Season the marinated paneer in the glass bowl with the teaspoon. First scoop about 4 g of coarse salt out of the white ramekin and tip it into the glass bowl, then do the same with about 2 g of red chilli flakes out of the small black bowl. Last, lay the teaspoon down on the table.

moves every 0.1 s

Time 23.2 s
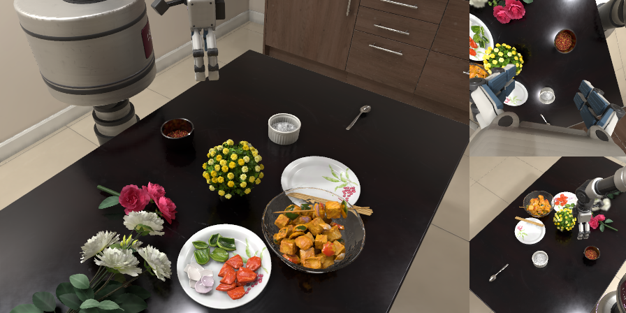C543 R482602435500600500487500599120e440480475

hold
R500502500
R500507500e500507500
R500515500e500515500
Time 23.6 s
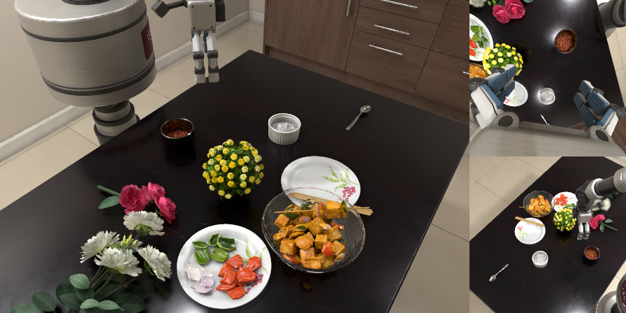C543 R482605435500600500487500599120e440480475

R500522500e500521500
R500526500e502524498
R500526500e502523498
R500522500e500521500
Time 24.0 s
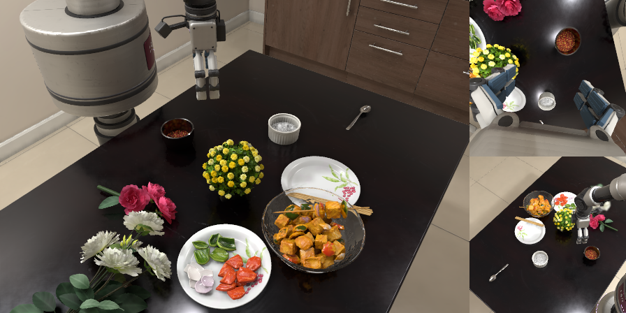C543 R482615435500600500487500599120e441490474

R500520500e500520501
R500521500e500521500
R500520500e500520501
R501520500e500520501
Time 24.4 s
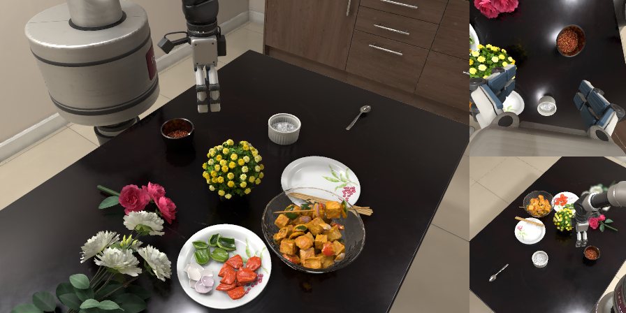C543 R482623435500600500487500599120e441499474

R500519500e499520501
R500521500e500521500
R500521500e500521500
R500519500e499520501
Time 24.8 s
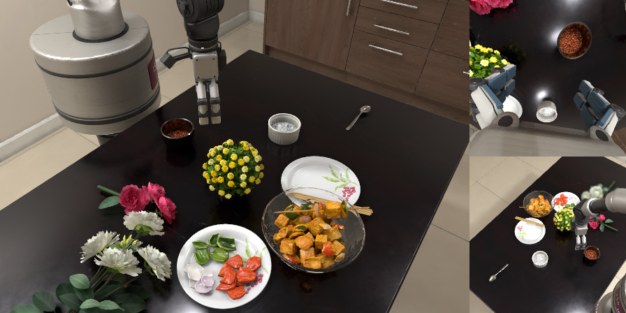C543 R482632435500600500487500599120e441507474

R500514500e497518503
R500507500
hold
hold
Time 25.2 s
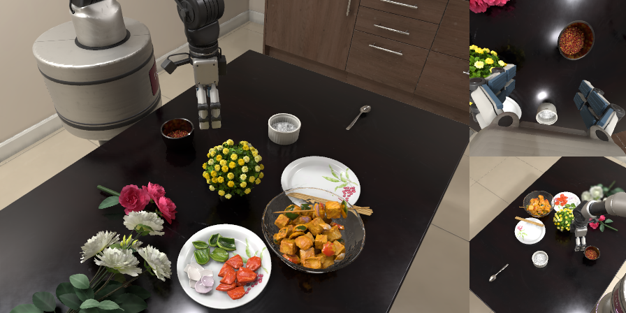C543 R482635435500600500487500599120e440512475

hold
hold
R508501503500499499460
R520501506500499498460
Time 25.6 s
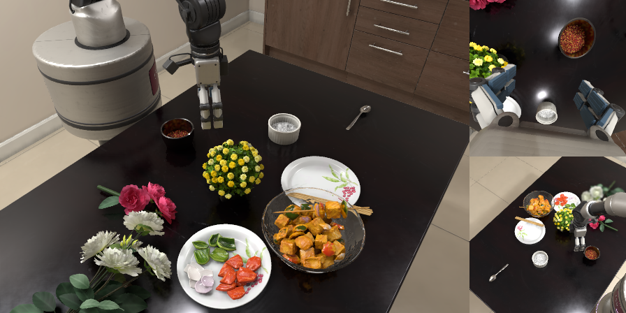C543 R484635436501600500486500599118e440512475

R537500511500505497460
R549500516501513495460
R552500517504521494460
R549501516506527493460
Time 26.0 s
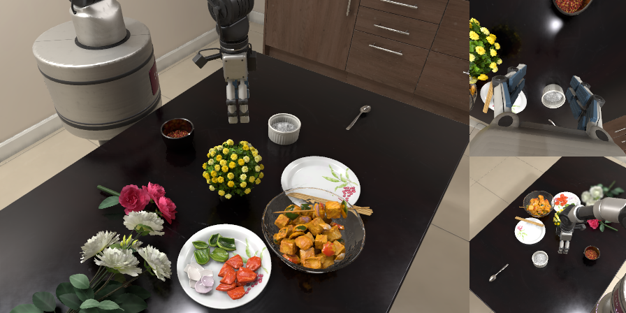C543 R504635442508600502509497600086e448516477

R543501513507529494460
R539501513508529494460
R537501512509530495460
R535501511510530495462
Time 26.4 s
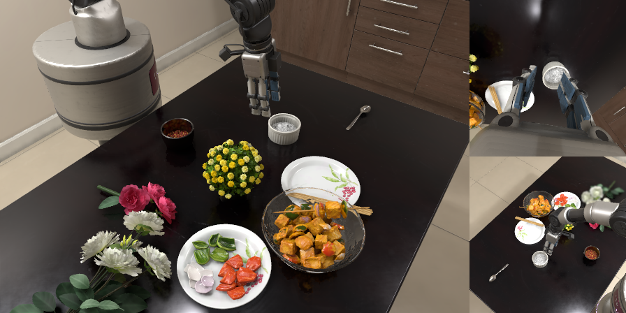C543 R520635448517598508548485586049e454521477

R533501510511529496500
R532501510511529497500
R533501510512529497500
R533502511513529497500
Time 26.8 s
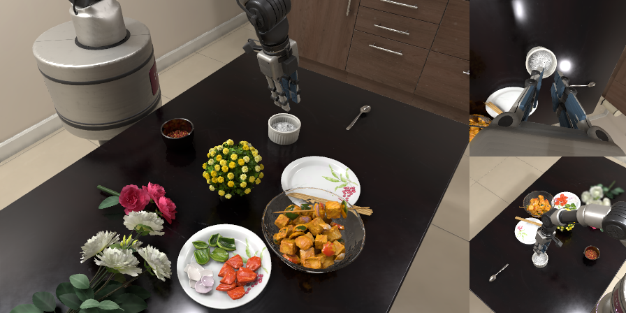C543 R534636452526595515578470555024e459526477

R532502510513528498500
R531502510514527499500
R532503510515527499500
R531503510515527499500
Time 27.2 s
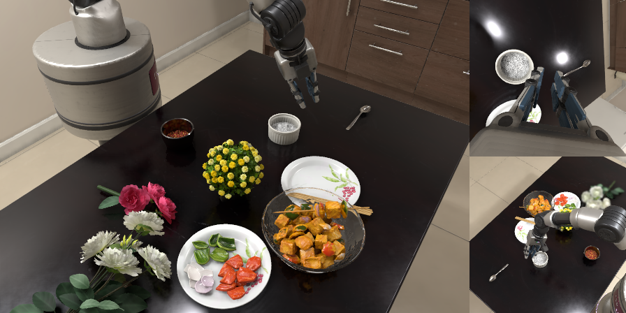C543 R547637456534591522592462514024e464533476

R532503510515527499500
R532504510516526500500
R532506510517525500500
R533506510518525500500
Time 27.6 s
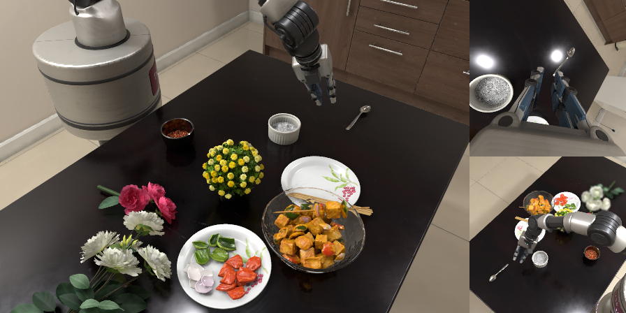C543 R561639461543586529589465471024e469541476

R533507511519525501500
R534509510520525501500
R535512510520524501500
R535515511520523501500
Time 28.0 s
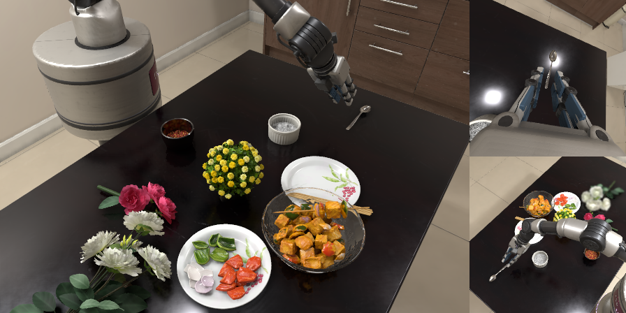C543 R575643465552578535573481434024e475554475

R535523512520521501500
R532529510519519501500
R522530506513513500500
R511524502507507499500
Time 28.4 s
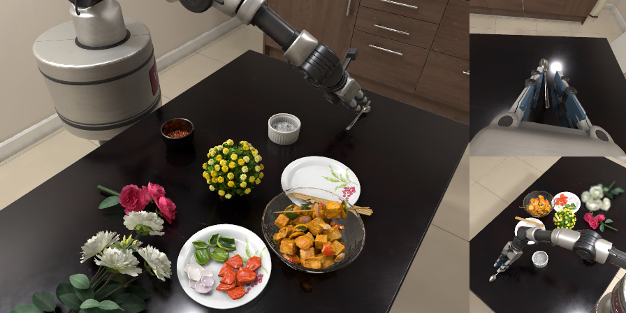C543 R586654469559570539556499417024e480573476

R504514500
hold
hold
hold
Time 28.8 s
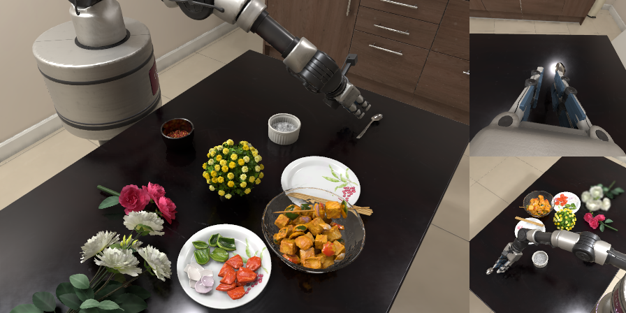C543 R587656469560569539555500416024e480578475

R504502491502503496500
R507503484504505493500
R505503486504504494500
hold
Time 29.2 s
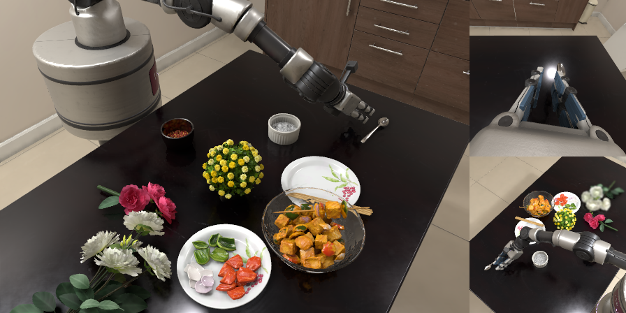C543 R589657464567563539550500414024e479582473

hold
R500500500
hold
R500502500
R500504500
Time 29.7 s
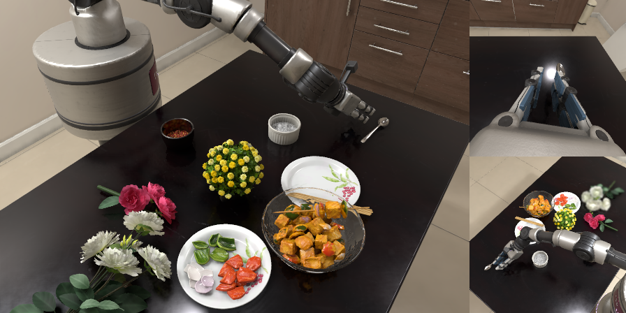C543 R589657464567563539550500414024e479582473

R500505500
R500504500
R500504500
R500505500
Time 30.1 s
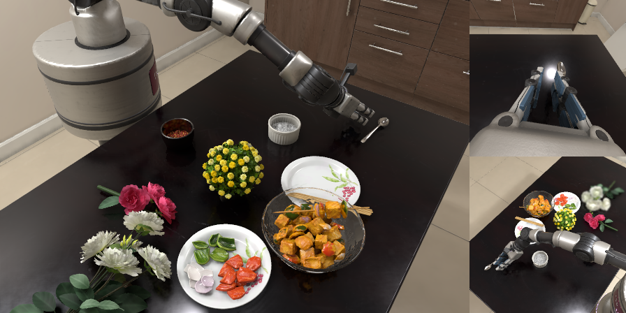C543 R589659464567563539550500414024e479584473

R500506500
R500506500
R500505500
R500505500
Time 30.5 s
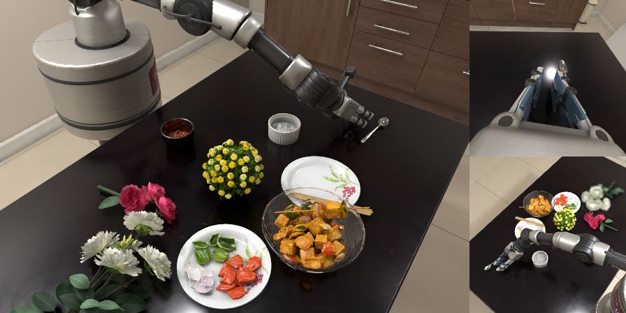C543 R589661464567563539550500414024e479587473

R500505500
R500506500
R500500500
hold
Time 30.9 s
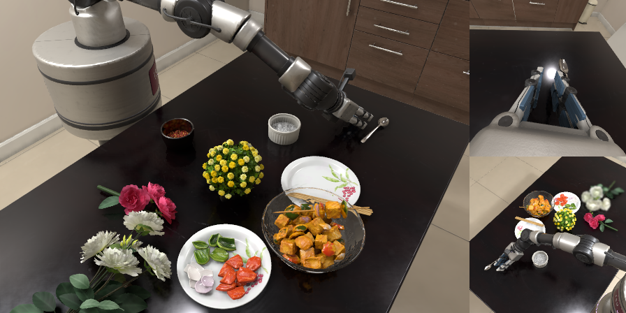C543 R589662464567563539550500414024e479588473

hold
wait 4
R500501500
hold
hold
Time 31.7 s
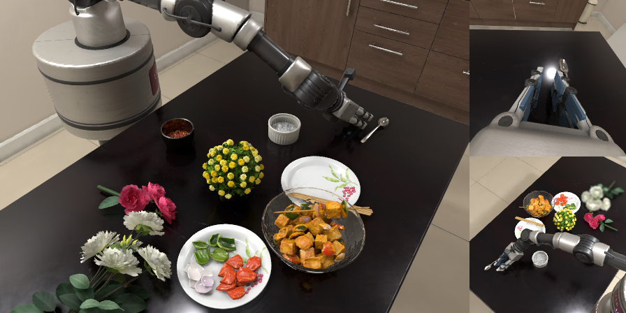C543 R589662464567563539550500414024e479588473

R500501500500500500490
R500501500500500500490
R500501500500500500477
hold
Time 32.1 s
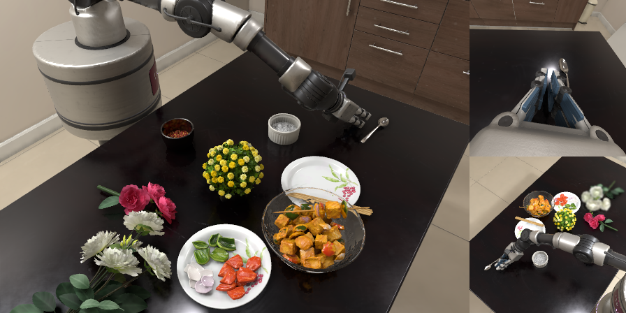C543 R588662464567563539550500414005e479588473

hold
hold
hold
hold
R501494499500502500531
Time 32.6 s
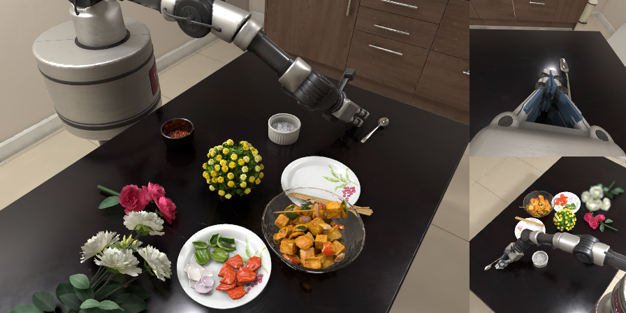C543 R588662464567563539550500414000e479588473

R503488498500504499500
R506484494501508498500
R508486489501512498500
R511490483501515497500
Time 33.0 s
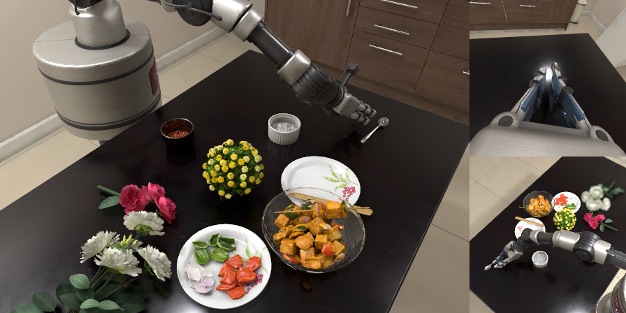C543 R591657462573561532541500409019e479579474

R513495481501516497500
R512501482501513497500
R510506486501508498500
R506511491500504499500
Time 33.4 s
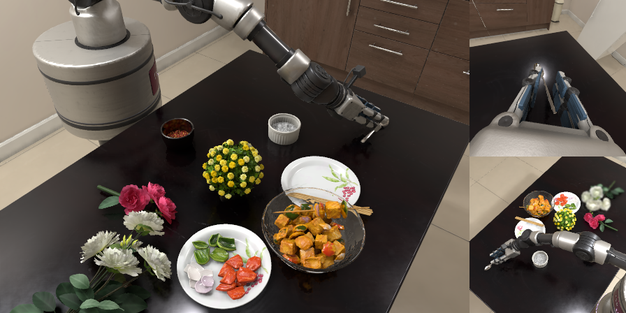C543 R595657455579558520524500403031e479581474

R503513495
R501512499
R500510500
hold
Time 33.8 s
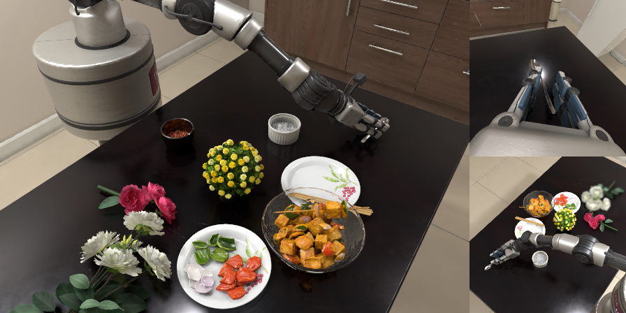C543 R596661454580557518523500403031e479587474

R500502500
hold
hold
R498500502501500500487
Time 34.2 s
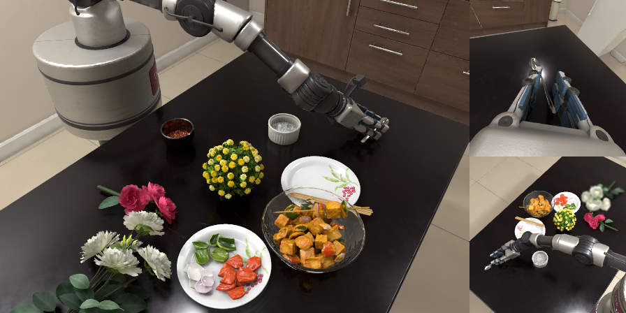C543 R596662454580557518523500403031e479588474

R496500504
R494499506503500501500
R494499508505500501500
R494499509507500502500
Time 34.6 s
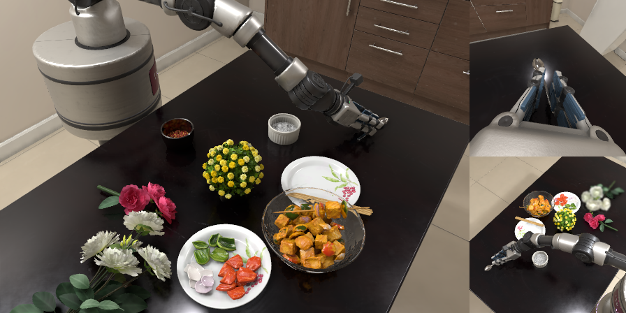C543 R594662457579557521522505403018e479584474

R494500509507500502500
R495500509507500502500
R497500508506500501500
R498500506505500501500
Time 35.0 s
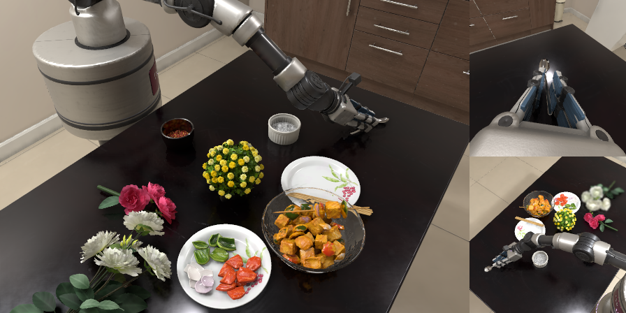C543 R592661460578556527522515404018e479582474

R498500504
R499500502502500501500
hold
hold
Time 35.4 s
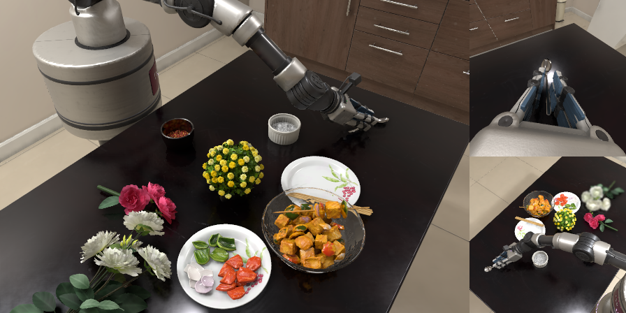C543 R592661461578557528522518404018e479582474

hold
R500501501493497498500
R500501501487494496500
R500501502485493495500
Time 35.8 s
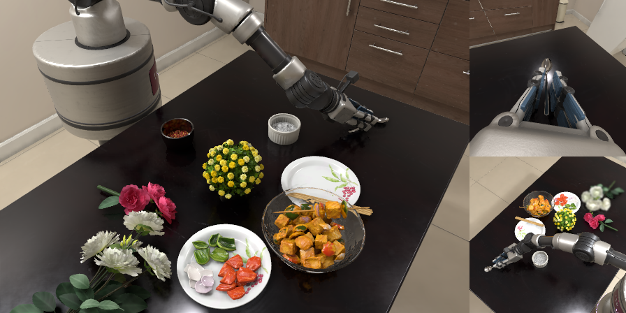C543 R592662461578557526527505404018e480581474

R500501502484493495500
R500500502484493495500
R500500502486494496500
R499501502491496497500
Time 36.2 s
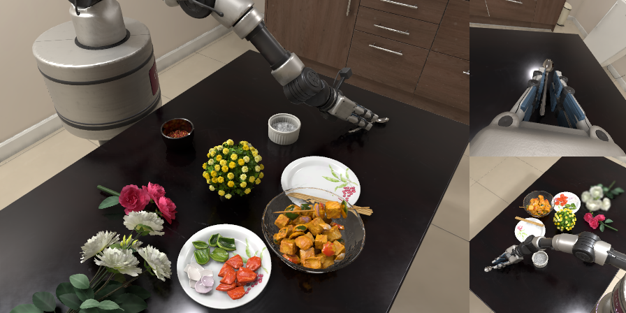C543 R592661462580556521536483408018e480577476

hold
hold
hold
R500502499500500501482
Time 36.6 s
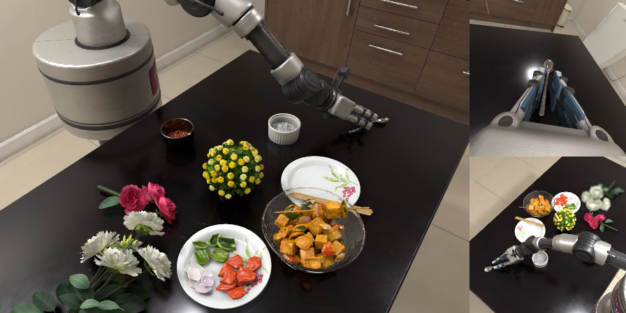C543 R592661462580556521536482409018e480576476

hold
hold
R500501499
hold
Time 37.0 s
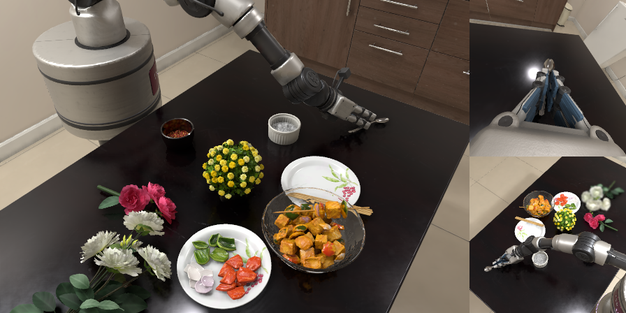C543 R592662462580556521536482409006e480577476

hold
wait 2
R497492500
R492483499500501502500
R477472496500501507500
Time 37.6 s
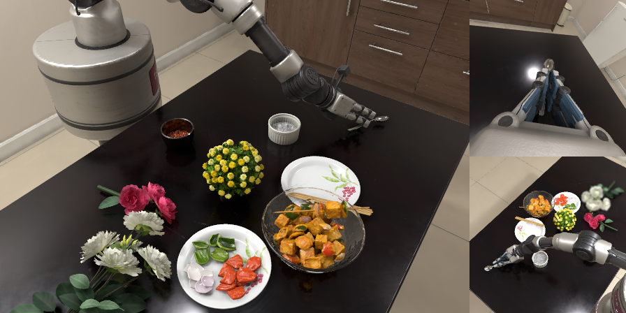C543 R590659462580557520536482408006e480572476

R461469493500501512500
R450469492500502516500
R445473492500502519500
R444479492500503520500
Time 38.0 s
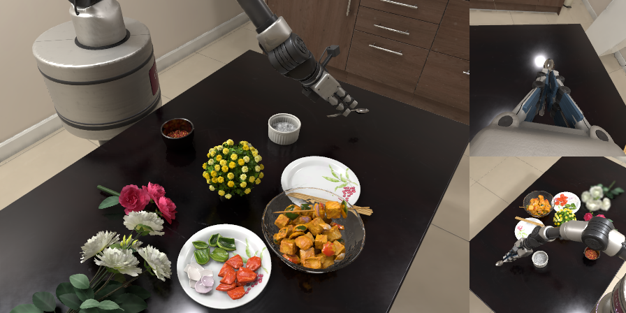C543 R572646459567572518536489407006e473547476

R444482491500503520500
R445485491500504520500
R445486491500504520500
R444489491500505519500
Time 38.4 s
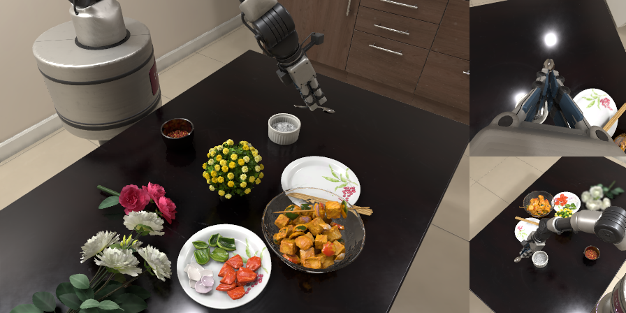C543 R549639455547587514532498405006e463531477

R444491491500505518500
R445493490499504515500
R448495490499503512500
R459498493500502508500
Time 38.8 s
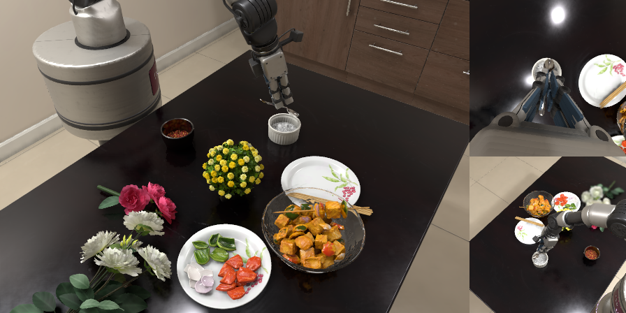C543 R526636451529595511527503404006e455522478

R472499495
R487500497
hold
hold
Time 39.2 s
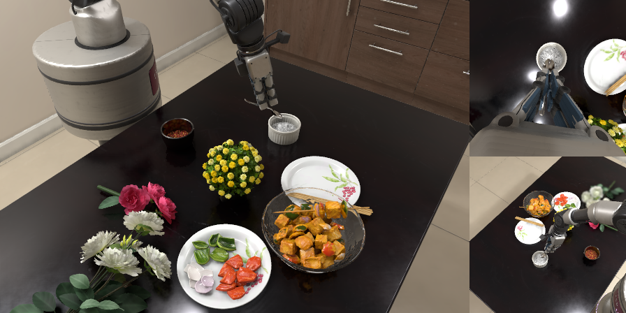C543 R519636450526596512526505403006e452519477

hold
R500504500500500501500
R501509499
R502517499499500502500
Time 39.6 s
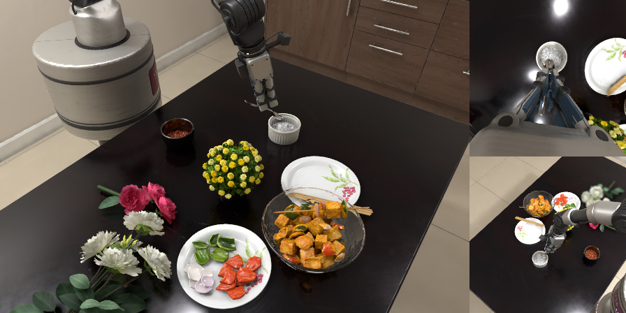C543 R519637450525596512526505403006e453520477

R502522499499500502500
R503520500
R503516500
R505511501500500499500
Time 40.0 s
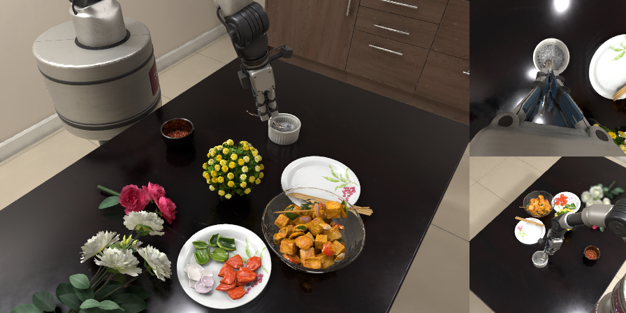C543 R520646450523597511526505403006e457525475

R506509502500500498500
R507508502501500497500
R507507502502500496500
R508504501501500496500
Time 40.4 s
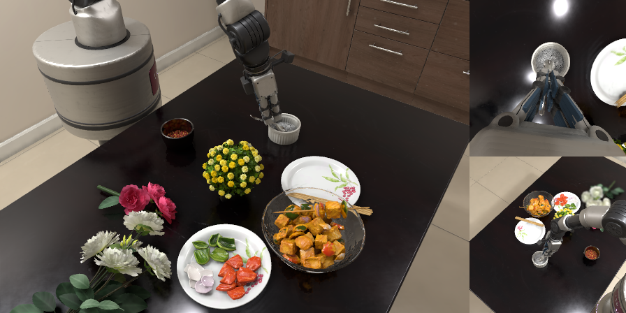C543 R523649451527596512526505404006e459528474

R508502502501500496500
R507503503502500494500
R504504502503500492500
R499502500503500490500
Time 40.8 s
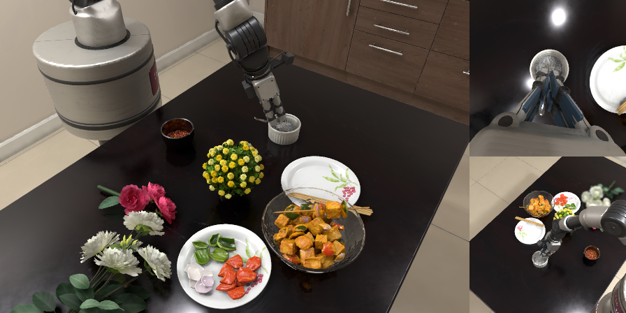C543 R526650451534593515526505404006e459529473

R496500499503500488500
R494500498504500487500
R493501497504500487500
R493501497504500485500
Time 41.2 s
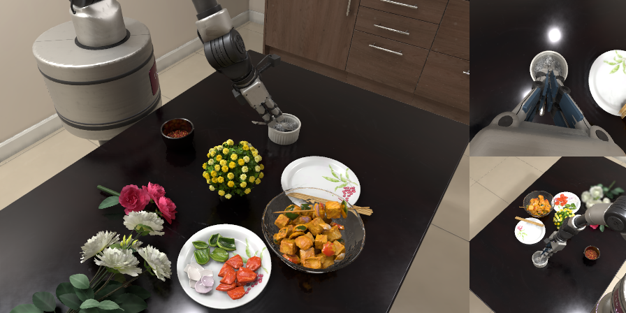C543 R524651451550584519527506404006e455529468

R493501498505499484500
R493501498505499483500
R494501498505500482500
R493502498505500482500
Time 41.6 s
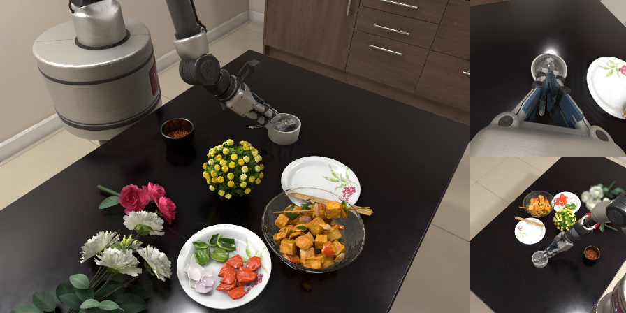C543 R521651450569569524529506404006e452533460

R493501497505500482500
R492501497505500482500
R493501498505500484500
R495501498504500488500
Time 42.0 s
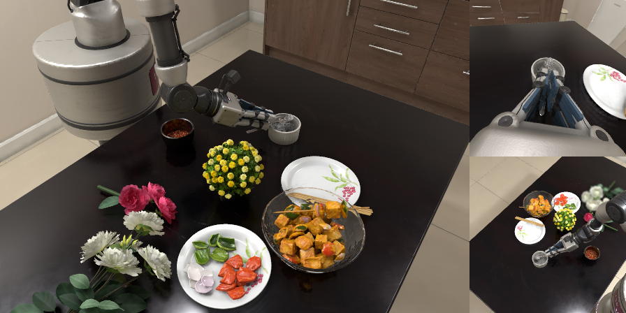C543 R518651449583548528530505405006e449542450

R497500499502500492500
R498500500501500496500
hold
hold
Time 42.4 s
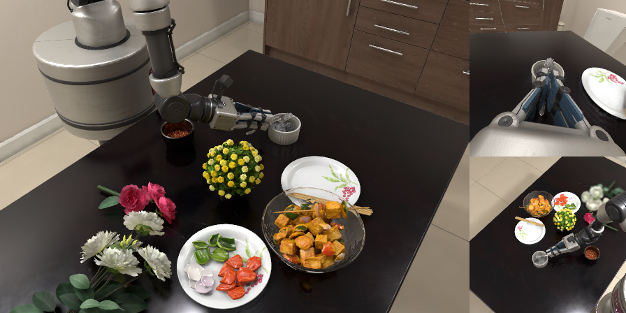C543 R517652449587541529530505405006e448546447

hold
R500494500
R500487500
R500475498
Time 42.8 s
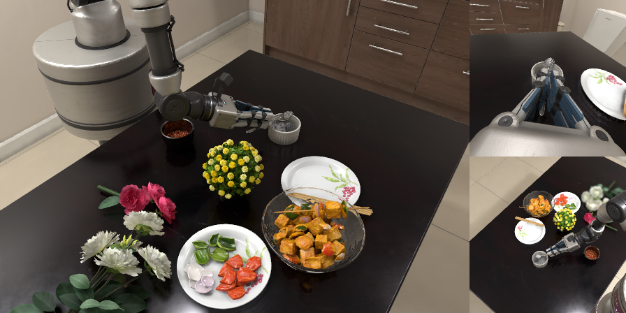C543 R517649448587541529530505405006e448544448

R500464494
R499455488500501500500
R499452481500502500500
R499455473500504500500
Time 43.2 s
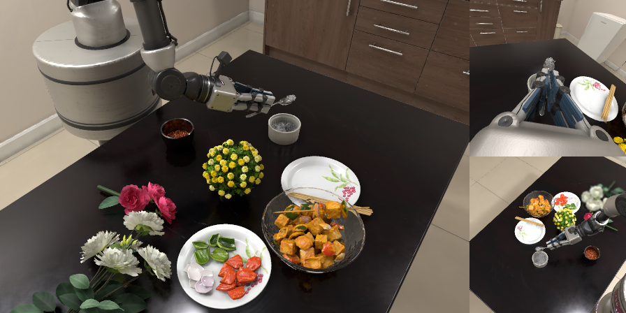C543 R517632444587541528528505404006e442531453

R498459466500504500500
R497465461500505500500
R498471457500506500500
R498478455500506500500
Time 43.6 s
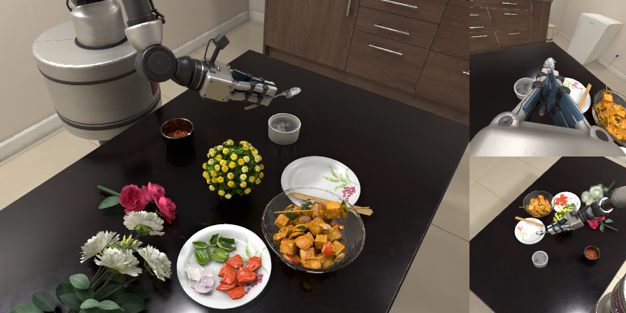C543 R516617428588542521521505402006e434523455

R498482453500506501500
R497486450500507501500
R497490450499507501500
R498495450499507500500
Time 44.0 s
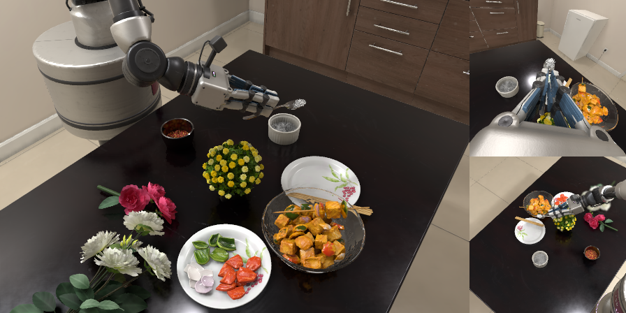C543 R514611408589543513513505401006e431525451

R498497451500507500500
R498501450500507500500
R498503449500507501500
R498508450499507501500
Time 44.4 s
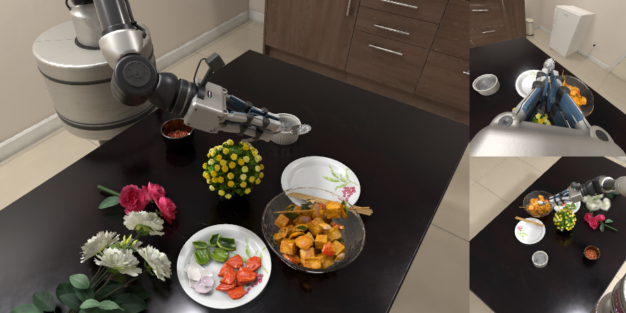C543 R513611387590544506504505400006e429534444

R498511451499508500500
R498517453500507500500
R498523454500507500500
R499532460500506501500
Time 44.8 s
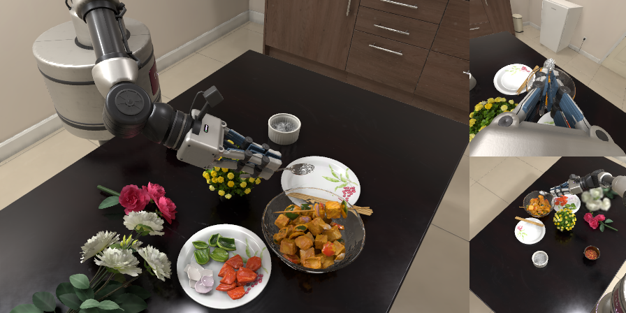C543 R512617367589545497494505400006e429549436

R500538468499505501500
R500539479497504502500
R500535489496503504500
R500521497
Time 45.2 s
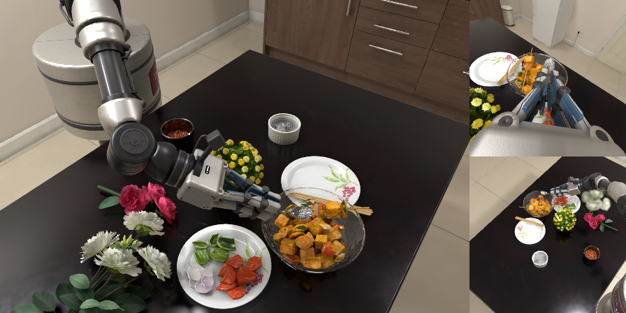C543 R512632357587548491489502401006e430565431

R501508500
hold
hold
R500500500
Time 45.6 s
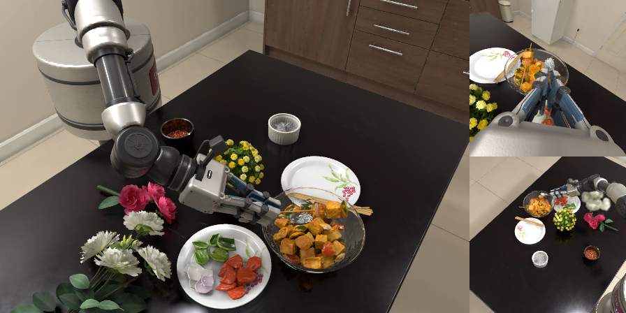C543 R512634357587549491488501401006e431565431

R500499500499500501500
R501497501494500507500
R503494503489500514500
R504492504486500519500
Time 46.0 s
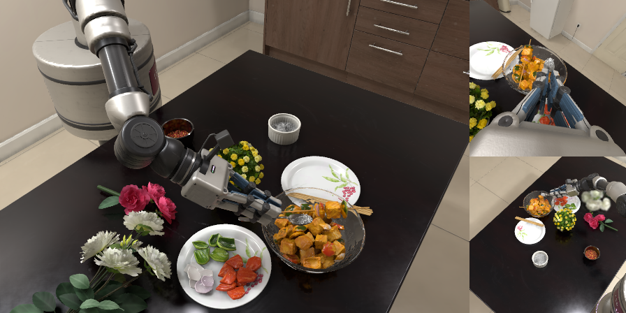C543 R513633357582556486489492401006e432559433

R504492504484499521500
R505492503484498520500
R505492503484497520500
R506493503485496520500
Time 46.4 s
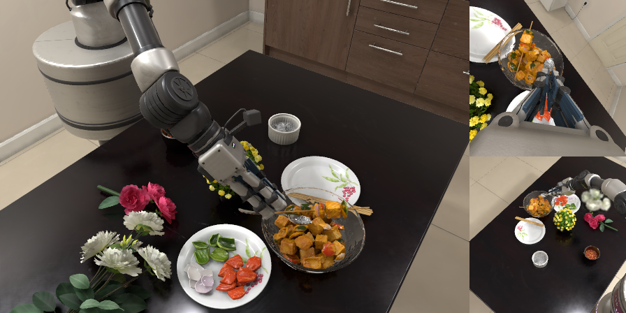C543 R515630359564572474497468405006e439548441

R507493503485494520500
R507493503485493519500
R507494502485492519500
R508495502485491519500
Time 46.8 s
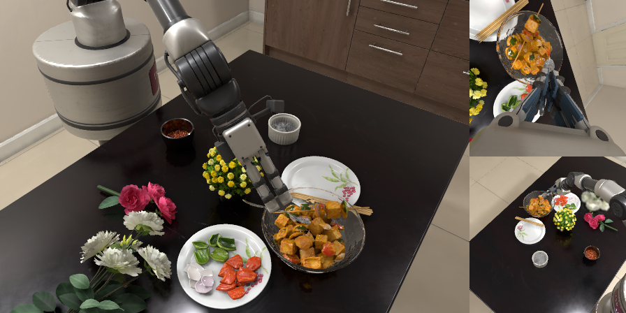C543 R517627360546581462518450415006e445544447

R508495502486490519500
R508496502486489518500
R507496501487488518500
R508497501488487518500
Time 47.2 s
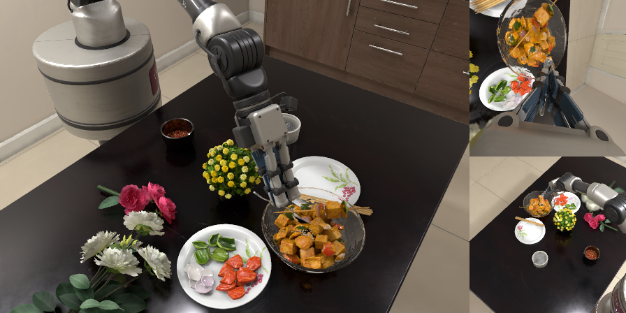C543 R521625360531582452545443431006e451545451

R508497501488487518500
R507498501489486518500
R507498502490484517500
R507498501491484517500
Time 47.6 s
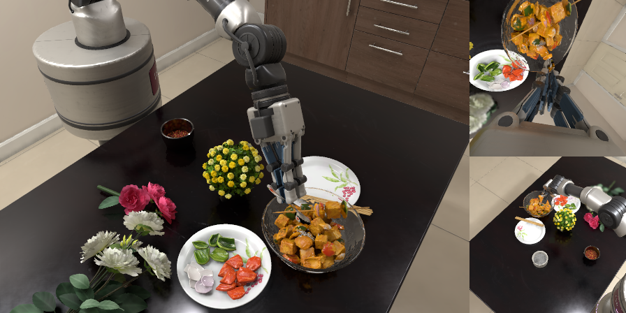C543 R524624361521580444571448452006e456548453

R507498501492483517500
R507498500493484515500
R505498499494485513500
R504499500496489509500
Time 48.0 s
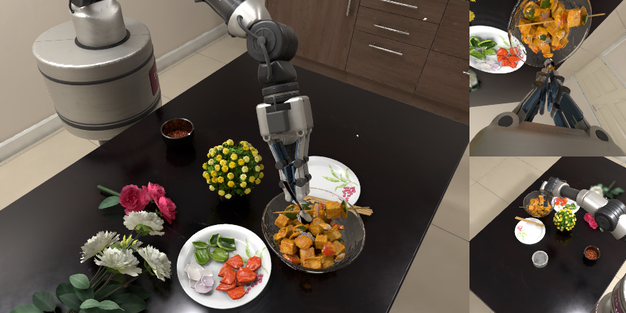C543 R526623361517579440589462476006e459551455

R503499500498493506500
R501500500499497503500
R500500500
hold
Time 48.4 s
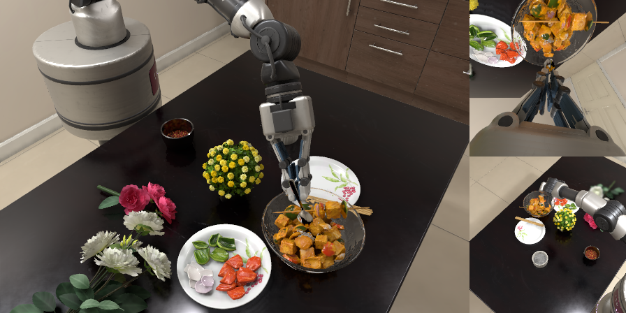C543 R527623361516578440593467482006e460552455

hold
R499491501
R497481503501501499500
R488467512503503498500
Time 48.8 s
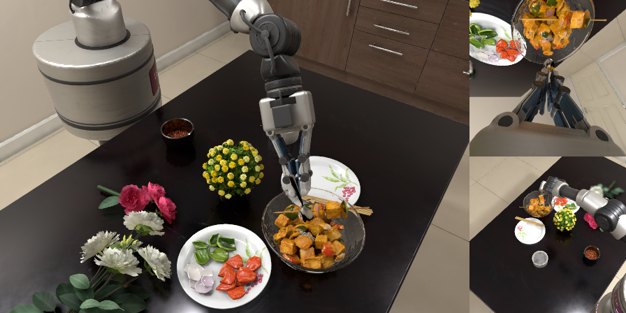C543 R527619361516578440593467482006e459549455

R478461523504506497500
R469461533506508496500
R463470540508510495500
R458479542510512495500
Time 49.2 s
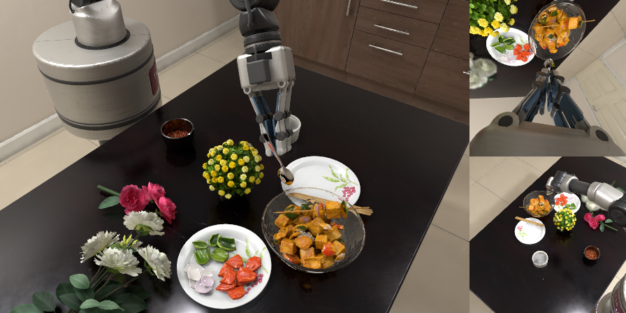C543 R515604374516581444588463470006e450526464

R456485544512512495500
R456490545513512495500
R456494545513512496500
R456497544514512496500
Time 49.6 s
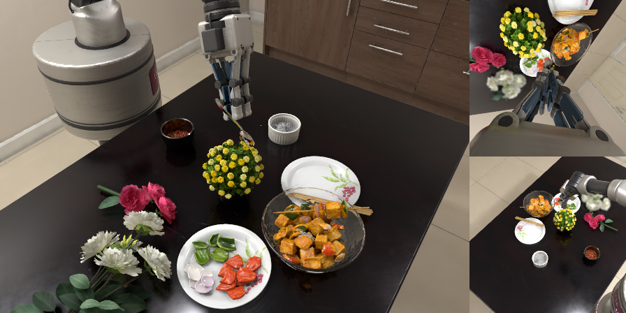C543 R497599392514588455578463450006e436510475

R455499544515511497500
R456503544515511497500
R456506544515511498500
R457509543516510499500
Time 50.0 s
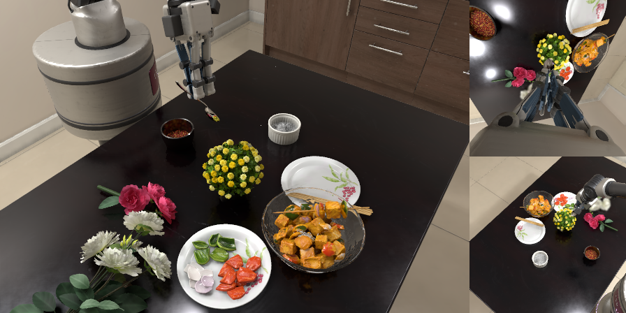C543 R479600410513595471567471432006e424501484

R457512542517510500500
R458517541517509500500
R460523539516508501500
R463531536515508502500
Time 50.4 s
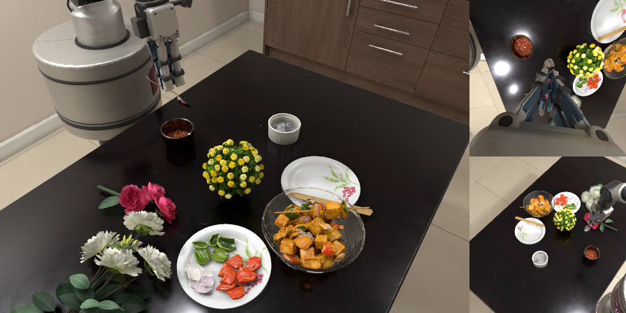C543 R462607427511599492557487419006e416497489

R466538533515507502500
R473546527512506502500
R481549519509504502500
R490541511
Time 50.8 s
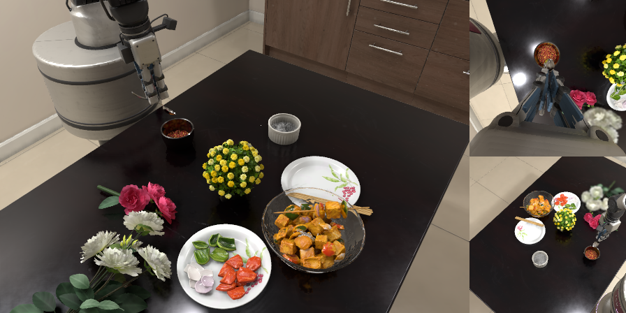C543 R450625439508599509550503414006e418500481

R496527504
R498513501500500500500
hold
hold
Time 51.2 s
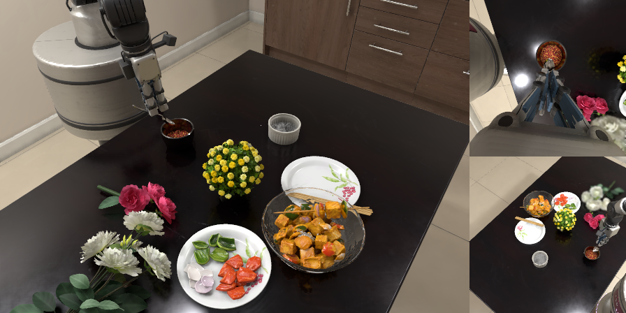C543 R449632440508599510550505414006e420503476

hold
R500503500499500501500
R501508500499500502500
R501517500498500503500
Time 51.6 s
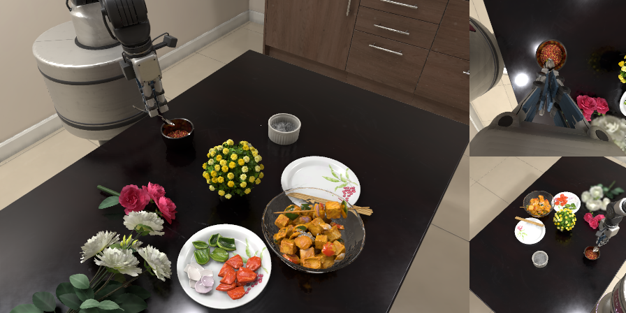C543 R449634440507599509550505414006e421503476

R501523499498500503500
R501523500
R501518501
R502514502
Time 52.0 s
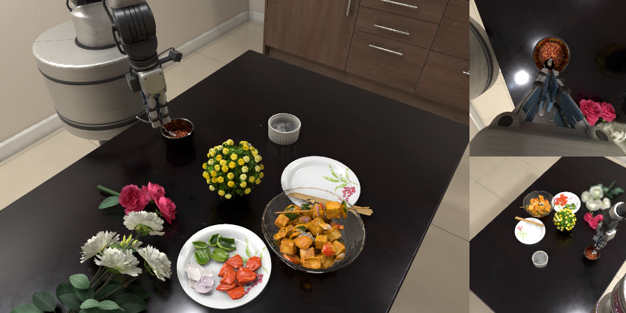C543 R450642440504600508550505413006e426508470

R503511502500500499500
R505509502501500498500
R505508503502501497500
R505507504502500497500
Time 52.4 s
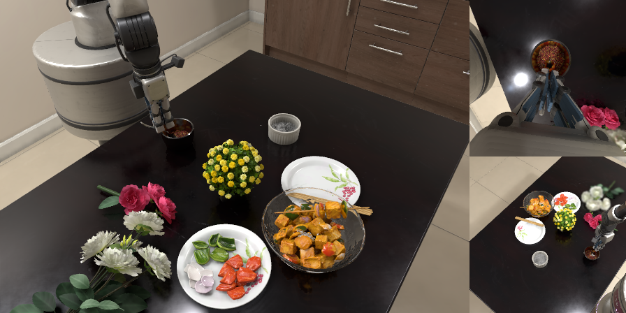C543 R452647441506599509550505413006e428510467

R506505504502500496500
R506504504503500495500
R505503503504500494500
R503502502505500492500
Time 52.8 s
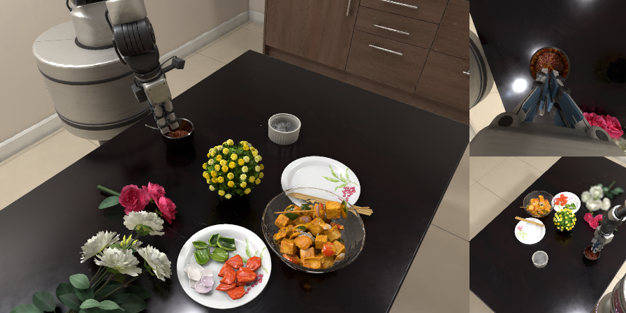C543 R454649442513598513550505414006e427512465

R501500501506500489500
R497500498508500487500
R494499496509500485500
R493499495510500484500
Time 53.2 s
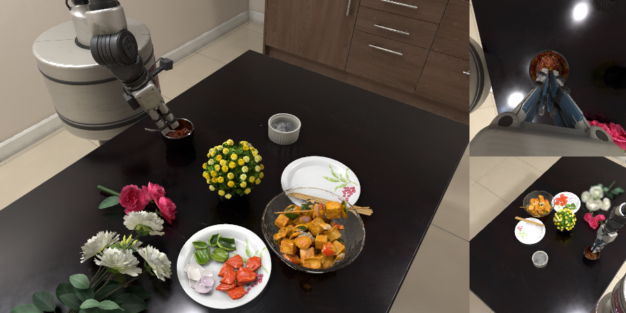C543 R453649442530593523551505414006e421515458

R493500496510500484500
R493500496510500484500
R493500495509500485500
R493500495509500485500
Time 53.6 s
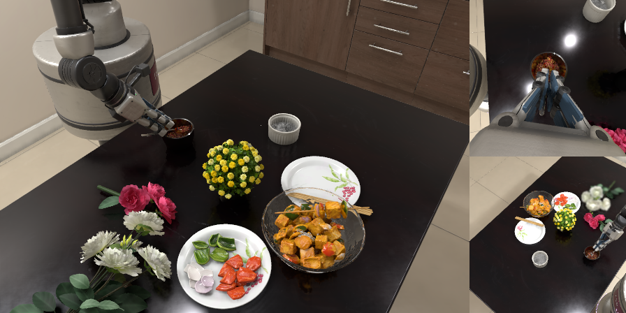C543 R450648440550579535552505415006e412522448

R493500496509500484500
R493500496510500484500
R492501496510500485500
R493502496509500485500
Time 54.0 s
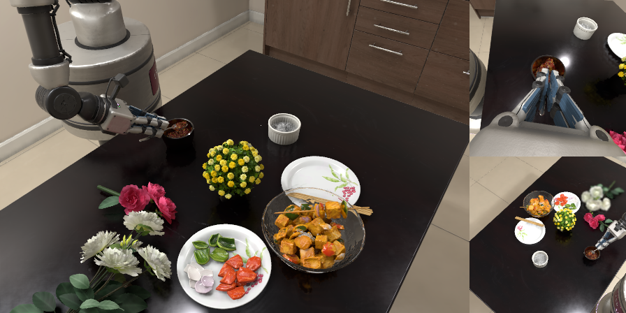C543 R447648438565560545553505416006e404533438

R494502496508500486500
R495502497506500489500
R497501498504500493500
R499500500502501497500
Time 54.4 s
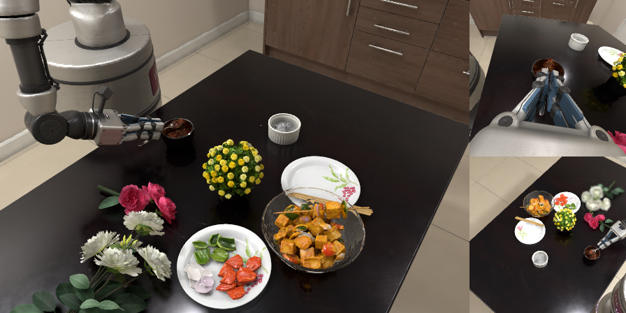C543 R445649437574545550554504416006e398543433

hold
hold
hold
R500495500
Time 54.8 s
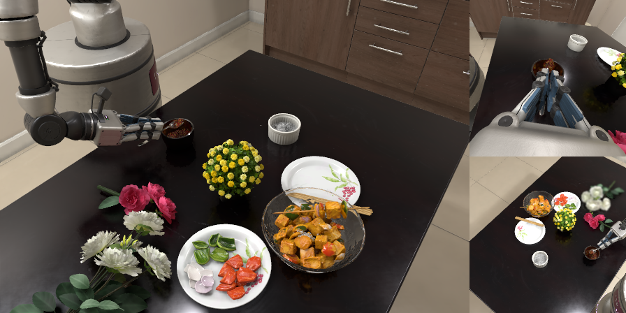C543 R445649437575544550554505416006e398544433

R501487499
R502475497
R504464495500501500500
R509457489501502500500
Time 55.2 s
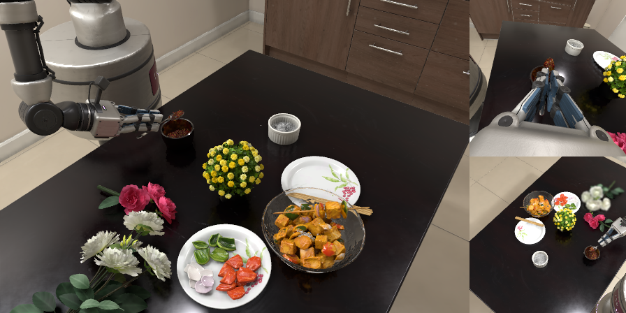C543 R446640436575544549553505415006e398536437

R514454483501504499500
R518458477500505499500
R521462472500507500500
R525469468500508500500
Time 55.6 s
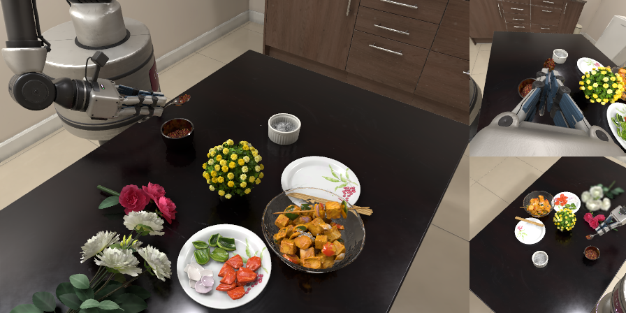C543 R453622427578545544547505412006e401525444

R528475466500508499500
R529480465500509499500
R529484464500509500500
R529488464500510500500
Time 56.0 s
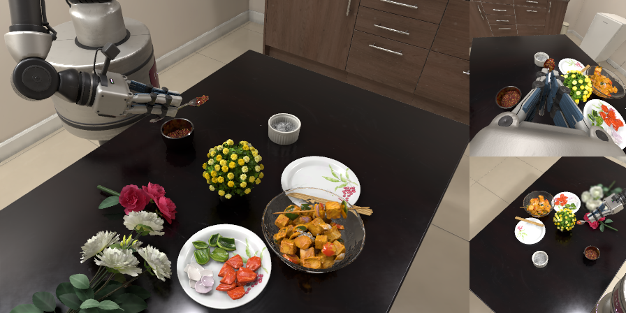C543 R465613412583545535536505407006e406524445

R531491462500510500500
R531494462500510500500
R532496462499510500500
R532499462499510500500
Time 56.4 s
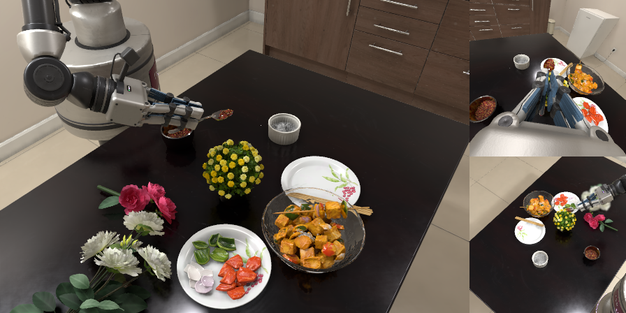C543 R478610396586545523524505403006e412528443

R532501462500510500500
R532504462500511499500
R532507461499511500500
R532510462499510500500
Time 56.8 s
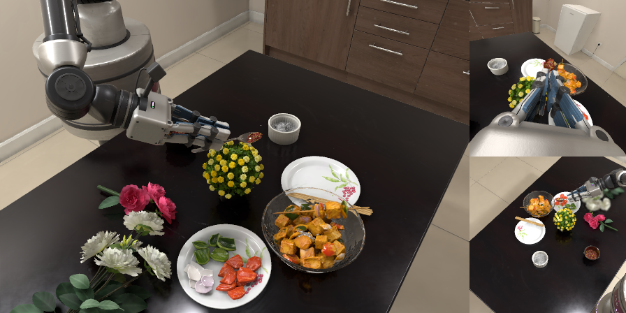C543 R491611381589545511510505401006e418535439

R532512463499510500500
R532517464500510500500
R531522465500510500500
R528530468499509500500
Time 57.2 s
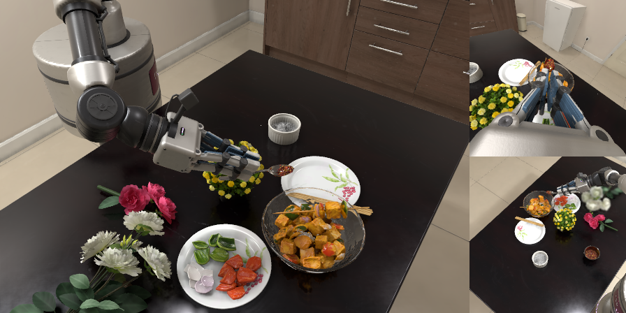C543 R504617366589545501498505400006e425548434

R525537471499508500500
R517541480498506502500
R509539489497504503500
R504526495
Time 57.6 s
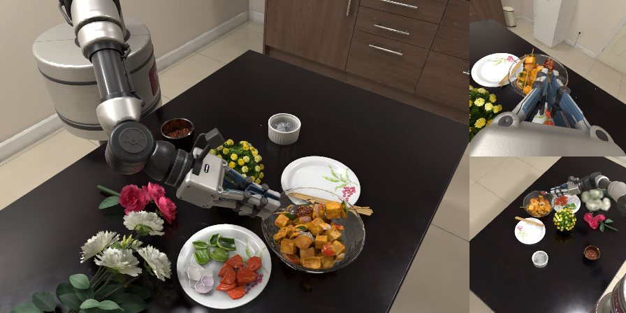C543 R512632357588547493490503401006e430565431

hold
hold
R499501501500501501500
hold
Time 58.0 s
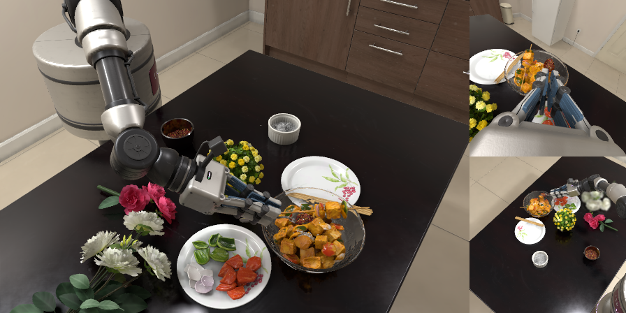C543 R513634357587548491489502401006e431566431

R500500500500500500500
hold
hold
R501497502494500508500
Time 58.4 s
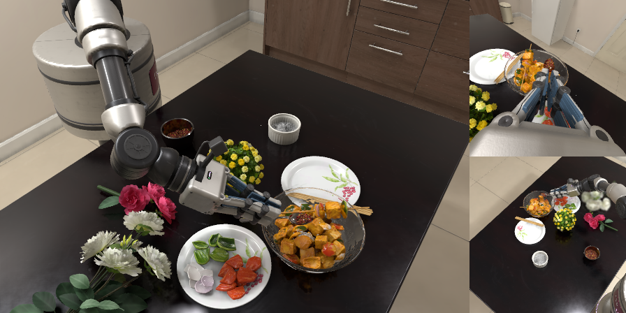C543 R513634357587548491489502401006e431566431

R502494503487501516500
R504490504484500521500
R504492504484499521500
R505492503484497520500
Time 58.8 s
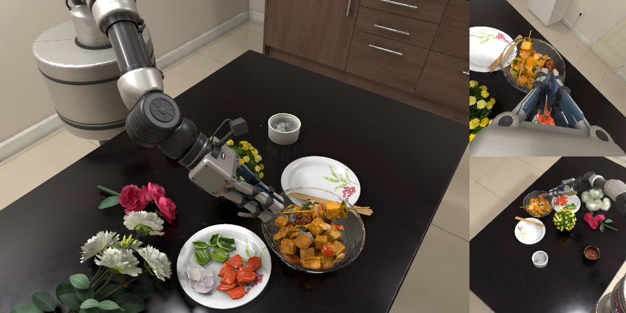C543 R514632358573565480491480402006e435552437

R506492504484496520500
R506492503484496520500
R507493502484495520500
R507493502485493520500
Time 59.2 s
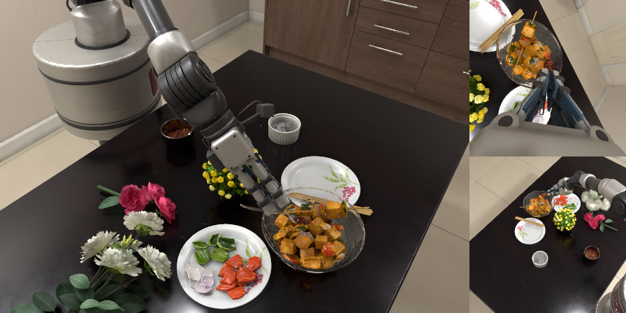C543 R516628359554577467506457410006e442545444

R508494502485492519500
R508494502485491519500
R508495502486490519500
R508495502486489519500
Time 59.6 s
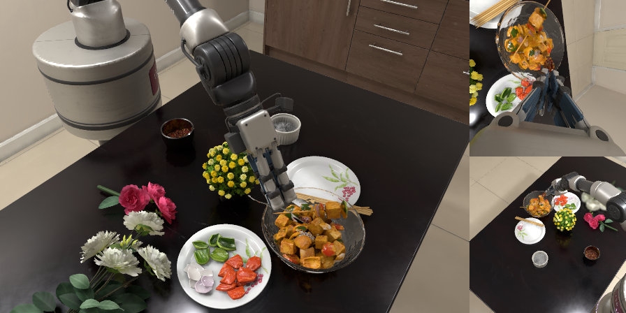C543 R519626360537582456532445423006e449544449

R508496501487488518500
R508497501488487518500
R508497501489486518500
R507498501489485518500
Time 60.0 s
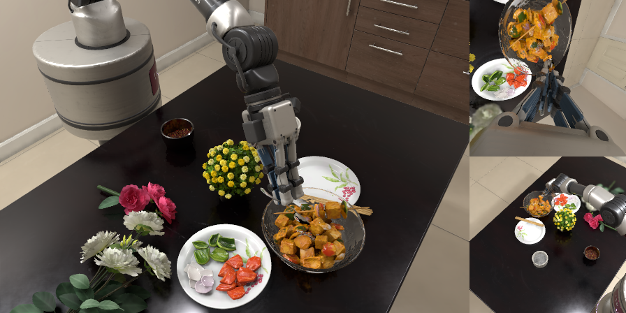C543 R523625361525582448559445442006e454547452

R507497501490484517500
R507497501491483517500
R507498501492483517500
R506498500493484515500
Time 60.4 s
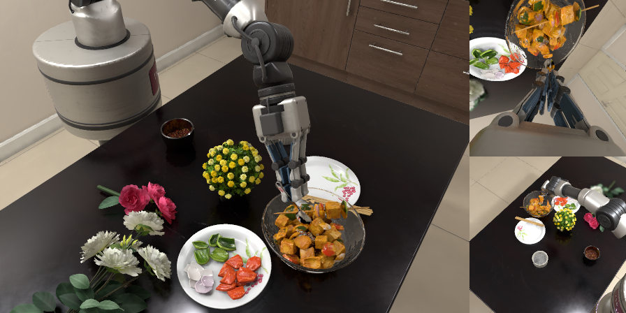C543 R525623361518580442583456465006e458550454

R506498500494486512500
R504499500496490509500
R502500500498494505500
R501499500499497502500
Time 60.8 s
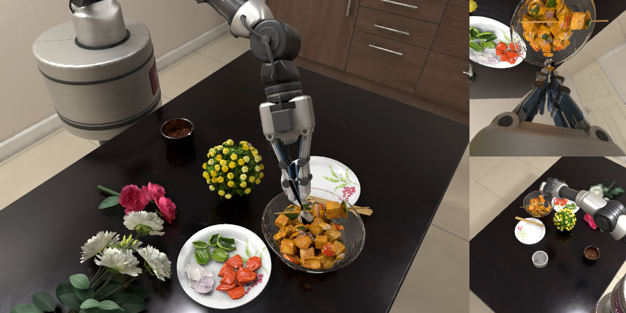C543 R527623361516578440592467482006e460552455

hold
R500500500
hold
hold
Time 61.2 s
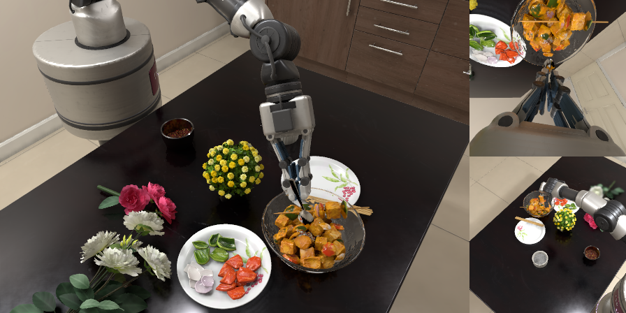C543 R527623361517578440593467483006e460551455

hold
R499491501
R497481503501501500500
R489467512503503498500
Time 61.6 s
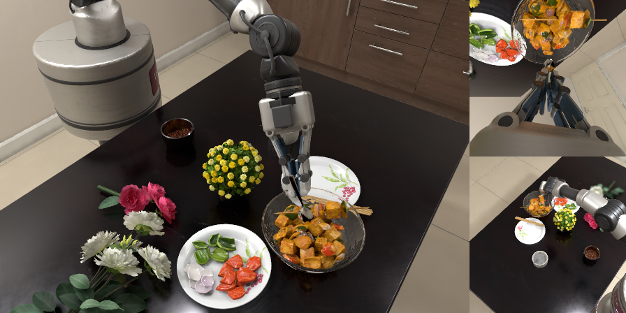C543 R527619361516578440593467482006e459549455

R479460523504506497500
R468461533506509496500
R463470540509510495500
R459479543510511495500
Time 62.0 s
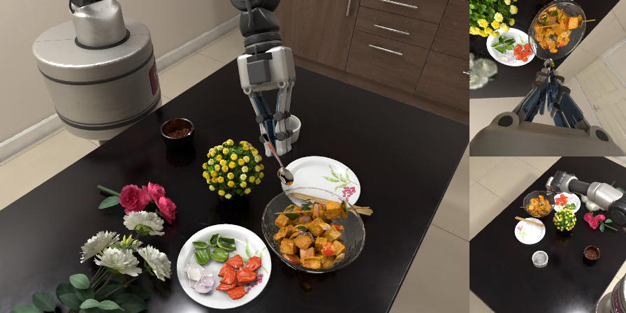C543 R515604374515582444588463470006e450527464

R456484544511512495500
R456490545512512495500
R456494545514512495500
R457497544514511496500
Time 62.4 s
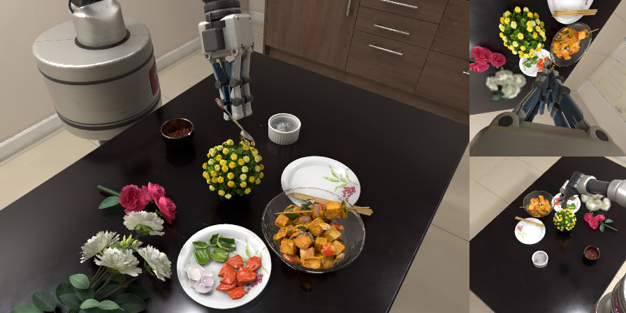C543 R497599392514588455578462450006e436510475

R456499544515511497500
R456502544515511498500
R456506544516511498500
R458510542516510499500
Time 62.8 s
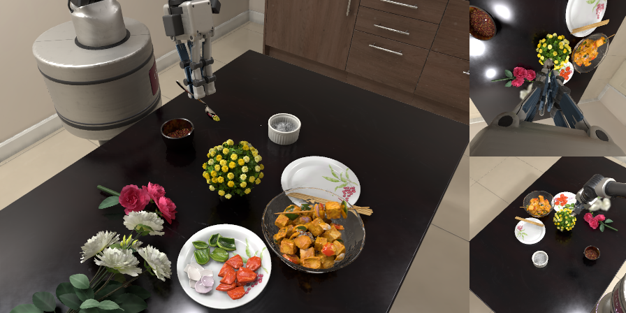C543 R480600410513595472567471432006e424501484

R457513541516510500500
R459517541516509500500
R460522539517509501500
R463530536516508502500
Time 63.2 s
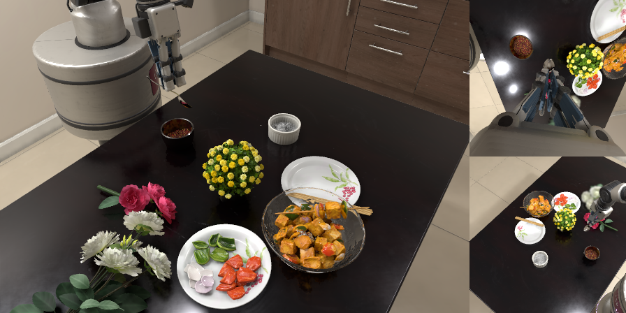C543 R462607427511599492557487419006e416498488

R466538533515507502500
R474546527512505502500
R481549519508504502500
R490540510504502501500
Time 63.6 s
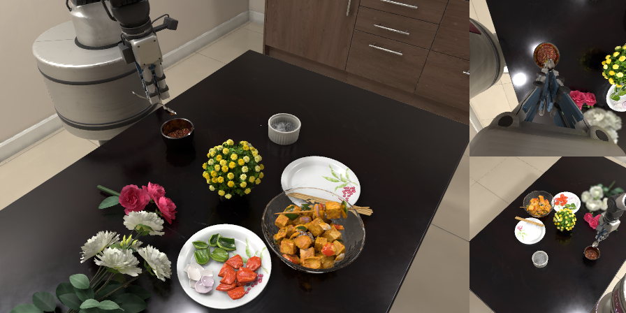C543 R451625438508599508550503414006e418500481

R495527504
R498513501500500500500
hold
hold
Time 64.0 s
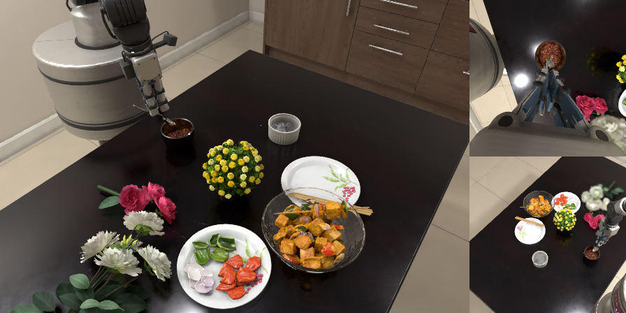C543 R450632439508599510550504413006e420503477

hold
R500504500500500501500
R500509500499500502500
R500516500498500503500
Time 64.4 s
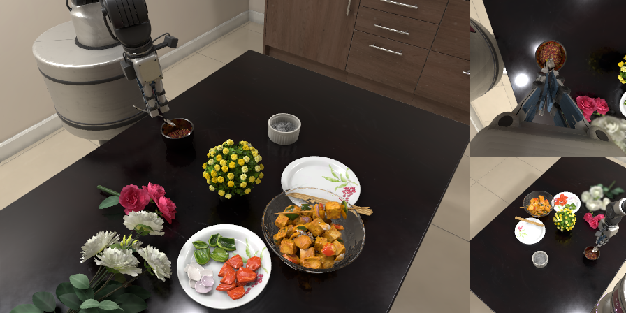C543 R450634440507599509550504413006e421504476

R500522500498500503500
R500523500
R501519500
R502514501
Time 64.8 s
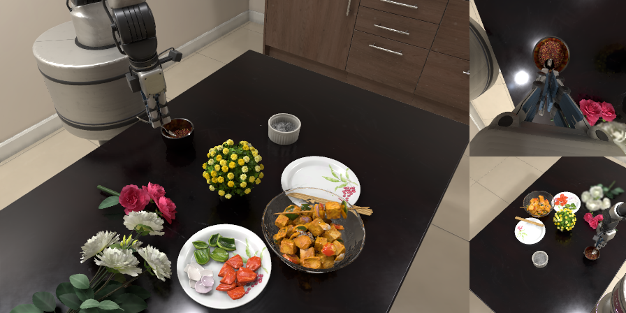C543 R450642439504600508550504413006e425508470

R503511503500500499500
R505509503501500498500
R505508503502500498500
R505507503502500497500
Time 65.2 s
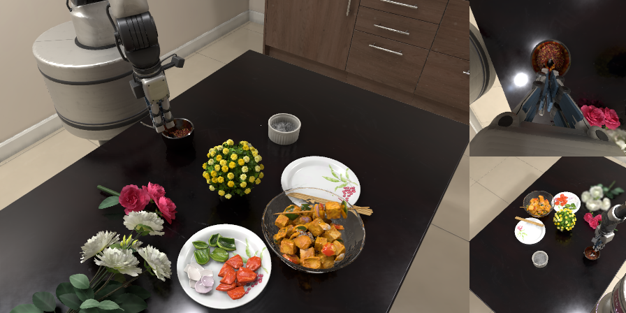C543 R452647441506599509550505413006e428510468

R506505504502500496500
R506504504503500495500
R505503503504500494500
R503502502505500492500
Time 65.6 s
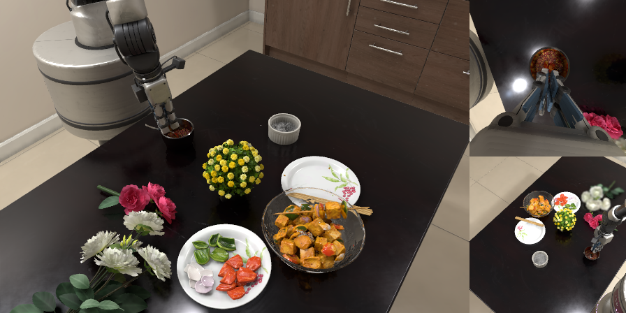C543 R454649442513598513550505414006e428512465

R500500500506500489500
R497499498508500487500
R494499496509500485500
R494500496510500484500
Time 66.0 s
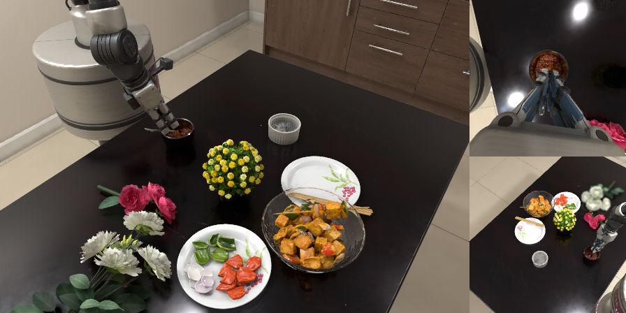C543 R453649442530593523551505414006e421514459

R493500496510500484500
R493500495509500484500
R493500496509500484500
R493500496510500484500
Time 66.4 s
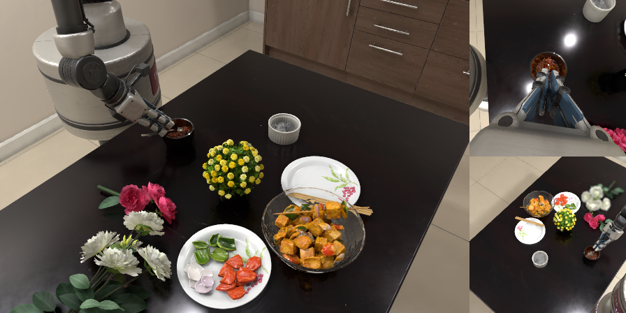C543 R450648440550579535552505415006e412522448

R493500495510500485500
R492500495509500485500
R493501496509500484500
R493502497509500485500
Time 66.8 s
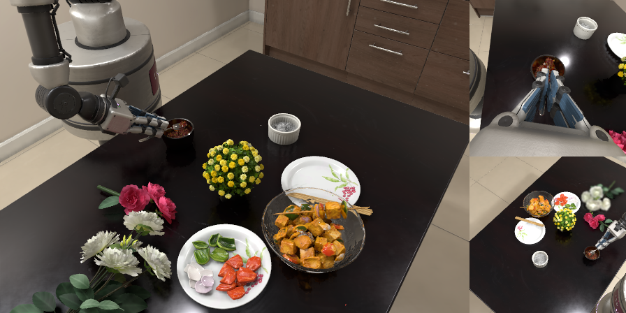C543 R447648438566561545553505416006e404533439

R494502497509500486500
R495502497507500489500
R497501498504501493500
R499501499502500497500
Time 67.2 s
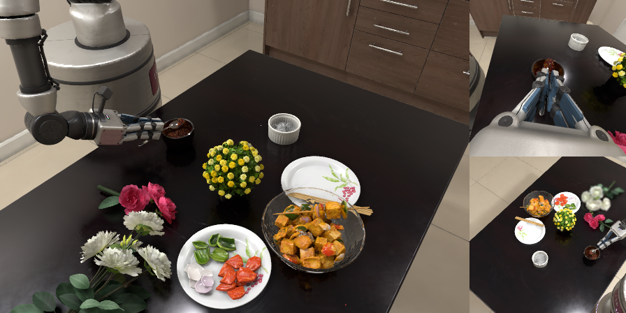C543 R445649437574545550554505416006e398543433

R500500500
R500500500500500500500
hold
hold
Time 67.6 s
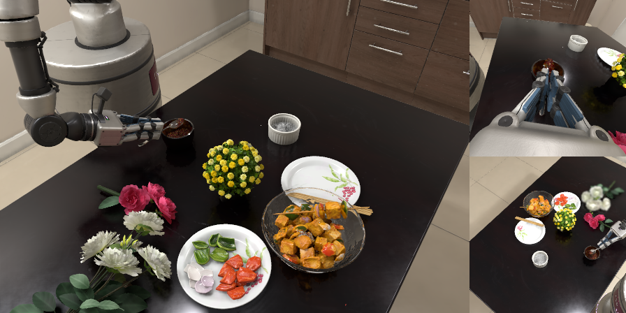C543 R445649437575544550554505416006e398544432

R500495500
R501487499
R502474497
R505464495500501500500
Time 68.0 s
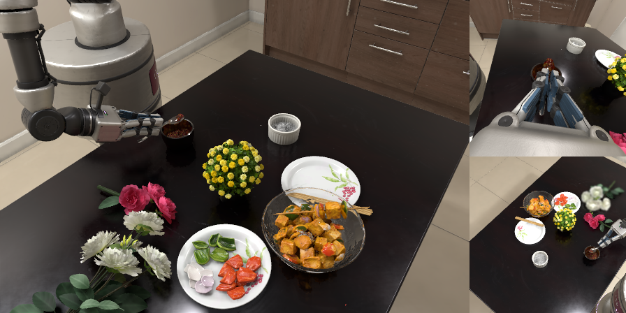C543 R446644436575544550554504416006e398539435

R509457490500503500500
R513454483500504500500
R518457477501505500500
R522463472501507499500
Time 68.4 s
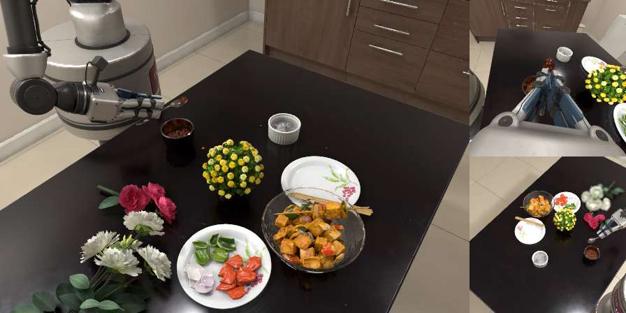C543 R451626430577545546549505413006e401527443

R525469468500508499500
R527474466500508499500
R529480465500509500500
R529484464500510500500
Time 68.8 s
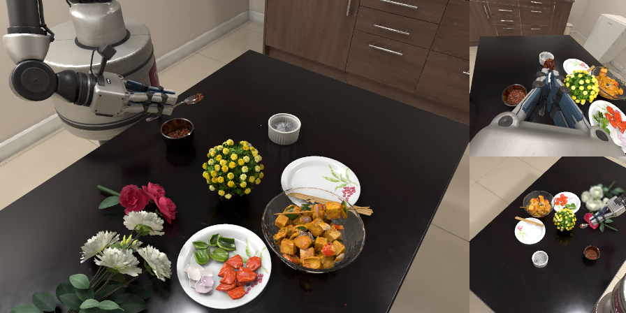C543 R462614416581545537539505408006e405524446

R530488463500510500500
R530491463500510499500
R531494462500510500500
R532496462499510500500
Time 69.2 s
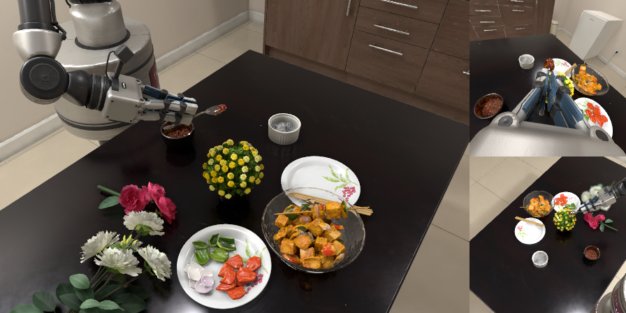C543 R474610400586544526526505404006e410526444

R532500462499510500500
R532502462500510500500
R532504461500510500500
R532506462499510500500
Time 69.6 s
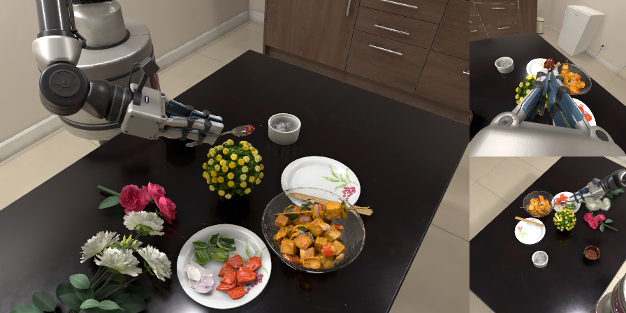C543 R488610385588545515514505401006e416533440

R532510462499510500500
R532513463500511500500
R532518463500510500500
R531522465499510500500
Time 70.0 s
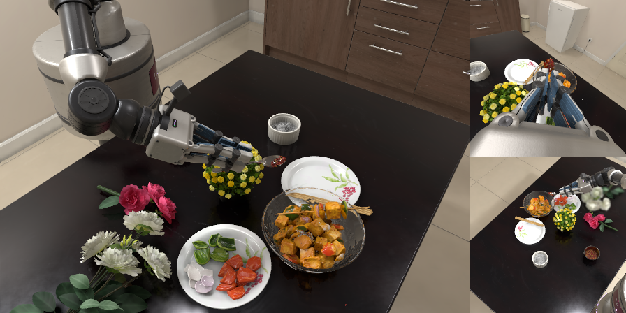C543 R501614369589545503501506400006e423545436

R528530467499509500500
R524536472499508500500
R517542480498506502500
R510540488497505503500
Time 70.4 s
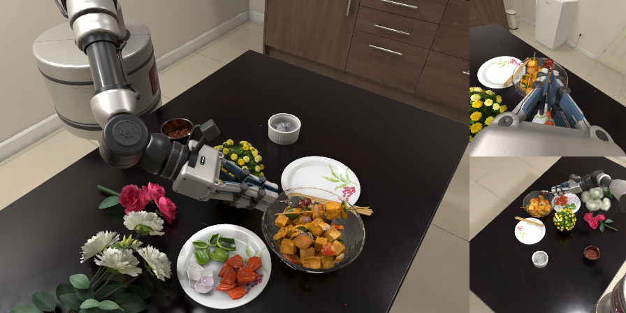C543 R511628358588546494491504401006e429562432

R504526495
hold
R499502500
hold
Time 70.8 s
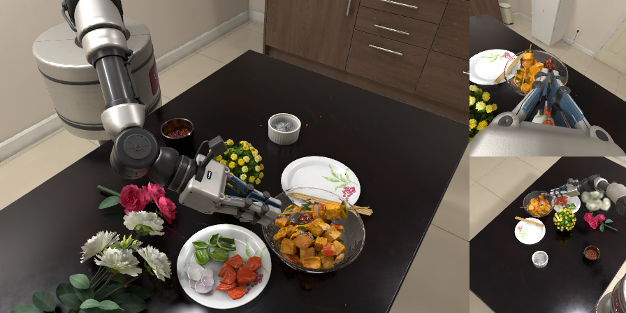C543 R513634357587548491488502401006e431566431

hold
hold
R501497501494500508500
R502493502487500517500
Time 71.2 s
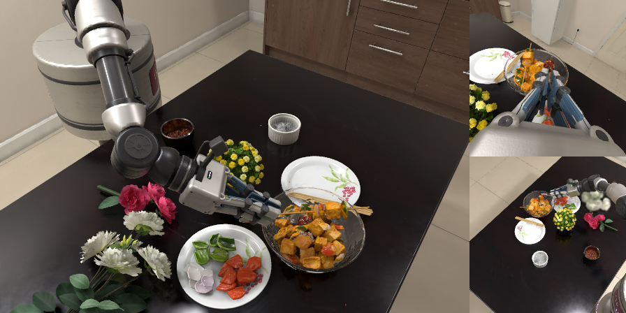C543 R513634357586550490488499401006e431564432

R504489504484500521500
R504491504484499521500
R505493503484498520500
R506493503484496520500
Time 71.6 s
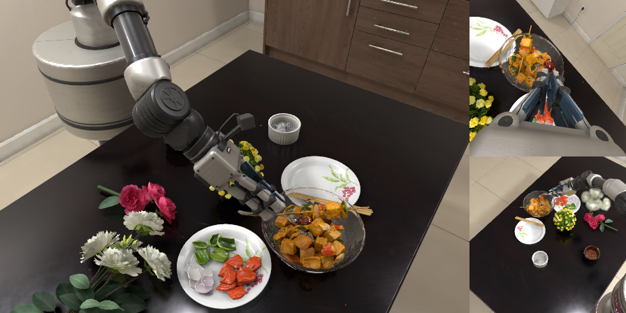C543 R514631358568569477494474404006e437550439

R506492503484495520500
R507493502484494520500
R507493502484493520500
R508494503485492519500
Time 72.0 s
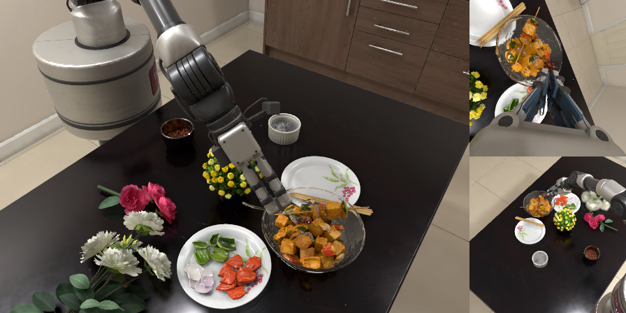C543 R517628359550579465512453412006e444545445

R508494502485491519500
R508495502486490519500
R508495502487489519500
R507496501487488518500
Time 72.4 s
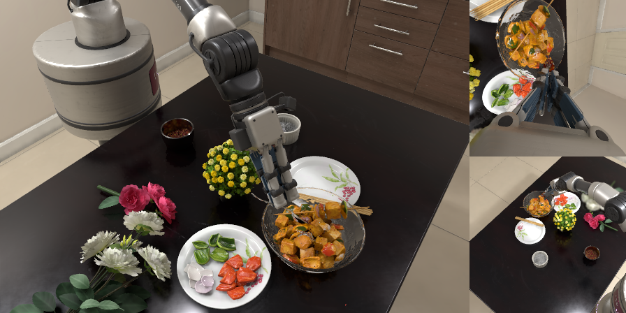C543 R520625360534582454539444427006e450545450

R507497501487487518500
R507498501488486518500
R508497501489485518500
R508497501490484518500
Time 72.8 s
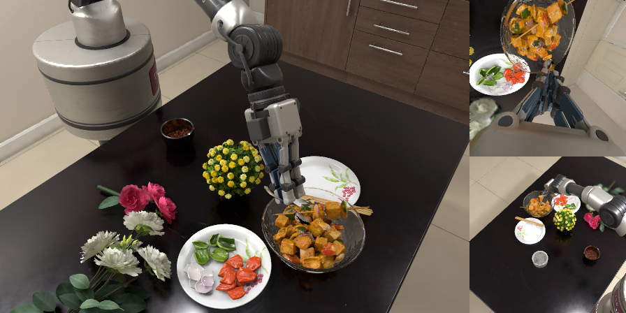C543 R523624361523581446566446447006e455547453

R507497501491484517500
R507498501492483516500
R506498500493484515500
R506498500495486512500
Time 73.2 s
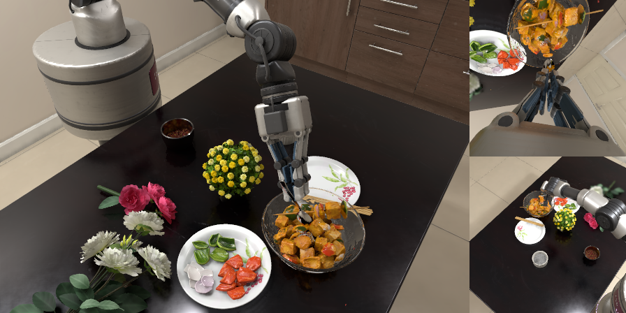C543 R526623361517579441587460472006e459550454

R504499500497490508500
R502499499498494505500
R501500499499497503500
R501500500
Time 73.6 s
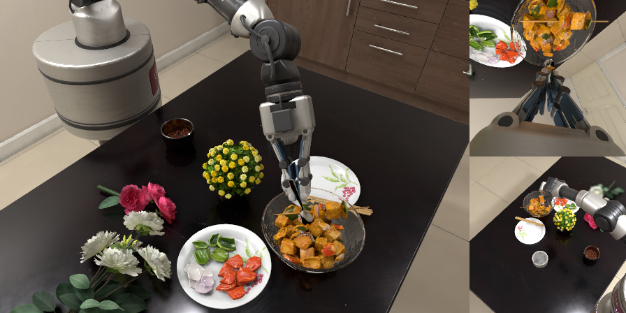C543 R527623361516578440593467482006e460552455

hold
hold
R503494505500502498500
R508489512501504495500
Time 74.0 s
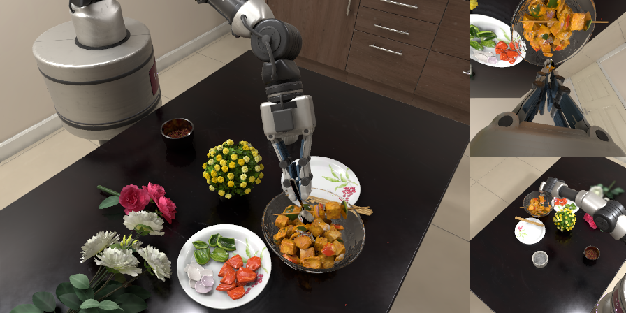C543 R528622361516578440593467482006e460551455

R517487526504509489500
R525491539507514484500
R532495546509516482500
R534498549511516480500
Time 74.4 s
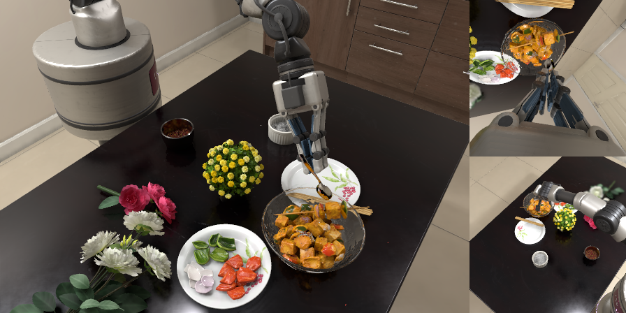C543 R537618375522579443579451463006e462544462

R534502549514515480500
R533504548515514480500
R534507547517513480500
R534509546518512480500
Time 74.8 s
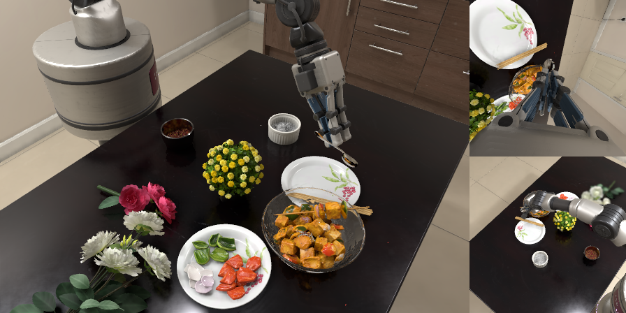C543 R552619396534582454553442438006e465540469

R535512546520510480500
R534513544520508480500
R533516542521507481500
R530517537520505483500
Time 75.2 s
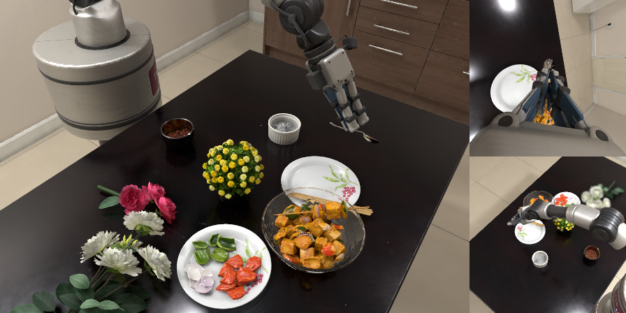C543 R566625414552580471528452417006e467541472

R528518533518503486500
R525517528516502488500
R524518526515502488500
R523520525515501488500
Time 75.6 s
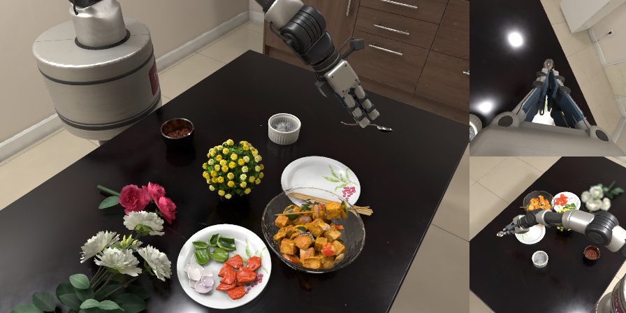C543 R577632427565575487516470406006e471548472

R524525526516500488500
R526531527517499488500
R526542526517499489500
R524548524515498489500
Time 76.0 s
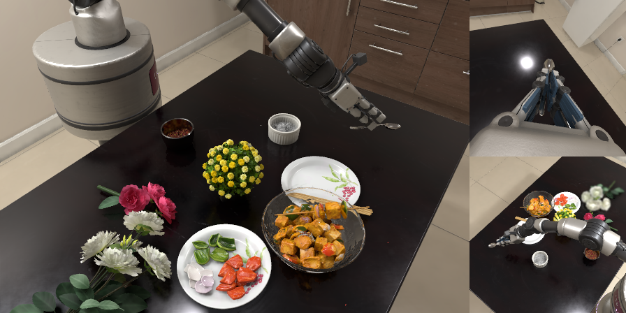C543 R587645439576565504513491401006e476563471

R516544516510498492500
R508532507505499495500
R503520502
R501513500
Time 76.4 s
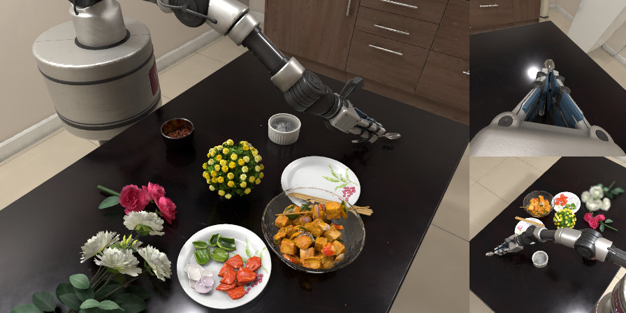C543 R592659443581558512514500401006e477581470

R501508500
R500504500
R500502500
R500501499501500500500
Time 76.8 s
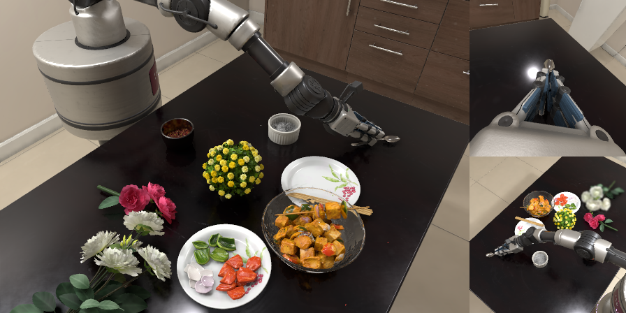C543 R592661443581558511514499401006e477583470

hold
hold
R500500501499500500530
hold
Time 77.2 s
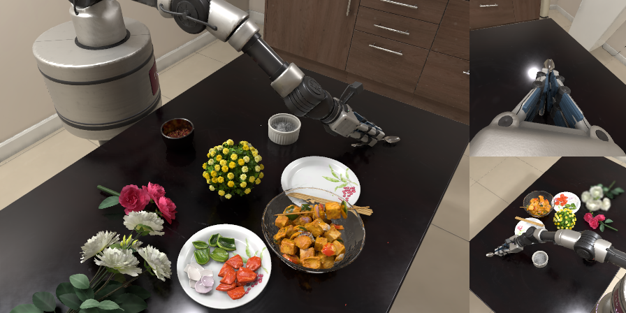C543 R592662443581558512514500401008e477584470

R500500500500500500500
hold
hold
hold
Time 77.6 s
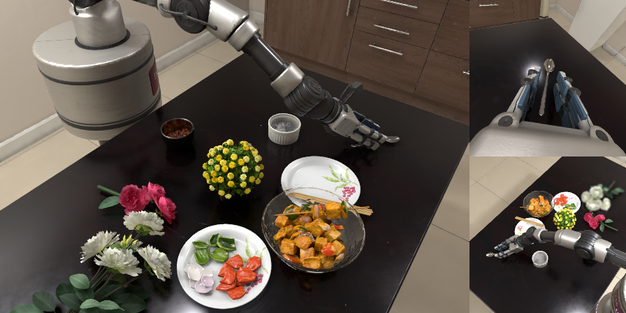C543 R592662443581558512514500401036e477584470

R500499500
R498494500
R496487500
R492476499
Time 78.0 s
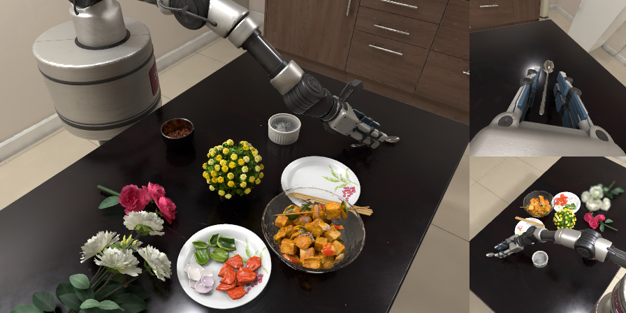C543 R591659443581558512514500401036e477580470

R488467498
R484457497
R482454498
R484457498
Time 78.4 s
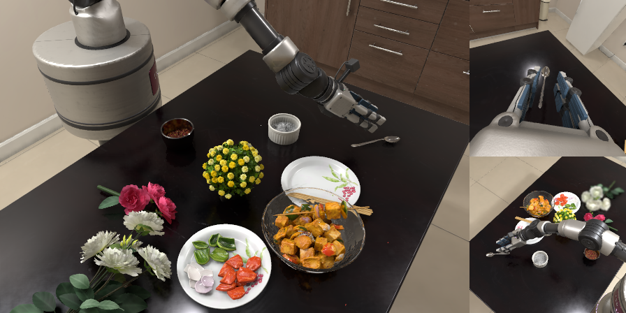C543 R585643442581557511514500401036e474560469

R487464498
R493480499
R497493500
R500500500
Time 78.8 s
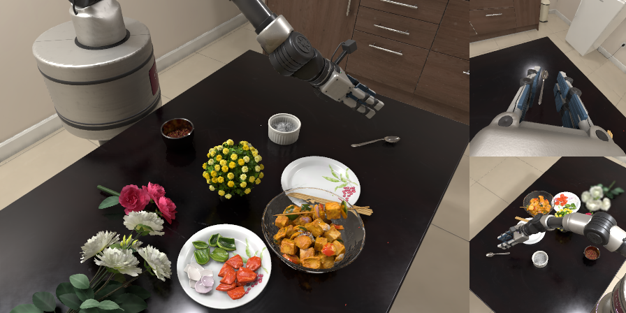C543 R581633442581558512514500401036e471551470

hold
hold
hold
hold
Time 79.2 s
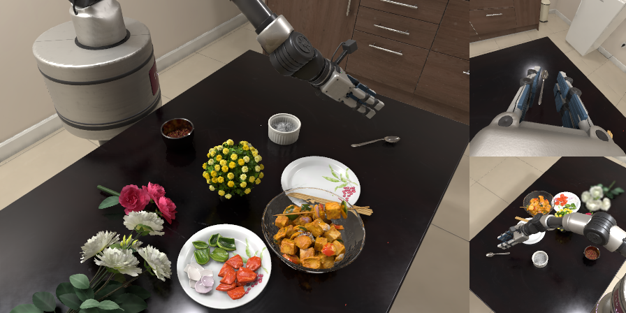C543 R582633442581558512514500401036e471551470

hold
hold
hold
hold
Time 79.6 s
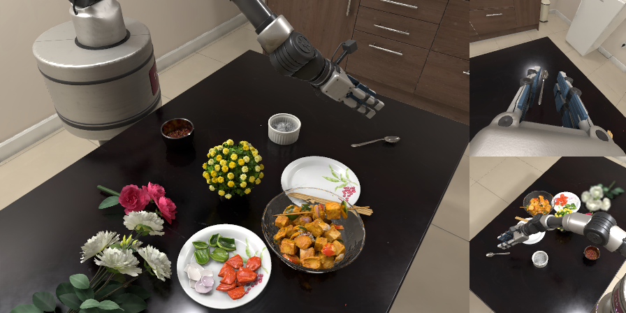C543 R582633442581558512514500401036e471551470

hold
hold
hold
hold
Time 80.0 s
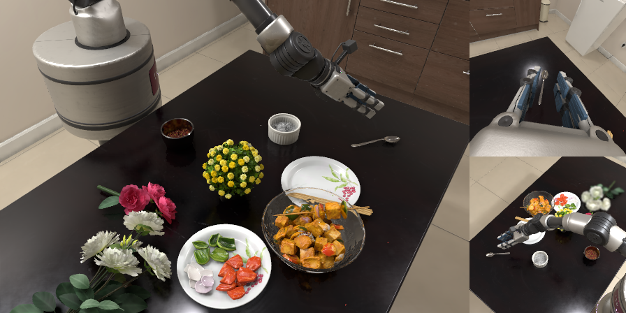C543 R582633442581558512514500401036e471551470

hold
hold
hold
hold
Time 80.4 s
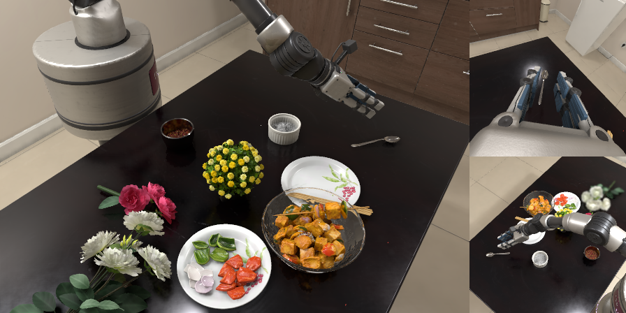C543 R582633442581558512514500401036e471551470

done
